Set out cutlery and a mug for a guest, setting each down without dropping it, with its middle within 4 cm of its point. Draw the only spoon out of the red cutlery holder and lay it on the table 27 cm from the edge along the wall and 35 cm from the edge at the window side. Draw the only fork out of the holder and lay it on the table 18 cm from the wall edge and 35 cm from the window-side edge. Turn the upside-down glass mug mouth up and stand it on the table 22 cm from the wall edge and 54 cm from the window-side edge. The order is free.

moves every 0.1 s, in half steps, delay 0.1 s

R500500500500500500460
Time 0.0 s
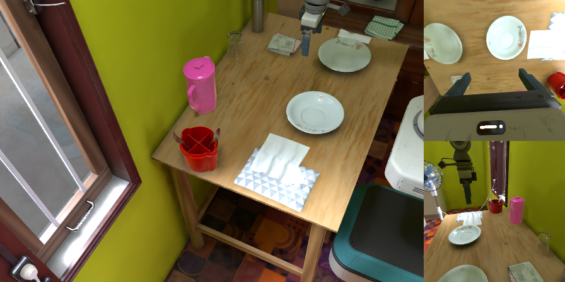C551 R565733530499600500452500412110e633634481

R490502493499498499460
R476506482497494494460
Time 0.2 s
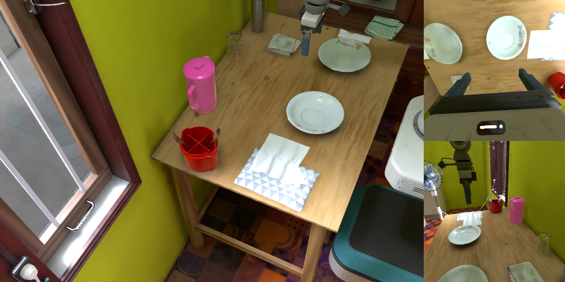C551 R565733529499600500452500412110e633634481

R452512463496486490500
R428516445493480487461
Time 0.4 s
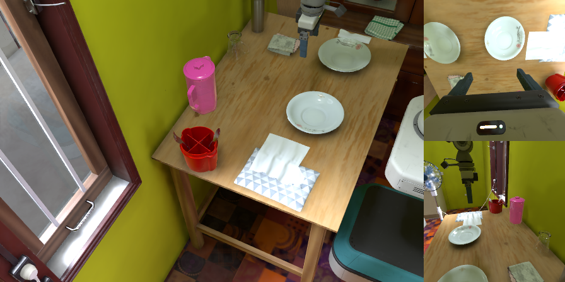C551 R562734527502600499455500411097e631634481

R410518429493476487500
R401518423494476489500
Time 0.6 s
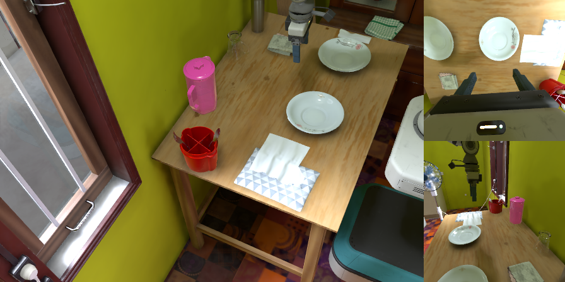C551 R553736520507600497462500407079e624637482

R400518422496476490500
R397520422496478490500
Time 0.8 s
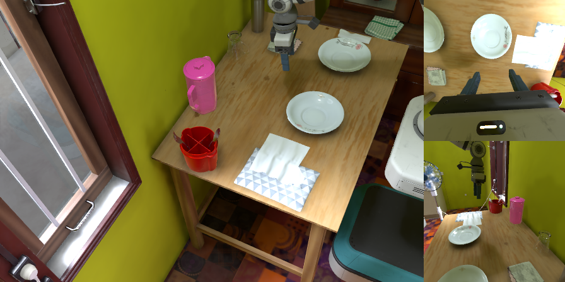C551 R543738512512599496471500404062e615640482

R396520423499478493500
R396520423499480496500
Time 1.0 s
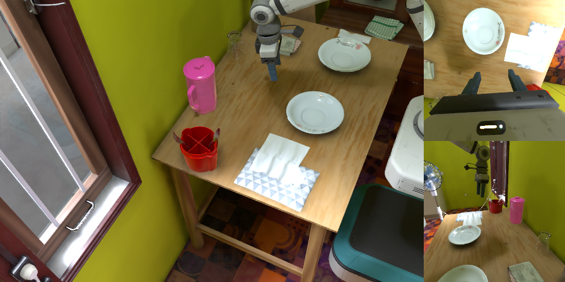C551 R531740504516599496479500402062e606645481

R397520422500482497500
R397524422499482499500
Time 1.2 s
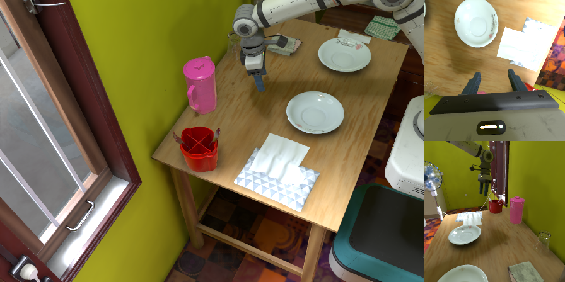C551 R520742496518598497486500401062e597651479

R396526423500484500500
R397528425500486500500
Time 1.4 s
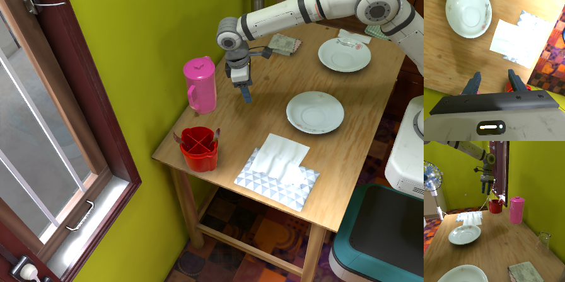C551 R509744488519598498493500400062e588658476

R400532428500488500500
R405540433501490499500
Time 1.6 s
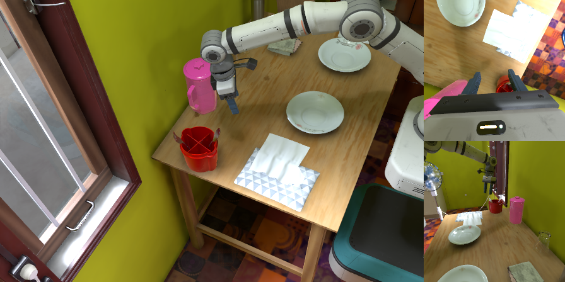C551 R498747480520598500497500400062e579667472

R428540448501494499500
R456534465500496497500
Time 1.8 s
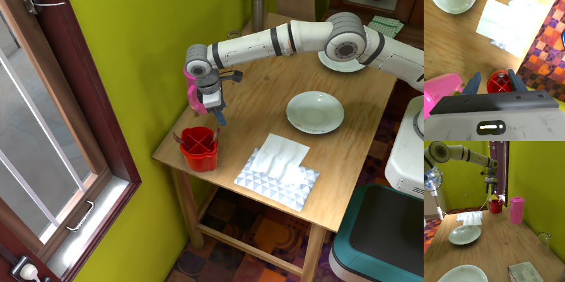C551 R489752473521598501501501400062e570679469

R479520484500498497500
hold
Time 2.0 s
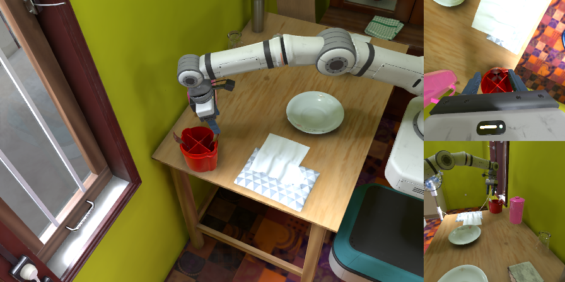C551 R485755470522598501502501400062e565688467

hold
hold
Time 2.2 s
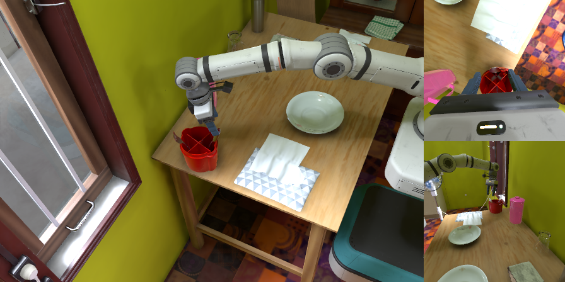C551 R484755470523597502502501400062e564692466

R500500500
hold
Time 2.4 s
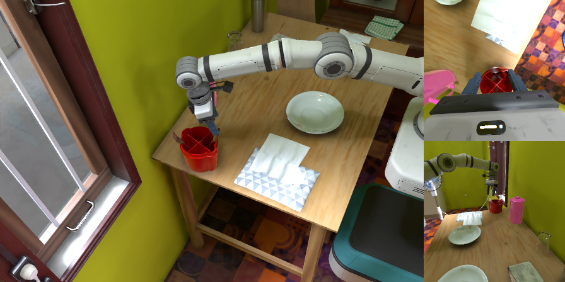C551 R485755470522597502502501400062e564691466

R500506500
R500514500
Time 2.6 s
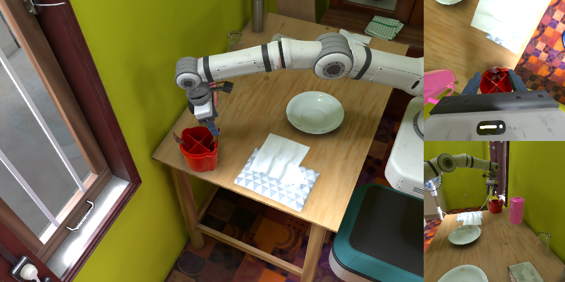C551 R484755470522597501502501400062e564692466

R497530500
R496544499
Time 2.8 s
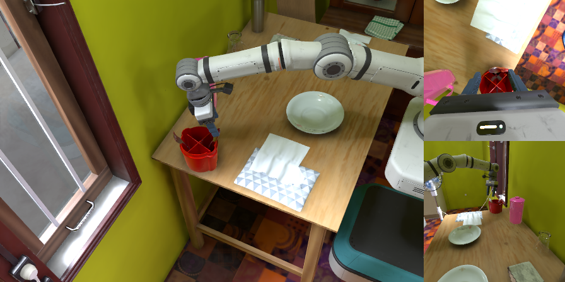C551 R484758470522597501502501400062e564692466

R497550500
R497548500
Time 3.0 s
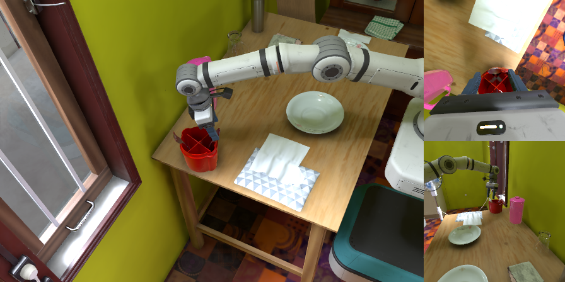C551 R484763469522597501502501400062e563694466

R500538500
R500524500
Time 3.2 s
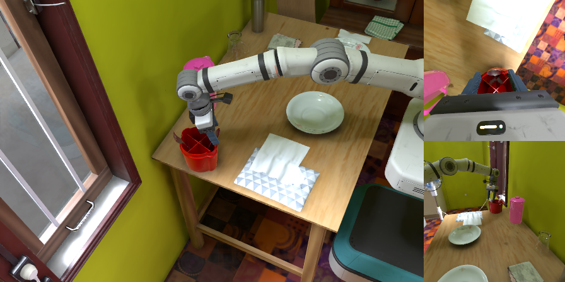C551 R484768470522597501502501400062e562696466

R500512500
hold
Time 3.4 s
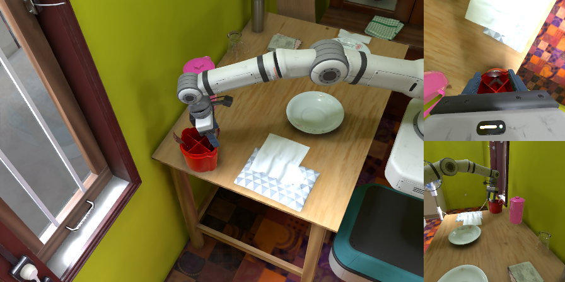C551 R484770470522597501502501400062e562697466

hold
hold
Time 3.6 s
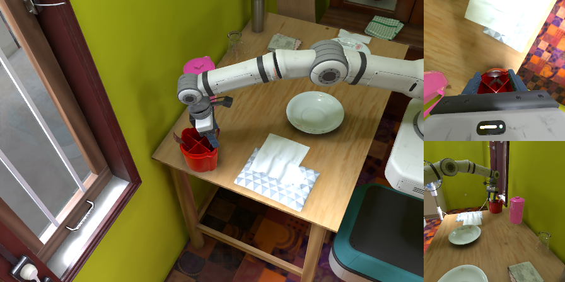C551 R484770470522597501502501400062e562697466

hold
R500500500501500501460
R500500500501500501460
R501498499500500500460
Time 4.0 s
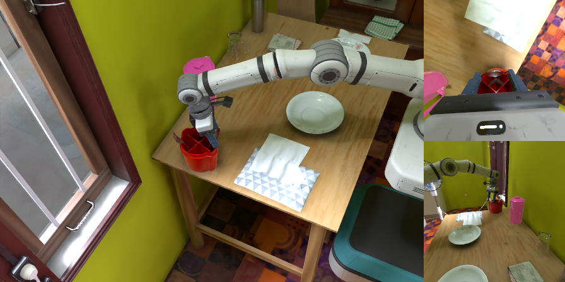C551 R483770470522598502502501400062e562697466

R501498499500500500460
R500500500500500500460
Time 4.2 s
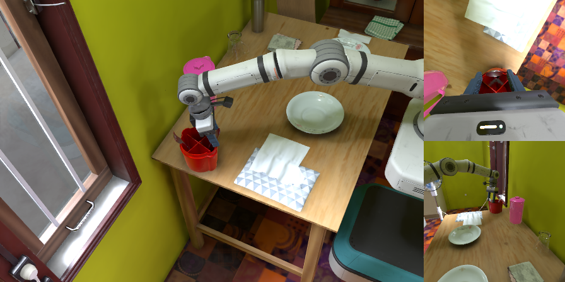C551 R484770470522598502502502400051e562697466

R500500500500500500460
R500500500500500500463
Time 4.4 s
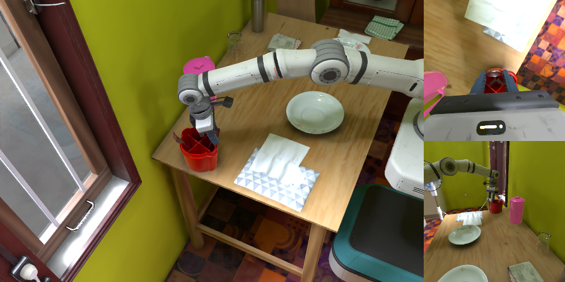C551 R484770469522598502502502400036e562696466

hold
hold
R503492500
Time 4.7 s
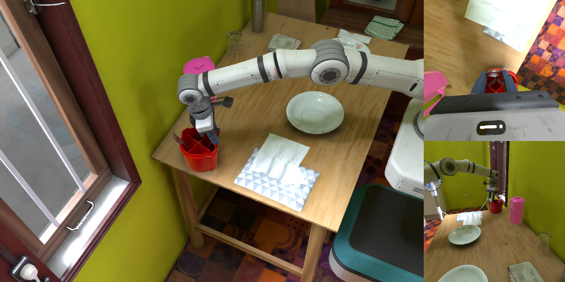C551 R483770469522598502502502400035e562697466

R506480500
R511452500
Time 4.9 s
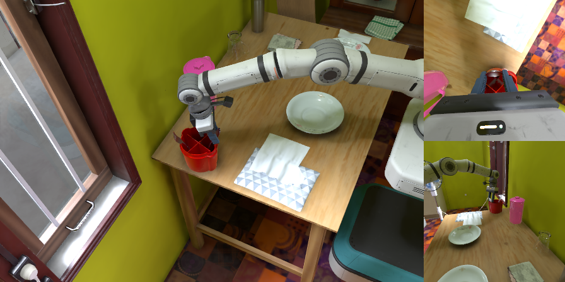C551 R484769469522598502502502400035e562696466

R517422500
R524398501497498500500
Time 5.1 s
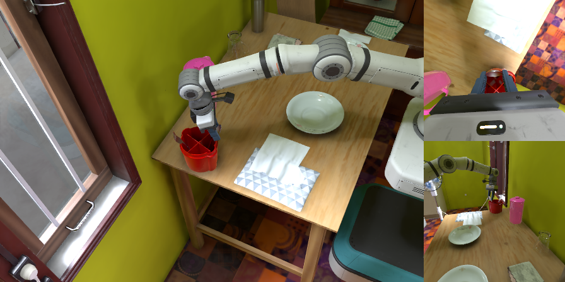C551 R485764469522598502502502400035e563693466

R530386504494494500500
R534402514487484501500
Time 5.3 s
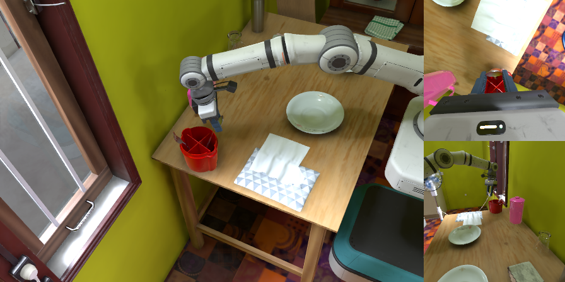C551 R488752470521598501503500400035e566686466

R540432526475472503500
R544468544462460507500
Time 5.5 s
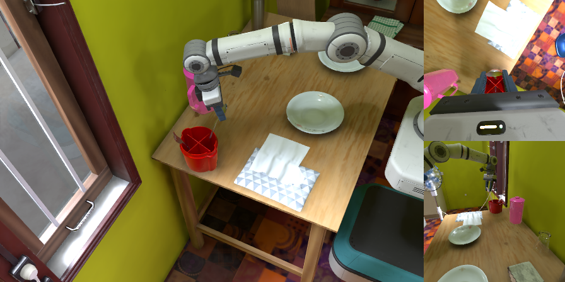C551 R492743471521598497511495401035e571678467

R549498561452452511500
R555522572449450517500
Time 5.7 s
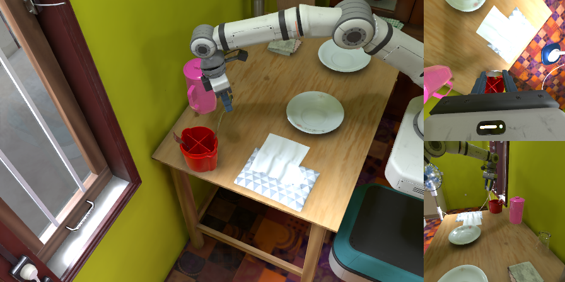C551 R496740476519597485527481406035e575672472

R559540579450454524500
R561552584455462528500
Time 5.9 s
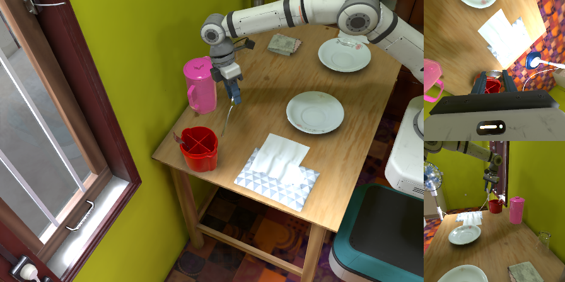C551 R502744484516594470545466417035e580668479

R559562585459470532500
R555570586465476535500
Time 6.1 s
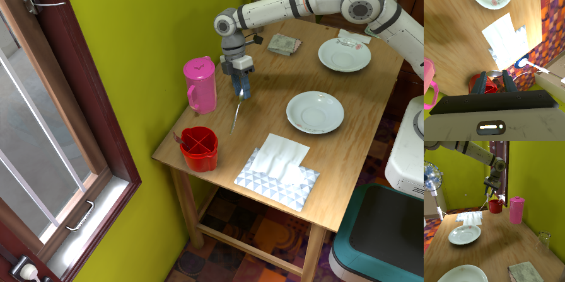C551 R509750493511590457559459430035e584665487

R552576584470480538500
R549580581476484541500
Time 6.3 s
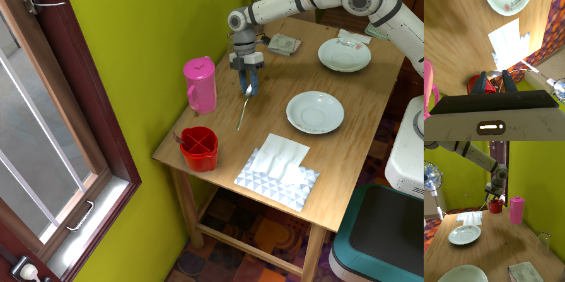C551 R515757502503584447569460440035e587665496

R547584578480488545500
R544590575487490547500
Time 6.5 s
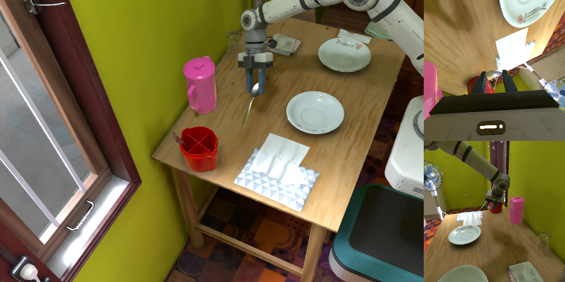C551 R520766511493579439578466447035e589668504

R541594572493492549500
R538598567497494545500
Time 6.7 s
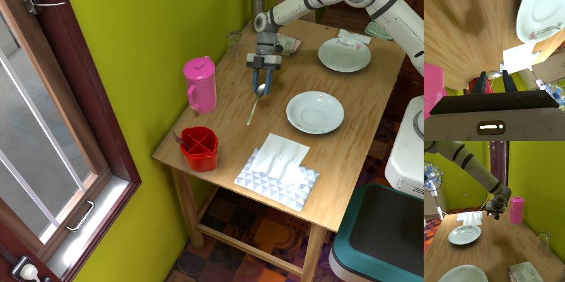C551 R524776519482574436584479451035e591671512

R534598559501496538500
R525584545503500525500
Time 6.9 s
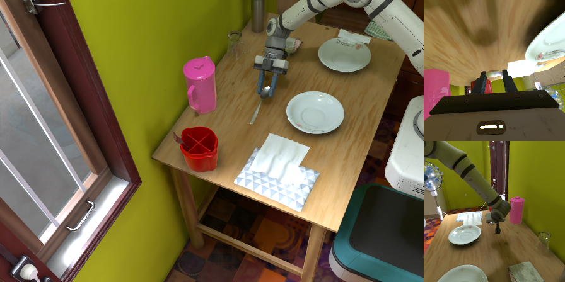C551 R528786526471570435588492453035e592677520

R518562530501502513500
R510534516
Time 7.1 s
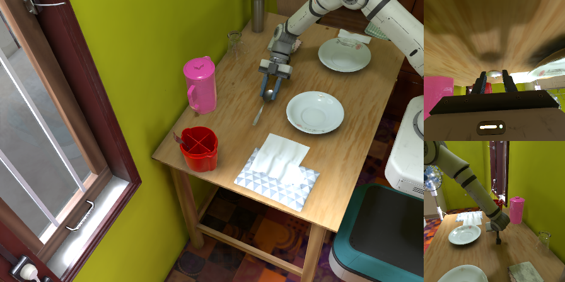C551 R530795530465568435588499452035e593683525

R503512506501500501500
R500502500
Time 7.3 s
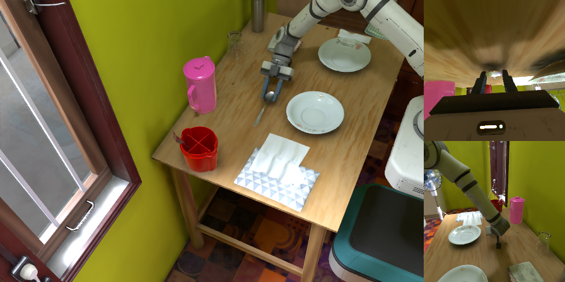C551 R531798532465568435588500452035e593686528

hold
R500500500501500499500
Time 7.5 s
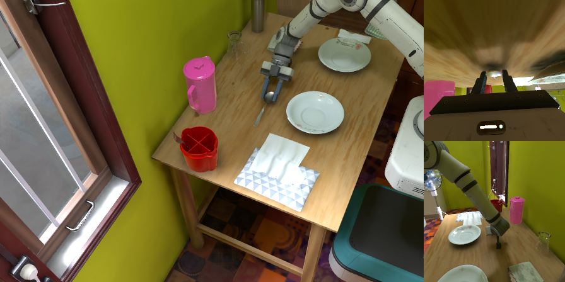C551 R531798532464568436588501452035e593686528

R500502500
R500506500
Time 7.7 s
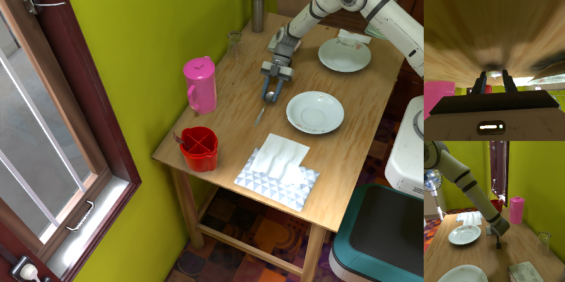C551 R531798532465568436588500452035e593686528

R500510500
R500510500
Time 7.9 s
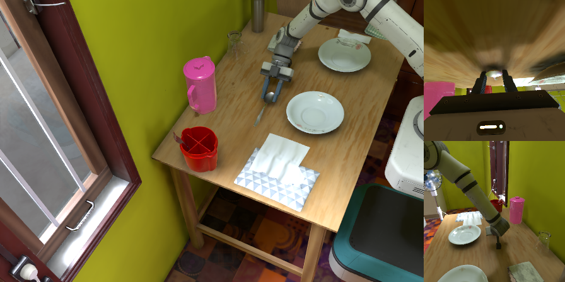C551 R531799532465568436588500452035e593687528

R500510500
R500500500
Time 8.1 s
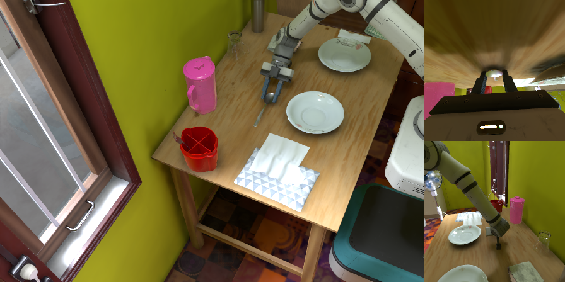C551 R531799532465568436588501452035e593687528

hold
hold
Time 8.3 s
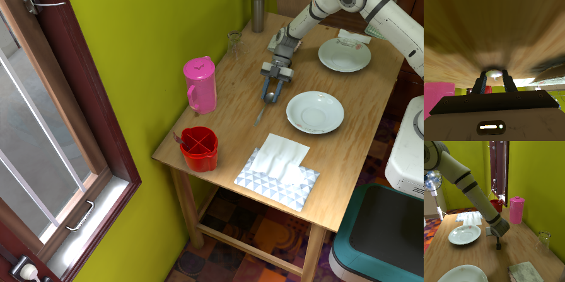C551 R531799532465568436588501452035e593687528

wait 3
R500496497500500500515
R500494497
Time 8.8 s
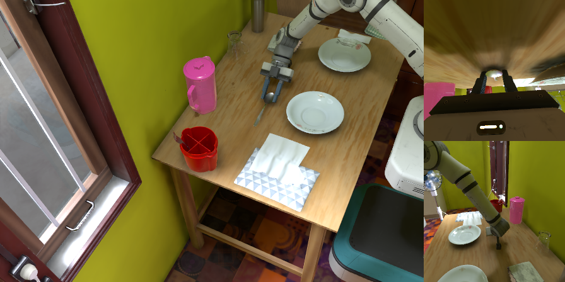C551 R531799532465568436588501452035e593687528

R500490500
R500486500
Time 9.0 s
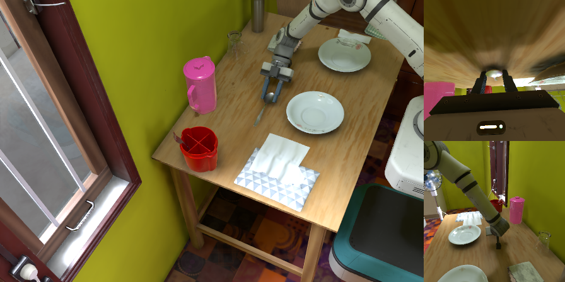C551 R531798531465568436588501452040e593687528

R497478497501502496500
R490468490504504490500
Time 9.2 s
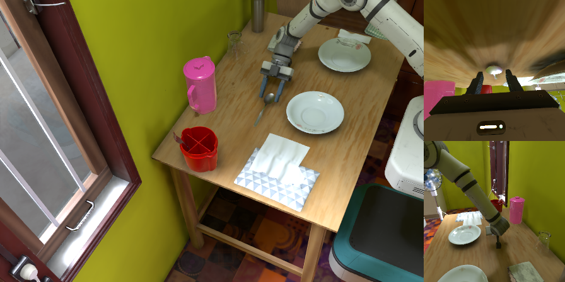C551 R531797532465568436588501452050e593686528

R476450476509508480500
R460438460513514470500
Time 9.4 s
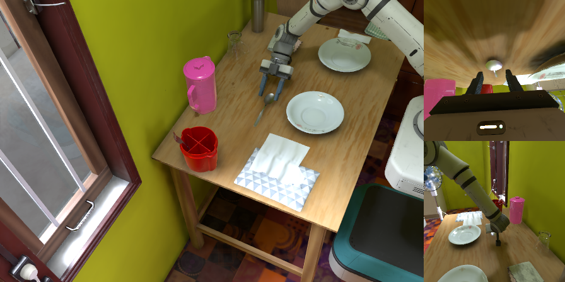C551 R530794531466570437587498451050e593683525

R444436443520518466500
R431440433524520470500
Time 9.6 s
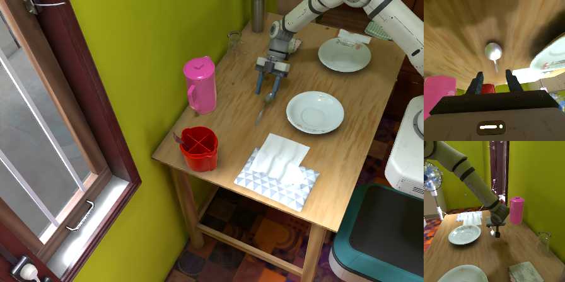C551 R526788527471576442584492446050e592676519

R422444428524522479500
R420446425521522484500
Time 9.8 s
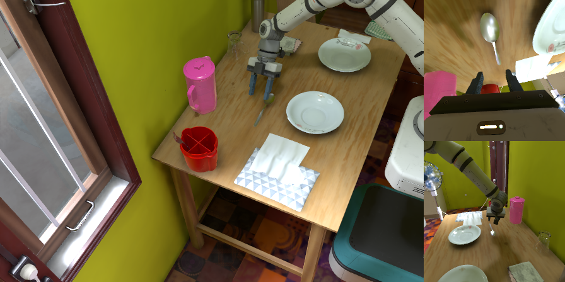C551 R519781520476584451579487440050e590670510

R417448422521522490500
R415452421518524496500
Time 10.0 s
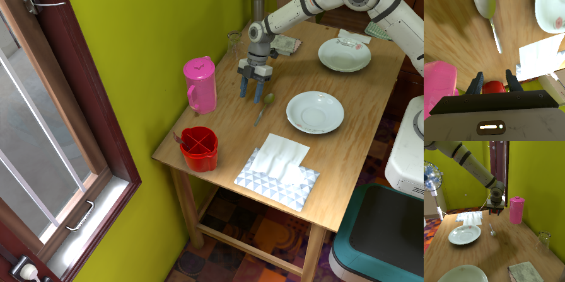C551 R511775512477589460573488432050e588667501

R414454419517526500500
R412458421516526504500
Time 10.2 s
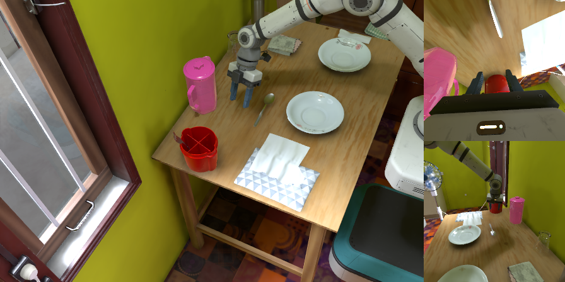C551 R501770503476592468566492426050e586665493

R408460419511530509500
R408462419508534511500
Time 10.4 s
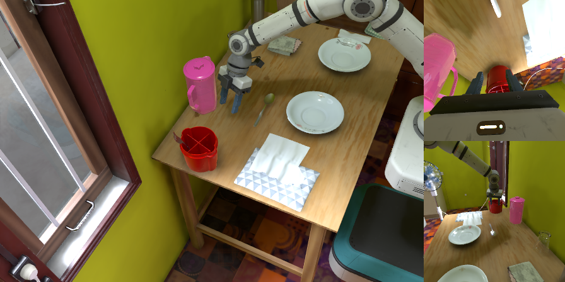C551 R492766495473593476559497419050e584664486

R407466421506540514500
R405470422501544518500
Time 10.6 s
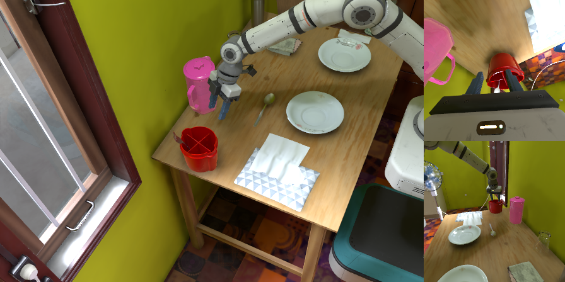C551 R482762486467593483549501413050e582664479

R412482432494550520500
R425490445490552518500
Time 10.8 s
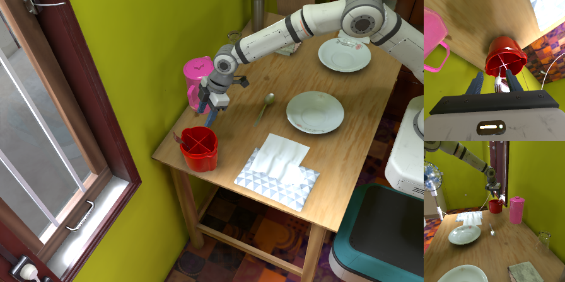C551 R472758478459591489534505406050e580666473

R448500465490542516500
R470502482491530511500
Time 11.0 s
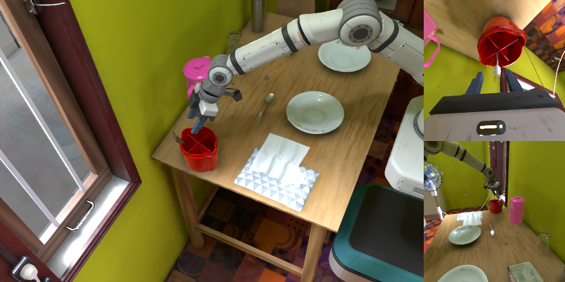C551 R464757472452587495516503401050e577669469

R489502494494516506500
R497500500
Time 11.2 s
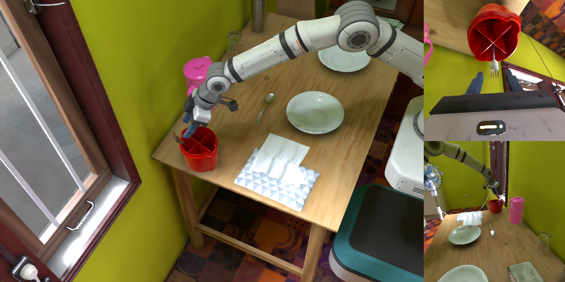C551 R460758469448585498504500400050e576670467

hold
hold
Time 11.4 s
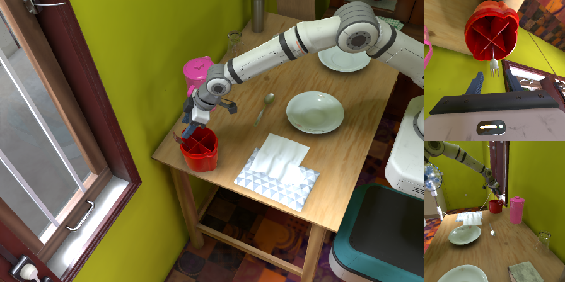C551 R460758469447585498502499400050e576670467

hold
hold
R494506500
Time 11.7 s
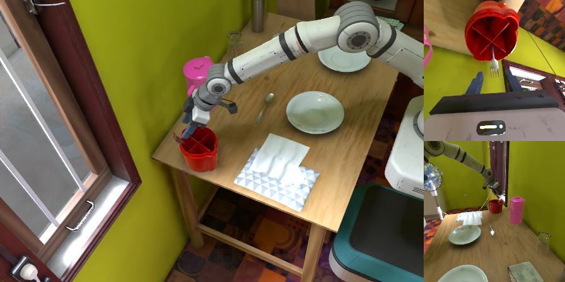C551 R460758469447585498502499400050e576670467

R487516501
R477530500501500501500
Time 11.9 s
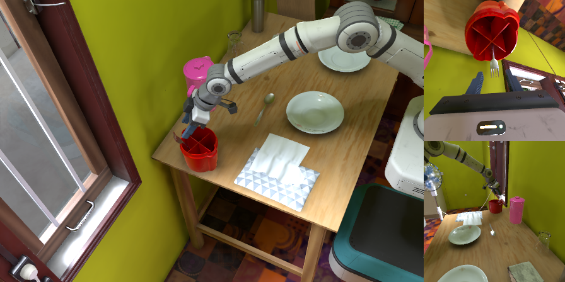C551 R460758469447585498502499400050e575671467

R472540500
R472540500
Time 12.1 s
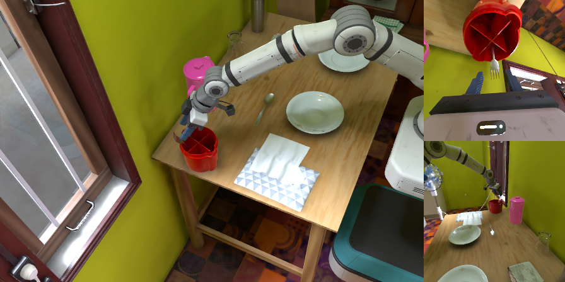C551 R457761470447585499502500400050e573674467

R475536500
R482526501
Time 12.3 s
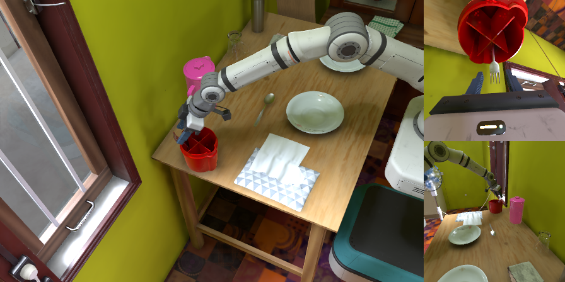C551 R454766470446584499502500400050e570679467

R489518500
R494508500
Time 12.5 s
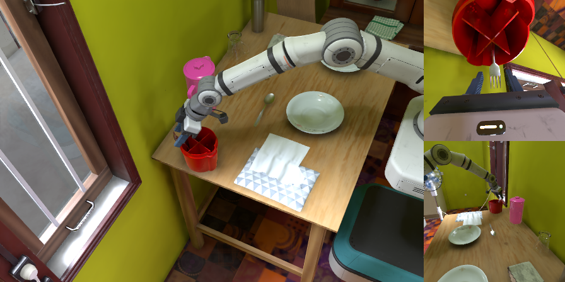C551 R452769470446584499502500400050e568682467

hold
hold
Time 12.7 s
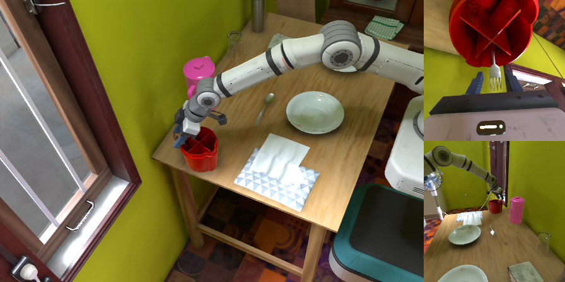C551 R451770470446584499502500400050e568683467

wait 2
R500498500500500500460
R500498500500500500460
R500500500500500500460
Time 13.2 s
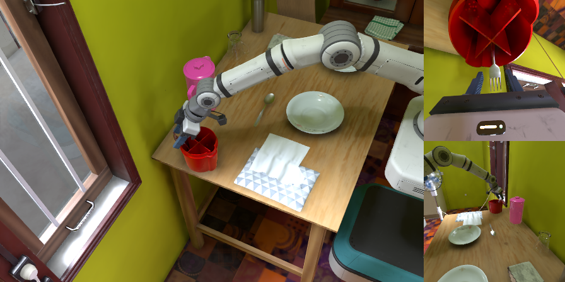C551 R451770470446584499502500400050e568683467

R501500499
R501500499500500500460
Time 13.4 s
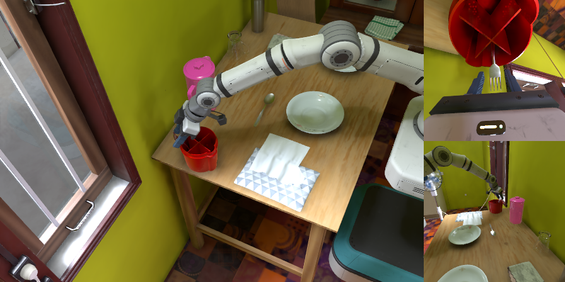C551 R451770470446584499502500400042e568684467

R500498500500500500467
hold
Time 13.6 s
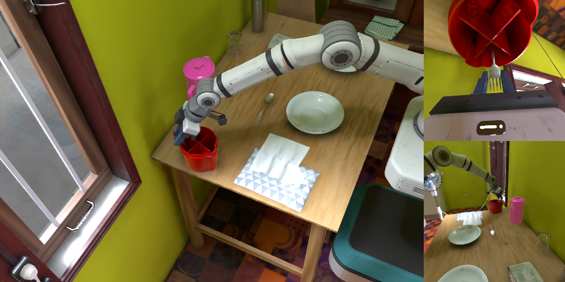C551 R451770470446584499502500400025e568683467

hold
R500498500
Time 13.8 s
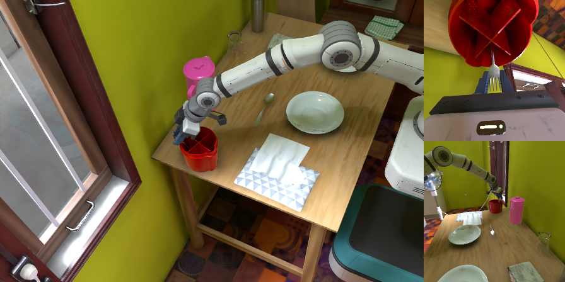C551 R451770470446584499502500400024e568684467

R500486500
R497470500
R492440500
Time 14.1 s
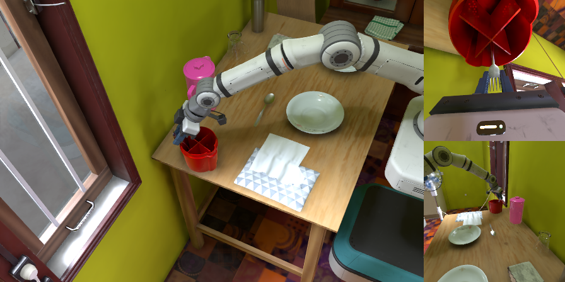C551 R451769470446584499502500400024e568683467

R489414500
R492392503497504500500
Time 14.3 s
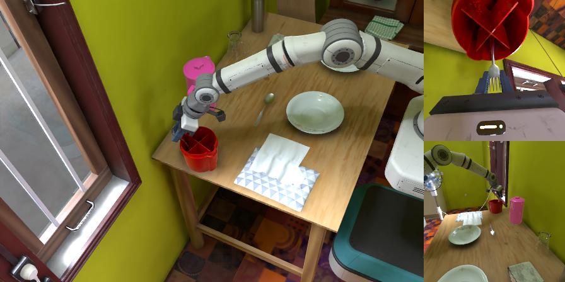C551 R450763470446584499502500400024e569682467

R497388508494508497500
R517410525484520493500
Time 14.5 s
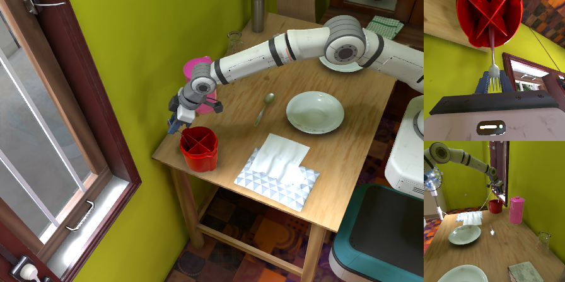C551 R449752470446584499501499400024e570679467

R537440545475532489500
R559474565465546484500
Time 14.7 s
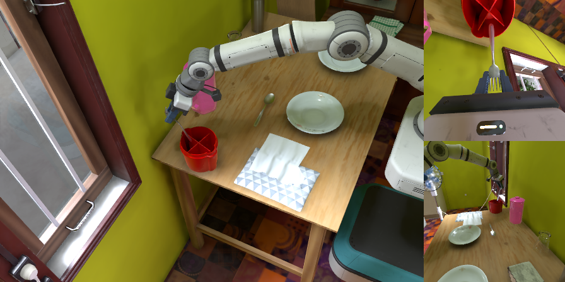C551 R450742472448585498495495400024e572676468

R575500578460554480500
R583522586460558477500
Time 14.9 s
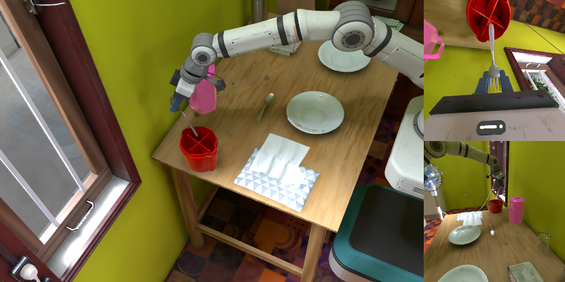C551 R456739478452588495478483404024e575672472

R585532591460558477500
R582542591462558476500
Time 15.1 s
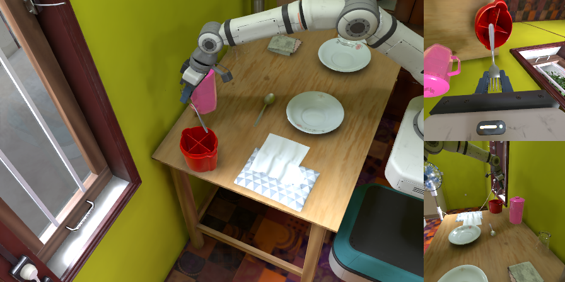C551 R465741488457590492457472414024e579668477

R579550591463558474500
R578556589465558476500
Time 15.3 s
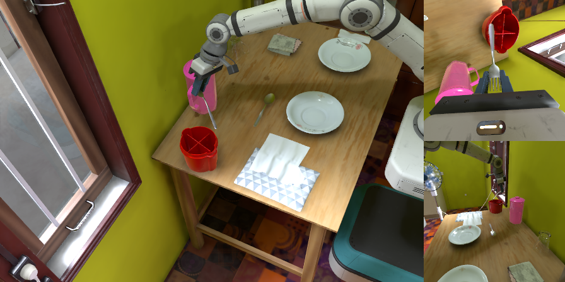C551 R474745497463592487438465430024e582666483

R576562588465556476500
R573566585466556477500
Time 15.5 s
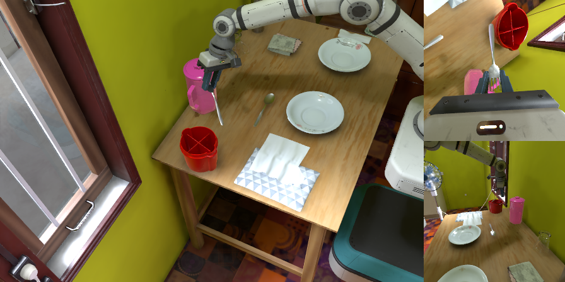C551 R482751507468593482422463450024e584666489

R569572581468556476500
R566580575466556474500
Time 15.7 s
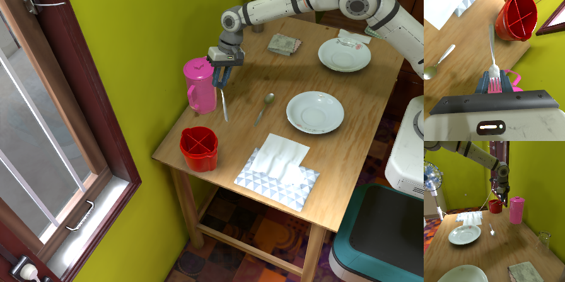C551 R490758516471593476411465472024e585667495

R562584574465556476500
R558590569466556477500
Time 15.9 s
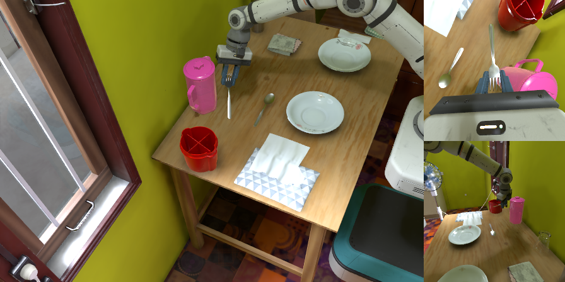C551 R497766524474592470404471496024e585671502

R552594564468554479500
R547596552470546479500
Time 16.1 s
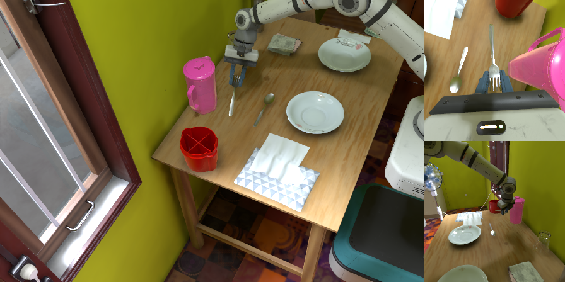C551 R503776531475590464404481519024e585676510

R538594544476536482500
R527576530486524489500
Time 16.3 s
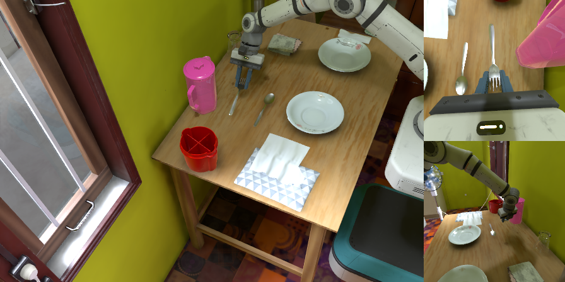C551 R508786537475587458408491538024e585684516

R518550518494512494500
R508522509497504497500
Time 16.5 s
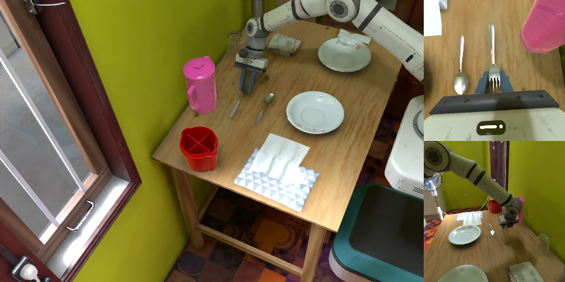C551 R511795541475585455412498547024e585690521

R503508503
hold
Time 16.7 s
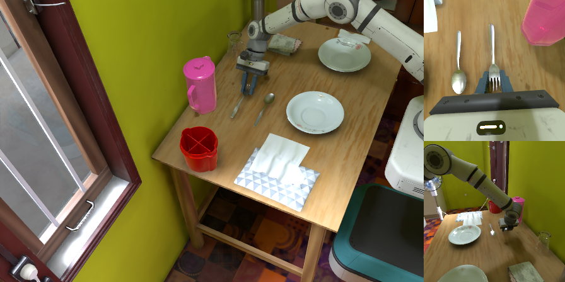C551 R512798542475585454412500548024e585692522

hold
hold
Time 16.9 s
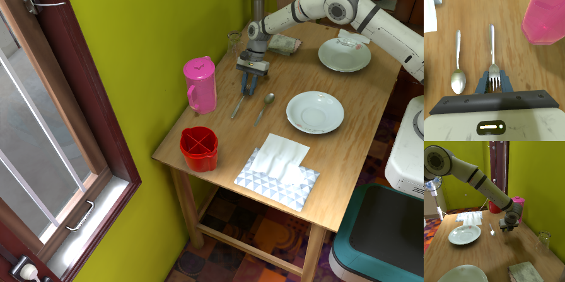C551 R512798542475585454412500548024e584693522

hold
R500500500
R500504500
R500510500
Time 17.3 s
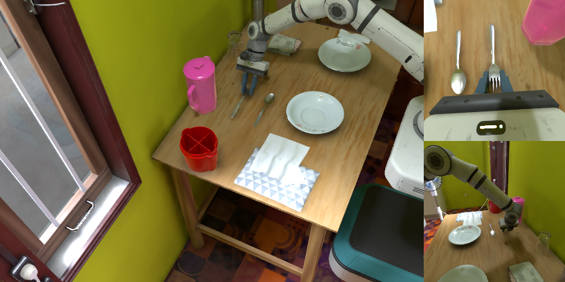C551 R512798542475585454412500548024e584693522

R500510500
R500510500
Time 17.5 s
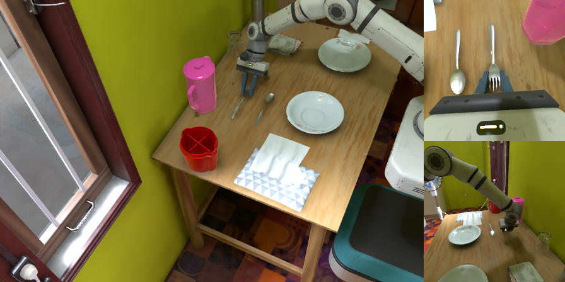C551 R512799542475585454412500548024e584693522

R500500500
hold
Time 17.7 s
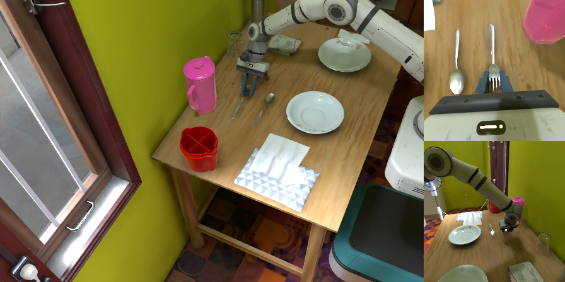C551 R512799542475585454412500548024e584694523

hold
R501500499
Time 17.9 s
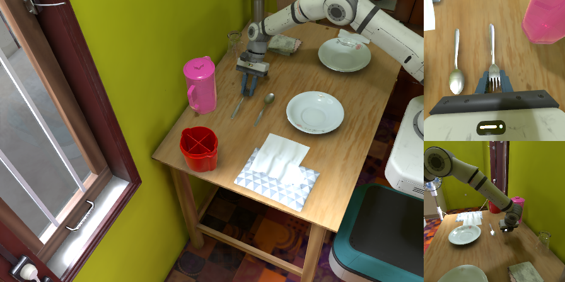C551 R512799542475585454412500548024e584693523

hold
hold
R501496499500500500540
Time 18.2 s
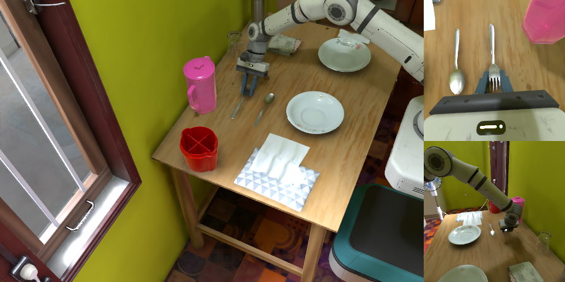C551 R512799542475585454412500548024e584693523

R500494500500500500540
R500490500500500500540
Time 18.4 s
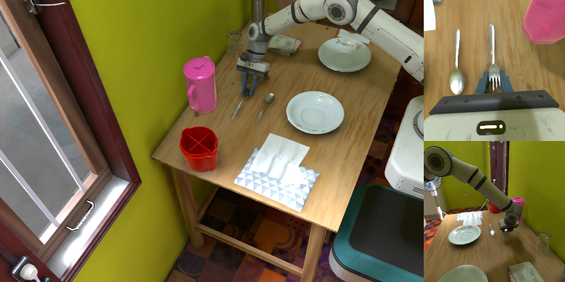C551 R512799542475585454412500548024e584693522

R500486500500500500540
R501476501501498504540
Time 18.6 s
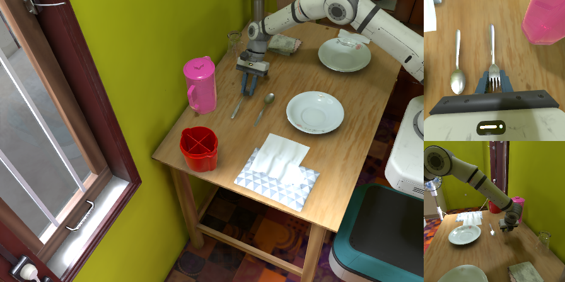C551 R512798542475585454412500548024e584693522

R501462504501494510540
R504444510504484524540
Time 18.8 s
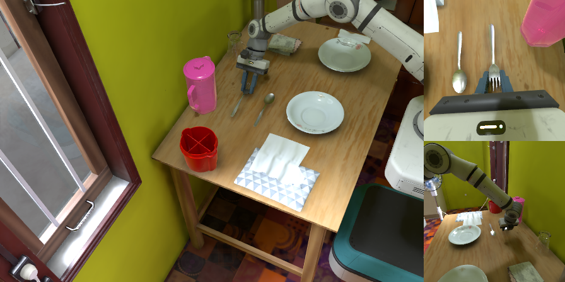C551 R512795542474585454412498547024e585691522

R506428517510476538540
R510422527518470550540
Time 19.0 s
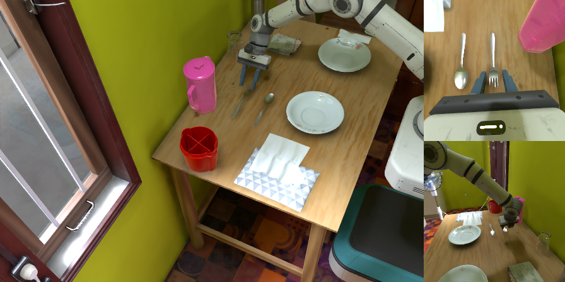C551 R513789543468583454410488541041e587687522

R511422540527468555540
R513428550535470558538
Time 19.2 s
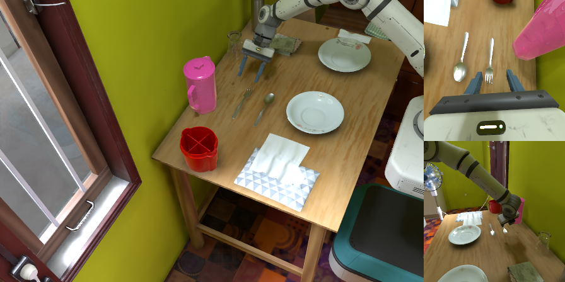C551 R514780547458579457410468529059e592680522

R515434558539472557500
R514440565547474552500
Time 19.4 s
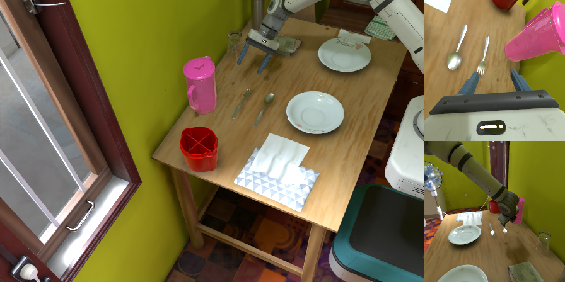C551 R515773552445575462417446514077e597674522

R511448571552476547500
R510456572556476543500
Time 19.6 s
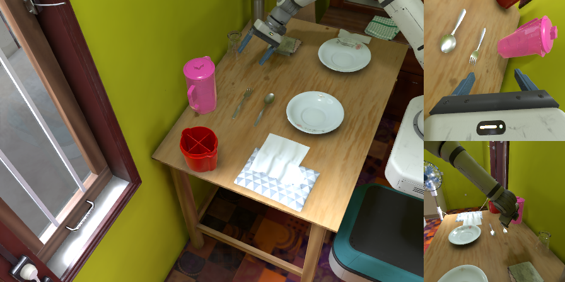C551 R517767559435570470428431496092e602670523

R511464576561478538500
R508472579565480534500
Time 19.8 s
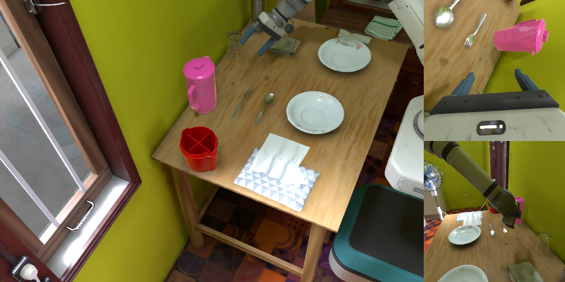C551 R518763567427565478440424475092e606668524

R505482576568482528500
R501492575569484521500
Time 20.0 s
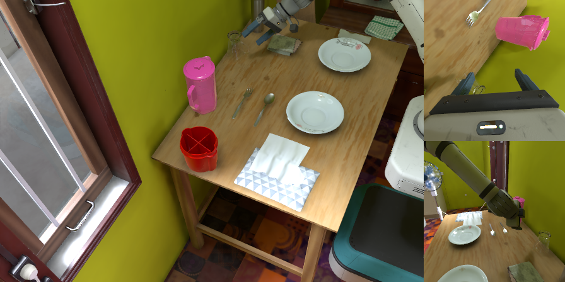C551 R519760576421560488451427453092e609667525

R498504572571484517500
R494516568572482510500
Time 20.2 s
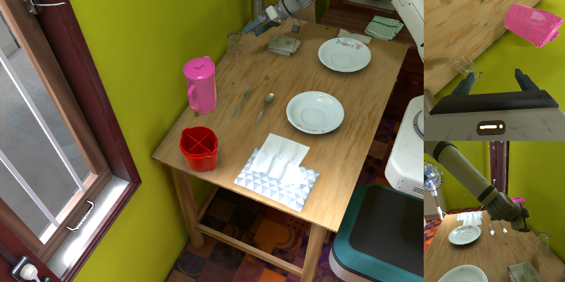C551 R519759583417556498459438433092e610667527

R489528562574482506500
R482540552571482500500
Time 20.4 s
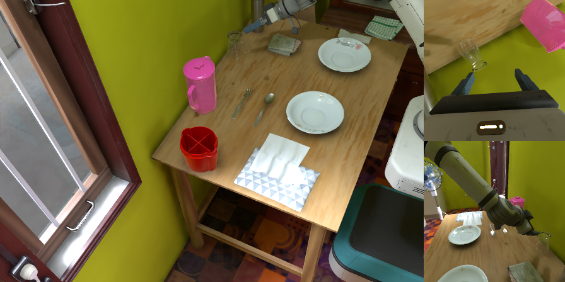C551 R518761591416553507466457416092e610670529

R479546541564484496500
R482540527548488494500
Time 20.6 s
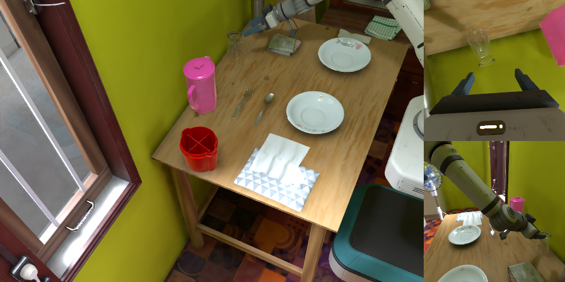C551 R516766596415551514472479406092e608674531

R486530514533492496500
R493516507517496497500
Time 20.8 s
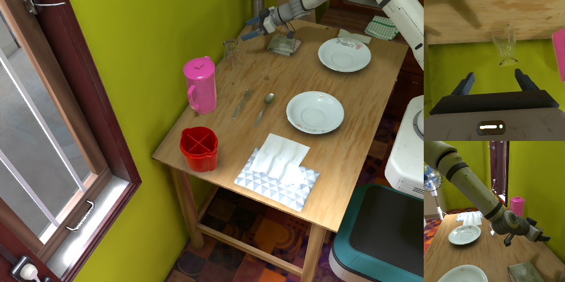C551 R514770599416550519475495403092e606678532

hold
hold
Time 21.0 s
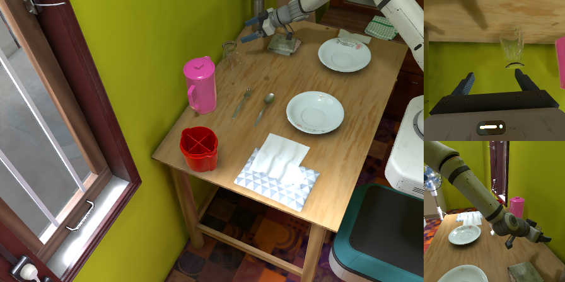C551 R514771599416550520476500403092e604680533

hold
R493502487500496500500
R486506475500490500500
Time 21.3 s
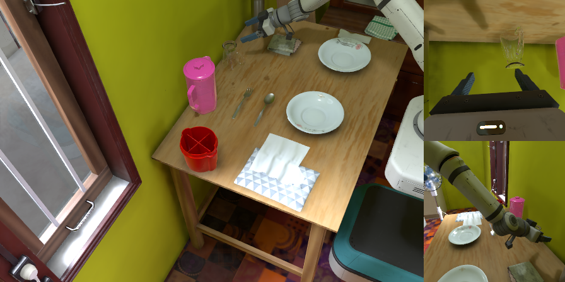C551 R514771599416550520476500403092e604680533

R476512456500484500500
R468520448500480500500
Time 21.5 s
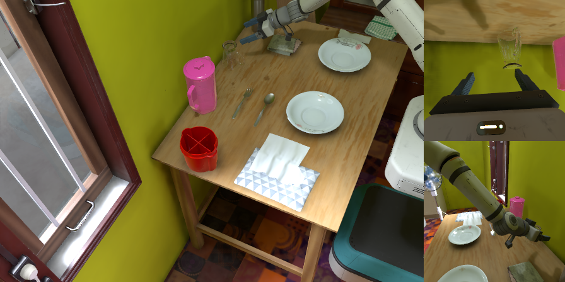C551 R512772597415550518480500402092e604680533

R463530455500482500500
R463538472500488500500
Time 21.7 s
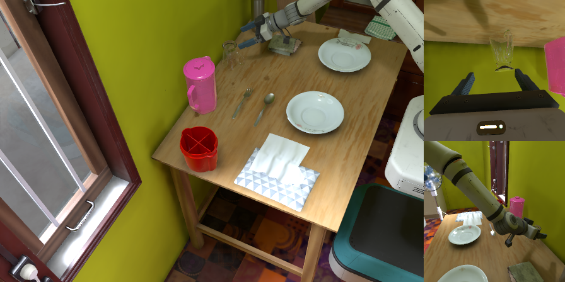C551 R509774591414550512487500401092e602681532

R466544486
R466546497
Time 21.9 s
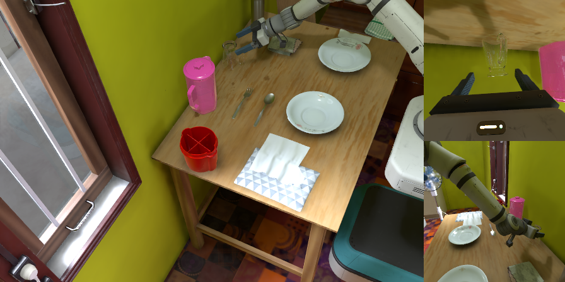C551 R505778588414550508491500400092e599685532

R470546501
R473544501
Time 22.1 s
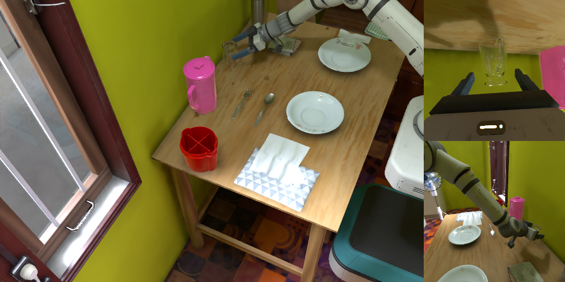C551 R501783587414550507492500400092e596690533

R479532501
R487520501
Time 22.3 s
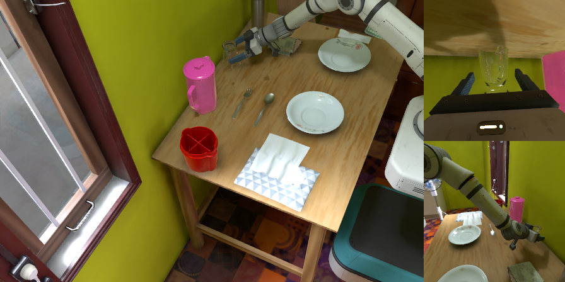C551 R498788588414550507492500400092e594695534

R494508500
hold
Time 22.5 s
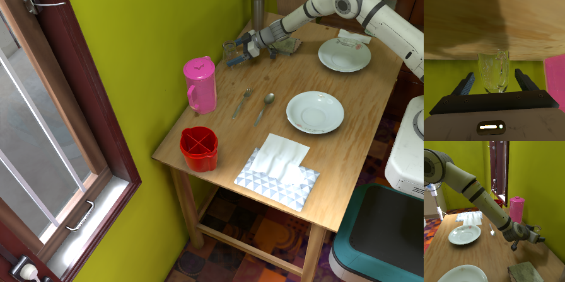C551 R496790588414550507492500400092e593697534

hold
hold
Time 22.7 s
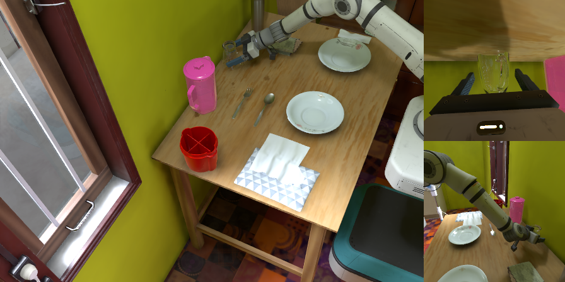C551 R496791588414550507492500400092e593698534

hold
R500500500500500500460
R500500500500500500460
R500500500500500500460
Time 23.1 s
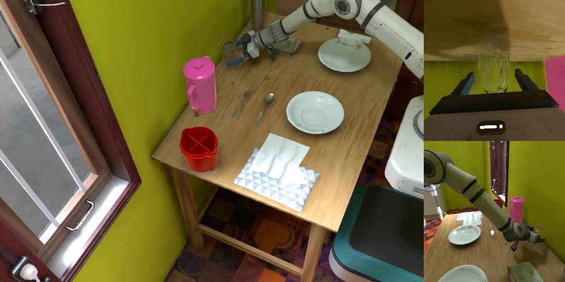C551 R496791588414550507492500400092e593698534

R500498500500500500460
R500498500500500500460
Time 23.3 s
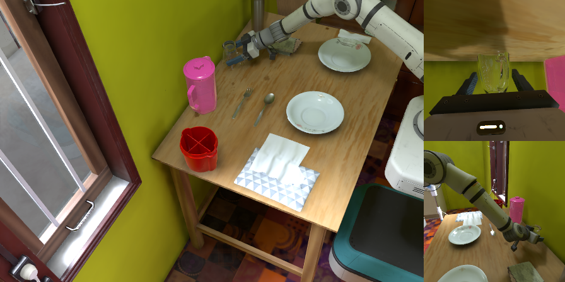C551 R496791588414550507492500400074e593698534

R501498501500500500460
R501500501500500500490
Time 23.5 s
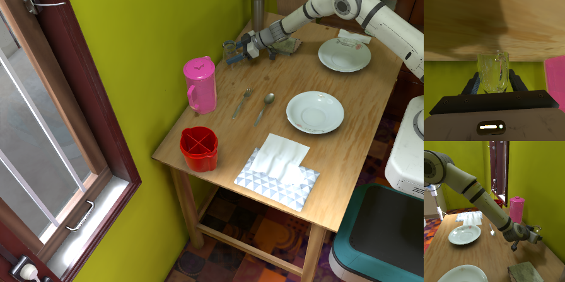C551 R496791588414550507492500400062e593698534

R500500500500500500490
R501498499500500500490
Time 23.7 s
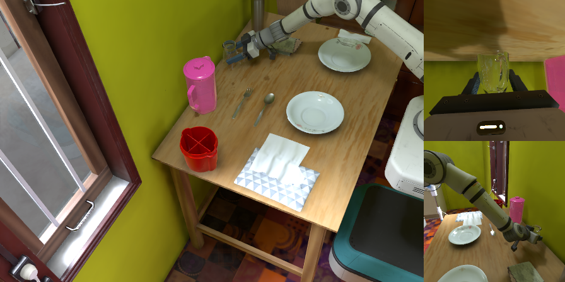C551 R496791588414550507492500400062e593698534

R506490497500498500500
R511478492499496499500
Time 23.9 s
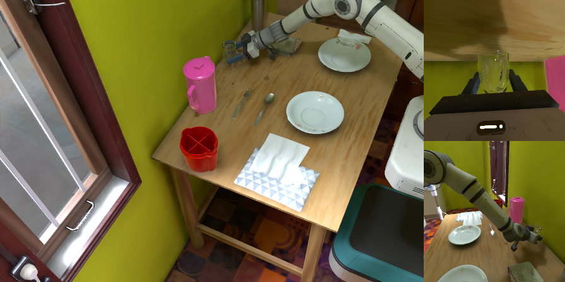C551 R496791588414550507492500400062e593698534

R524462484496484496500
R537454475493470490500
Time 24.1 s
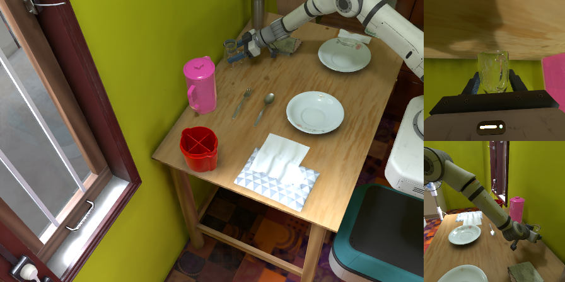C551 R498788587414551504494499400062e593696534

R552460468492456477500
R567474462492450463500
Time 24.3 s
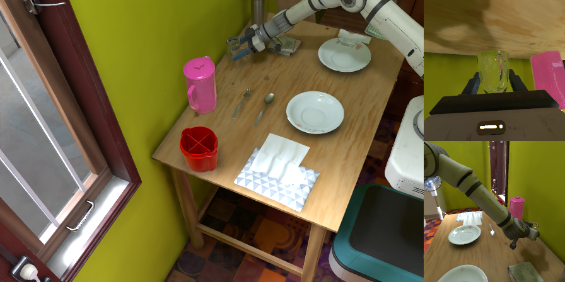C551 R502783584417555492507497400062e596692534

R578492462493450448500
R579502463497454438500
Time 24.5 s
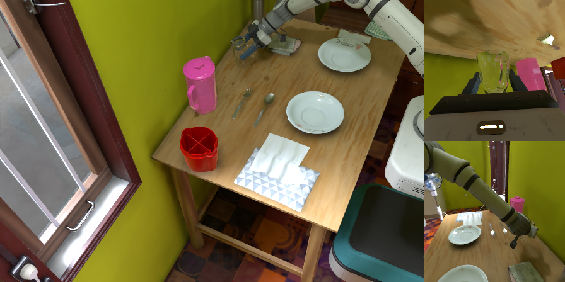C551 R509781580428566476524492403062e599689535

R576510469506462429500
R572516473513468425500
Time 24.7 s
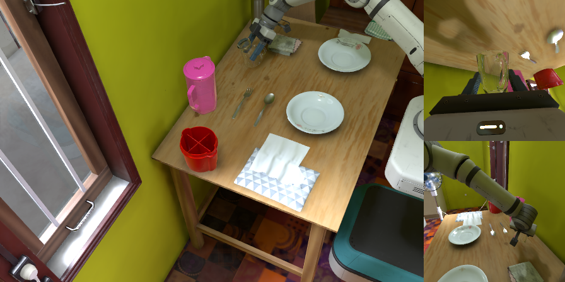C551 R518782576450580467536484408062e599689534

R567518479520476424500
R559522483527480425500
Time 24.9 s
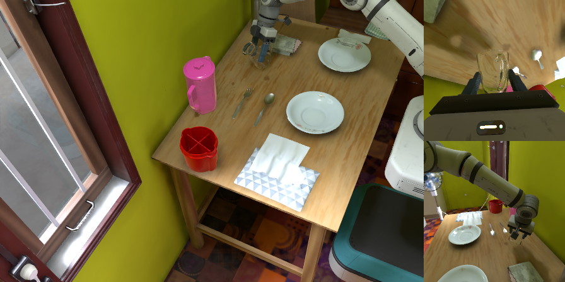C551 R525784573477592467541479411062e596689532

R551522486533484428500
R544524487537486429500
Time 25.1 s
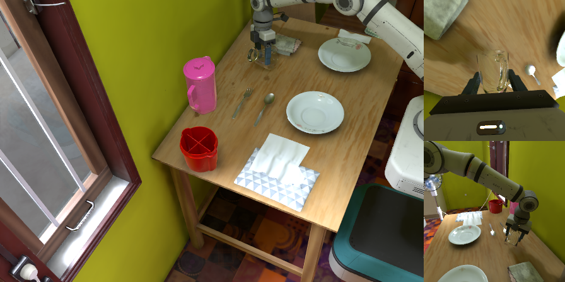C551 R531786571504597476541477412062e591690528

R538526490541488434500
R530526493543488441500
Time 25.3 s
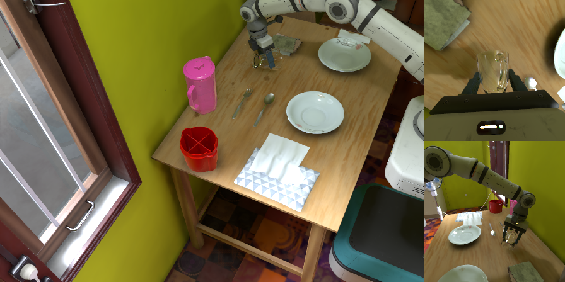C551 R535789570529595490539479410062e585693524

R521520496535490453500
R514516497526492469500
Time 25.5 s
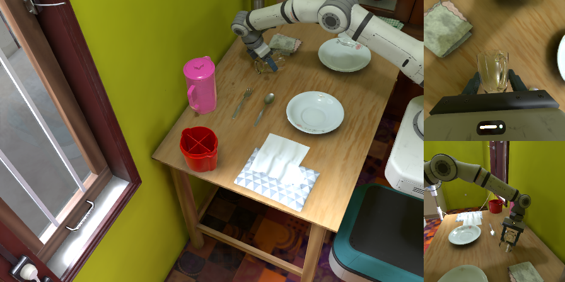C551 R538792570547588505539484409062e580698520

R507508499516496484500
R501502499
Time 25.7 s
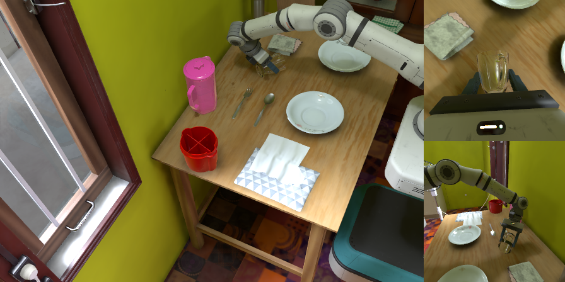C551 R539793570555583513540487409062e577702517

hold
hold
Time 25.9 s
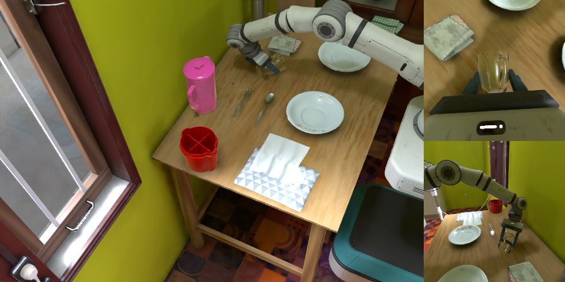C551 R539793570556582514540489409062e576703516

hold
R501502499
R501508499
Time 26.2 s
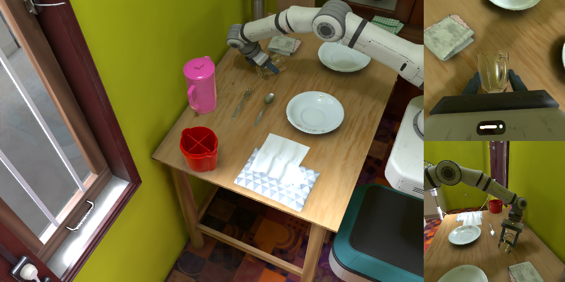C551 R539794570556582514540488409062e576703516

R501510499
R500510500
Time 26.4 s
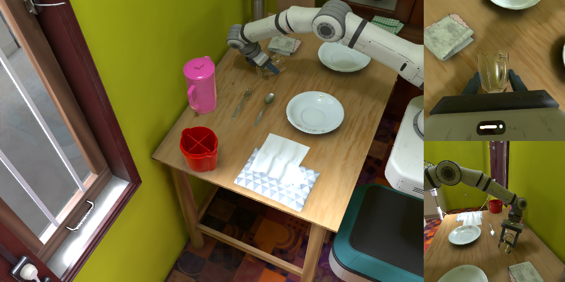C551 R540794569556582514540488409062e576703516

R500508500
R500498500
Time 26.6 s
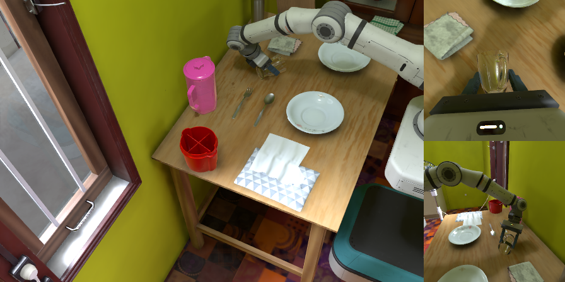C551 R540796569556582514540488409062e575704517

hold
hold
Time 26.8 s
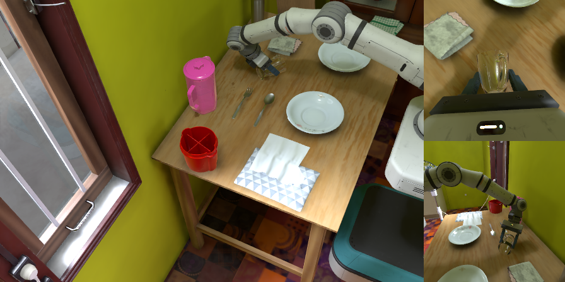C551 R539796569556582514540489409062e575704517

hold
hold
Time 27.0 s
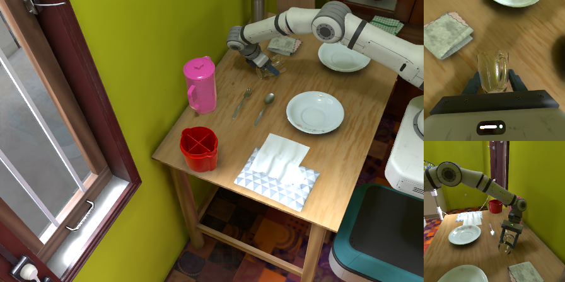C551 R539796569556582514540488409062e575704517

hold
R500498500500500500510
hold
R501500499
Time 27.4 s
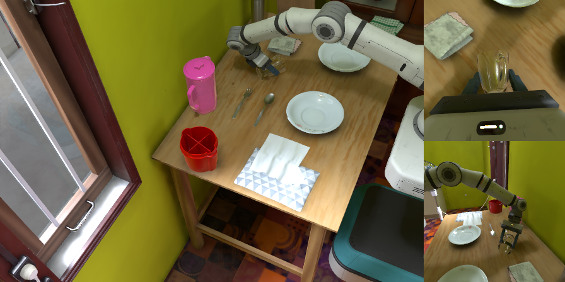C551 R539795570556582514540488409065e575704517

hold
hold
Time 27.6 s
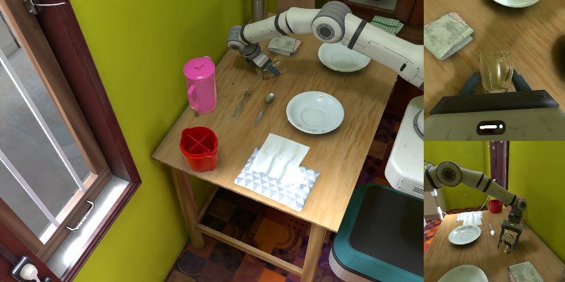C551 R540795569556582514540488409072e575704517

R500500500499500507500
R497500500496502518500
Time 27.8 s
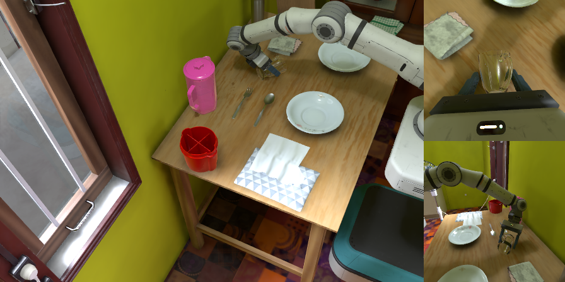C551 R540796569556582514540488409072e575704517

R496500499490502538500
R493500496486504557500
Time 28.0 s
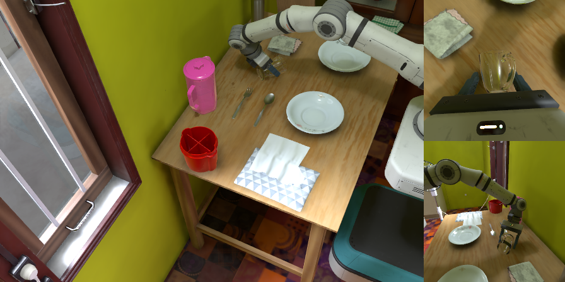C551 R539796569551585513540490409072e577701517

R492498491480504568500
R490496490476504575500
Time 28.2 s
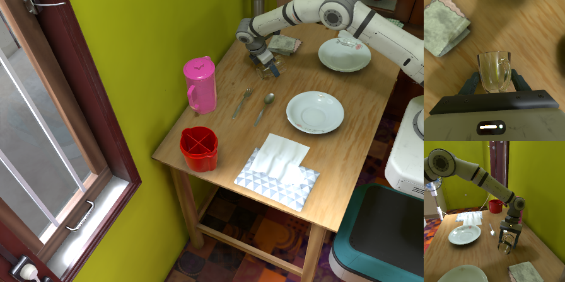C551 R539796569534594508541493409072e582691518

R490496493472504573500
R492494494472504571500
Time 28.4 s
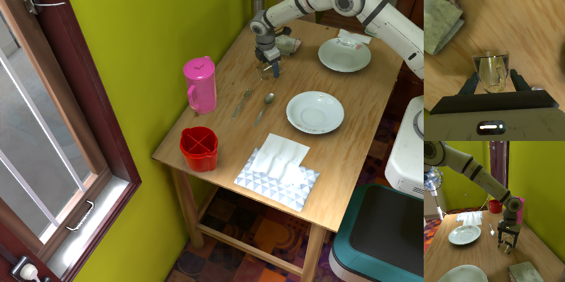C551 R537796568508600499541496409072e589682520

R492494494472502568500
R493494496469502568500
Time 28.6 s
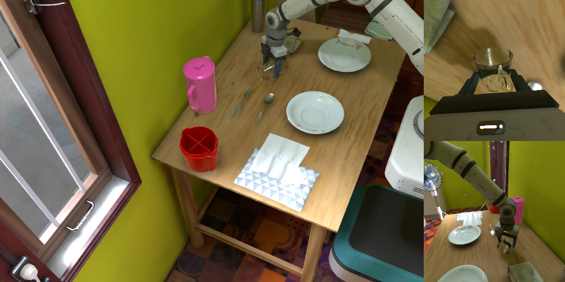C551 R537795567483598489541497409072e596677524

R492496500467502569500
R489496503470502569500
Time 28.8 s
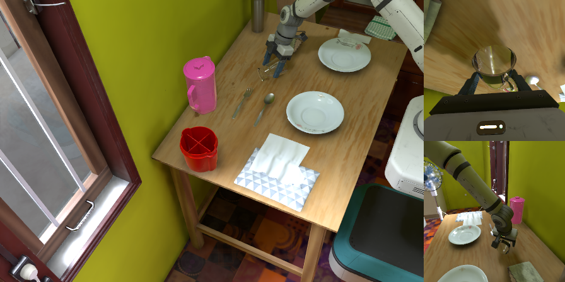C551 R536795566460590480541497409072e602677529

R489494503477502562500
R492492503483502548500
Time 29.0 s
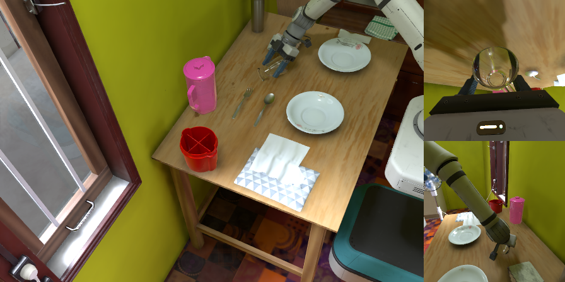C551 R535794567440575471540497409072e606681535

R496494504490502530500
hold
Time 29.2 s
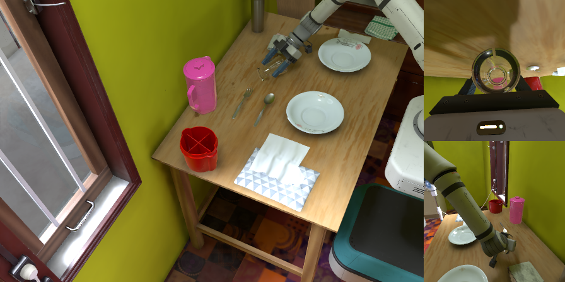C551 R534794567428561468540499408072e608685539

R499500499499500504500
hold
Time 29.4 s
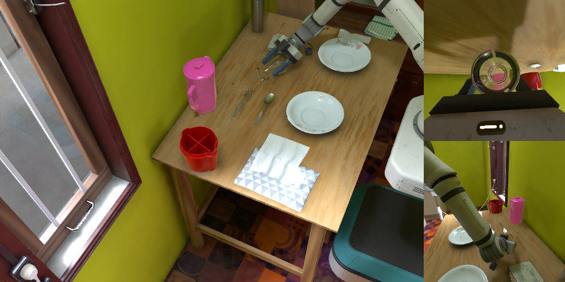C551 R534793568424557467540500408072e608686540

hold
R500498500500500500460
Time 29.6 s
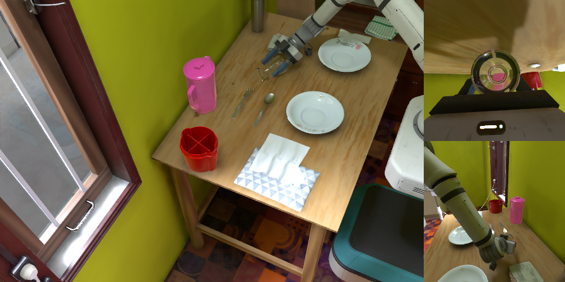C551 R534793567424556467540500408072e608687540

R500498500500500500460
R500500500500500500460
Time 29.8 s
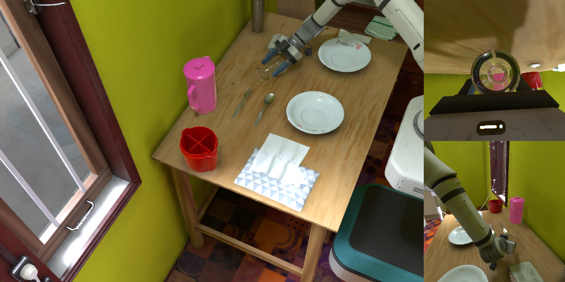C551 R534793567424556467540500408072e608687540

hold
R500500500500500500490
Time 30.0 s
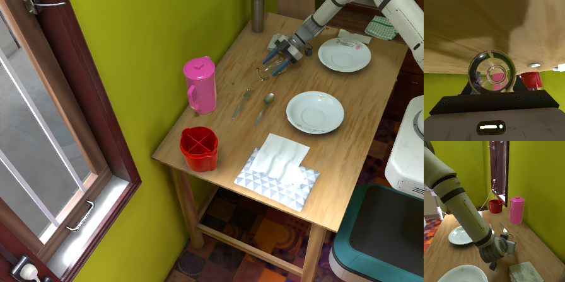C551 R534793567424556467540500408063e608687540

R501500499500500500490
R501502499500500500490
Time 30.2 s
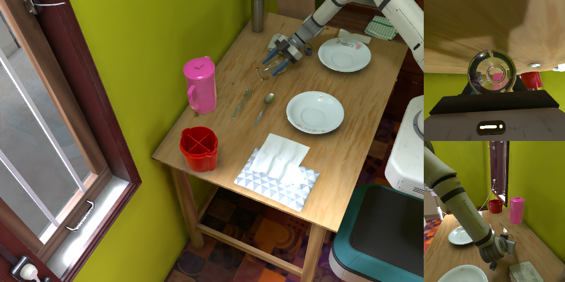C551 R534793568424556467540500408062e608686540

R501494499499498499500
R501484499499496496500
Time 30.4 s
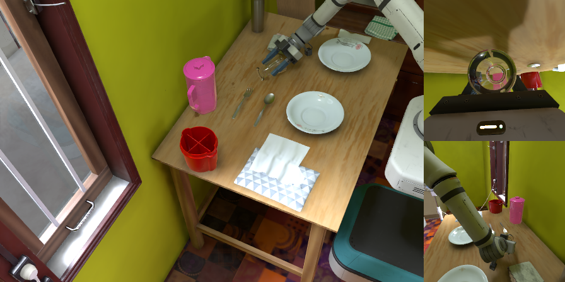C551 R534793567424556467540500408061e608686540

R501470496499488484500
R500458492497478472500
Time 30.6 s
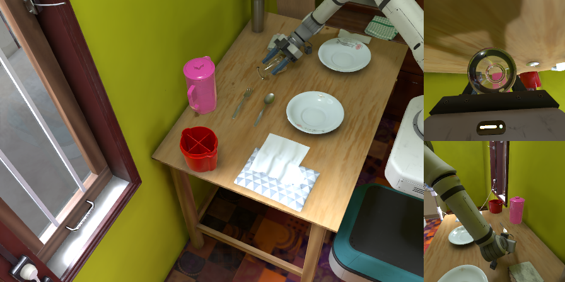C551 R534791567426558465542498409059e609685540

R504460493500472455490
R510470499507474439500
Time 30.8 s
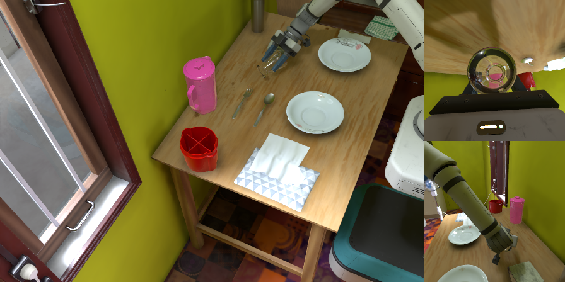C551 R534787566437566458549492413059e608683538

R514480503517480432500
R513488504524486431500
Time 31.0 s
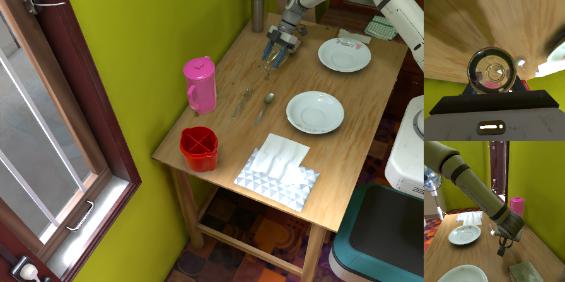C551 R535784566458579456554482418059e605681534

R513498507531492432500
R511506509537496435500
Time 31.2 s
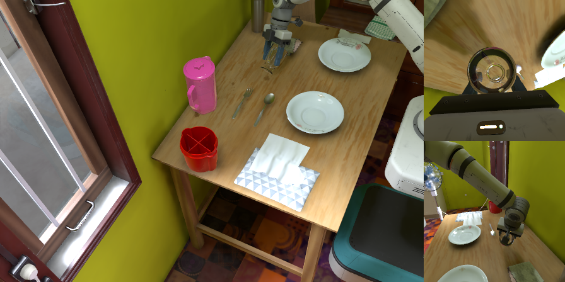C551 R537784566481591462552477418059e601681531

R511510509543500438500
R510514510548502441500
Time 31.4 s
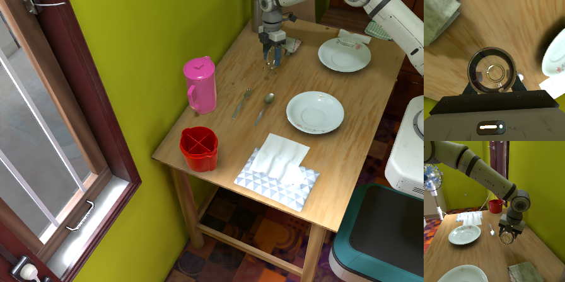C551 R538785567504597475548477415059e595682527

R508518511552502448500
R507520510554502455500
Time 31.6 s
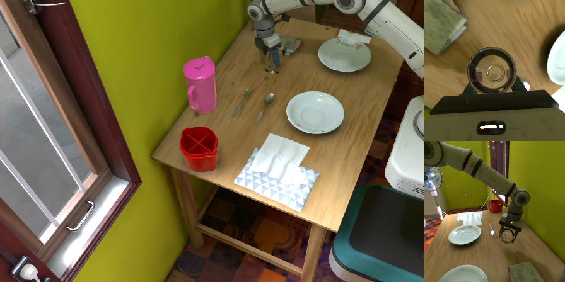C551 R539786568524597492542482411059e589684522

R506518508545500466500
R503514506531500477500
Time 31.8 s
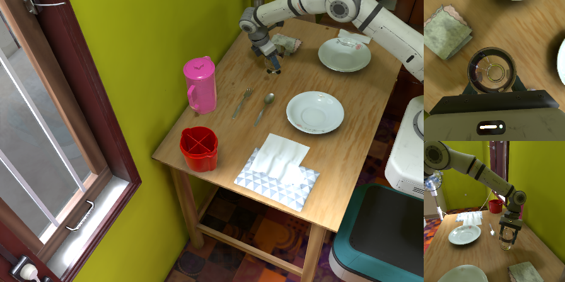C551 R540789569538592510540493409059e584687518

R501508504517500489500
hold
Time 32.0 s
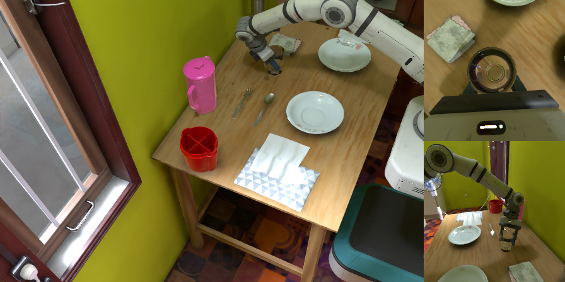C551 R540790570544588518540499408059e581690515

R501498499501500499500
hold
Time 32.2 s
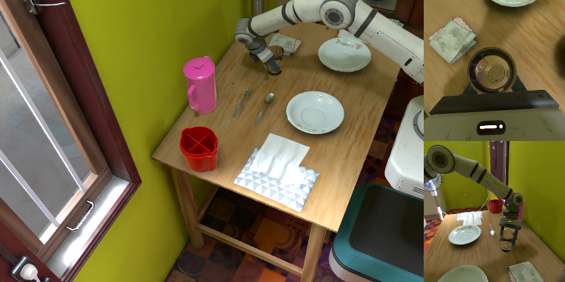C551 R540790570545587519540500408059e580691515

hold
R500502500
R501506499
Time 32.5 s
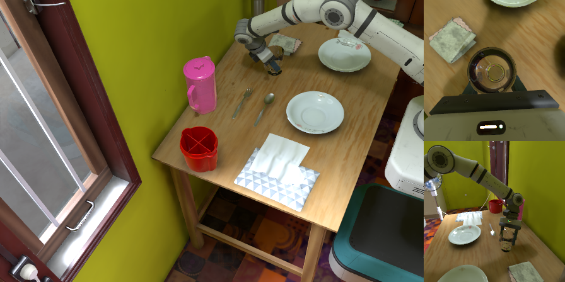C551 R540790570545587520540500408059e580691515

R501510499
R500510500
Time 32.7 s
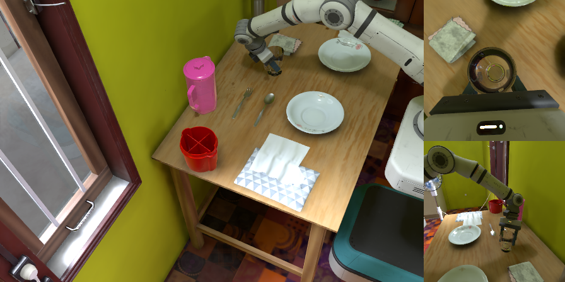C551 R540791570545587519540500408059e580691515

R500508500
R500498500
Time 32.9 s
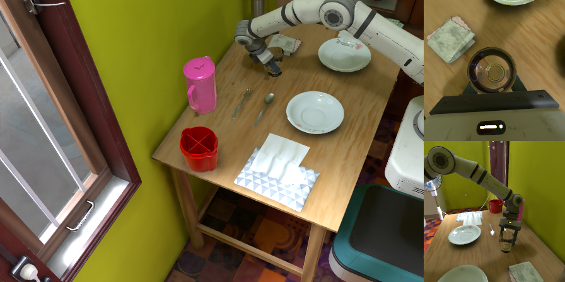C551 R540792570545587520540500408059e579692515

hold
hold
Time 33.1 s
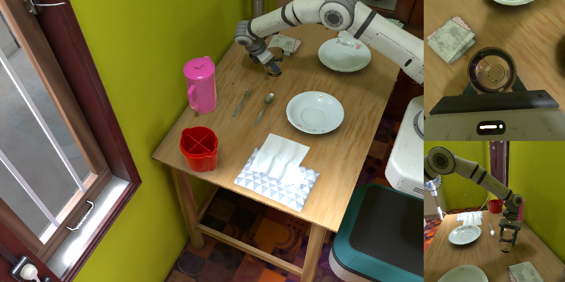C551 R540792570545587520540500408059e579692515

hold
hold
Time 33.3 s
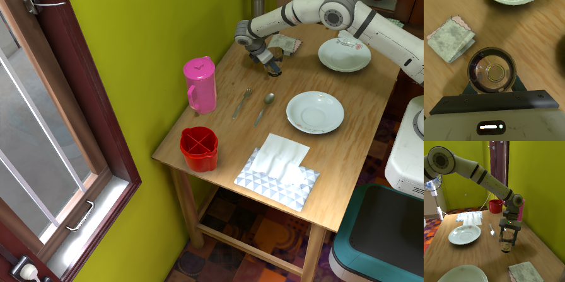C551 R540792570545587519540500408059e579692515

hold
R500500500500500500531
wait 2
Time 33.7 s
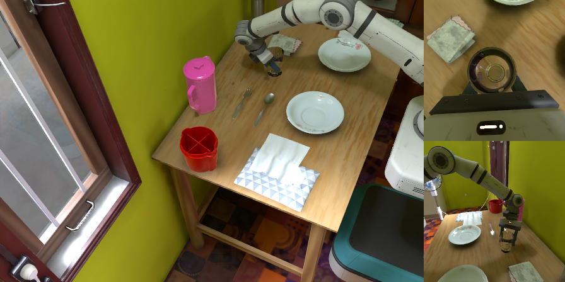C551 R540792570545587519540500408059e579692515

hold
hold
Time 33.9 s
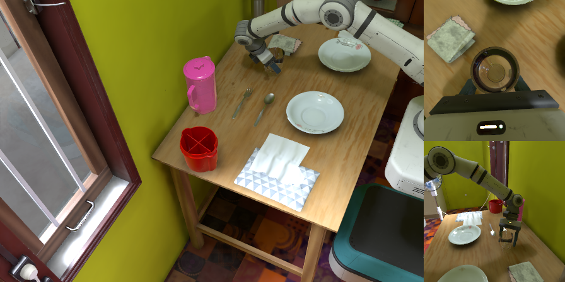C551 R540792570545587519540500408073e579692515

hold
hold
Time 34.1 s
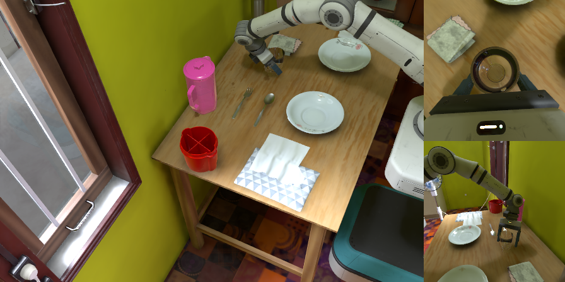C551 R540792570545587519540500408090e579692515

hold
R500490500
R499470499499500504500
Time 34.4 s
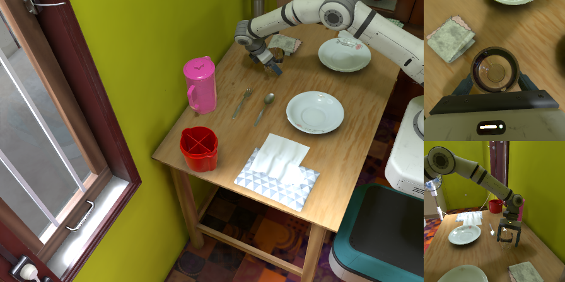C551 R540792570545587519540500408090e579692515

R496440496494500511500
R494408494491500520500
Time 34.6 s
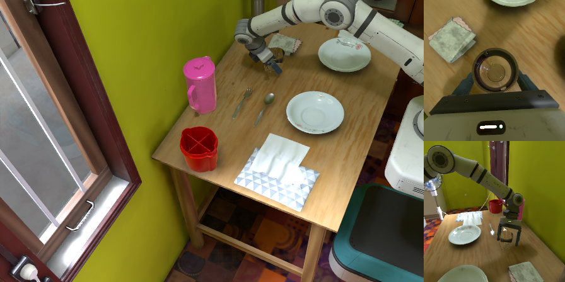C551 R540789570544588519540500408090e580690515

R499388490487500527500
R506380483484500535500
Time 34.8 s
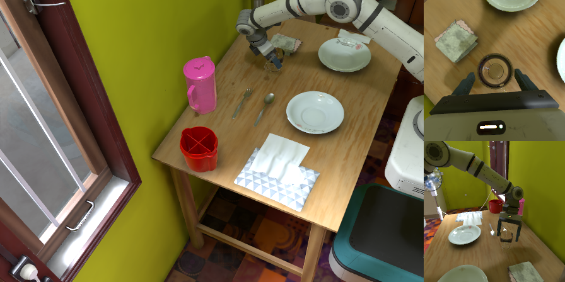C551 R539780569538591516540500408090e584682514

R511394483483500537500
R511422486487500530500
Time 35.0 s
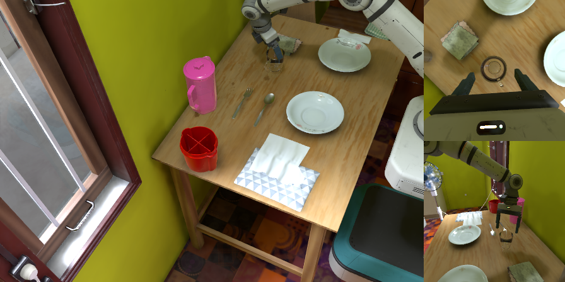C551 R540768568526596512540500408090e591671512

R506454492491500517500
R501480496496500507500
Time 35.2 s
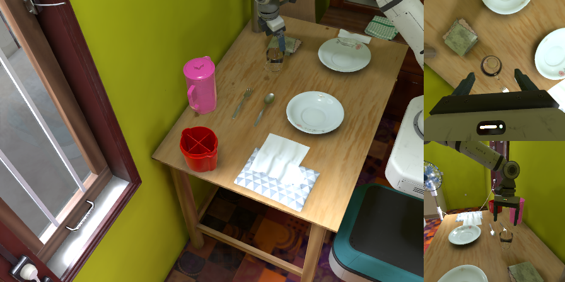C551 R541759566515599507540500408090e598663510

hold
hold
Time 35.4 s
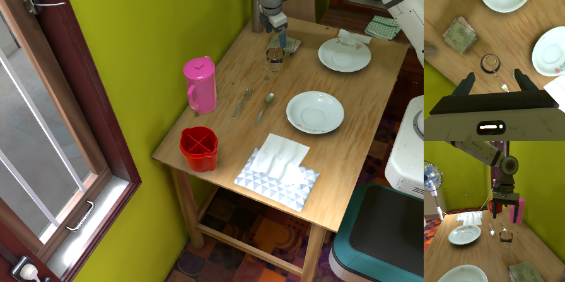C551 R541756566512599505540500408090e600661509

hold
hold
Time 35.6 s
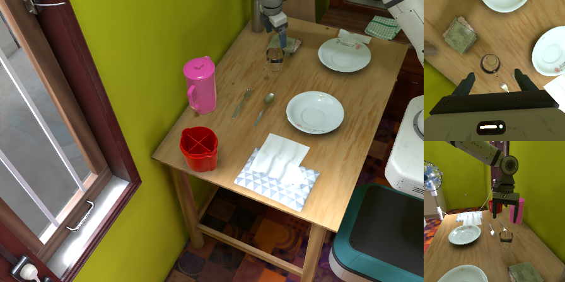C551 R541756566512599505540500408090e600661509

hold
hold
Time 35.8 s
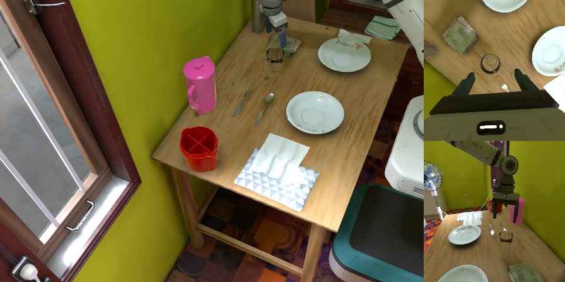C551 R541756566512599505540500408090e600661509

hold
hold
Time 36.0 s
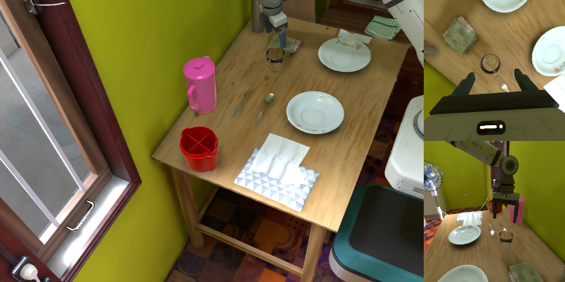C551 R541756566512599505540500408090e600661509

hold
hold
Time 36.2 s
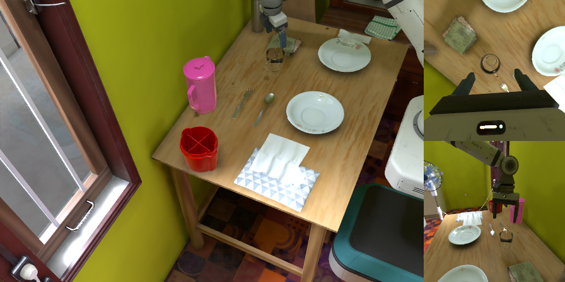C551 R541756566512599505540500408090e600661509

done
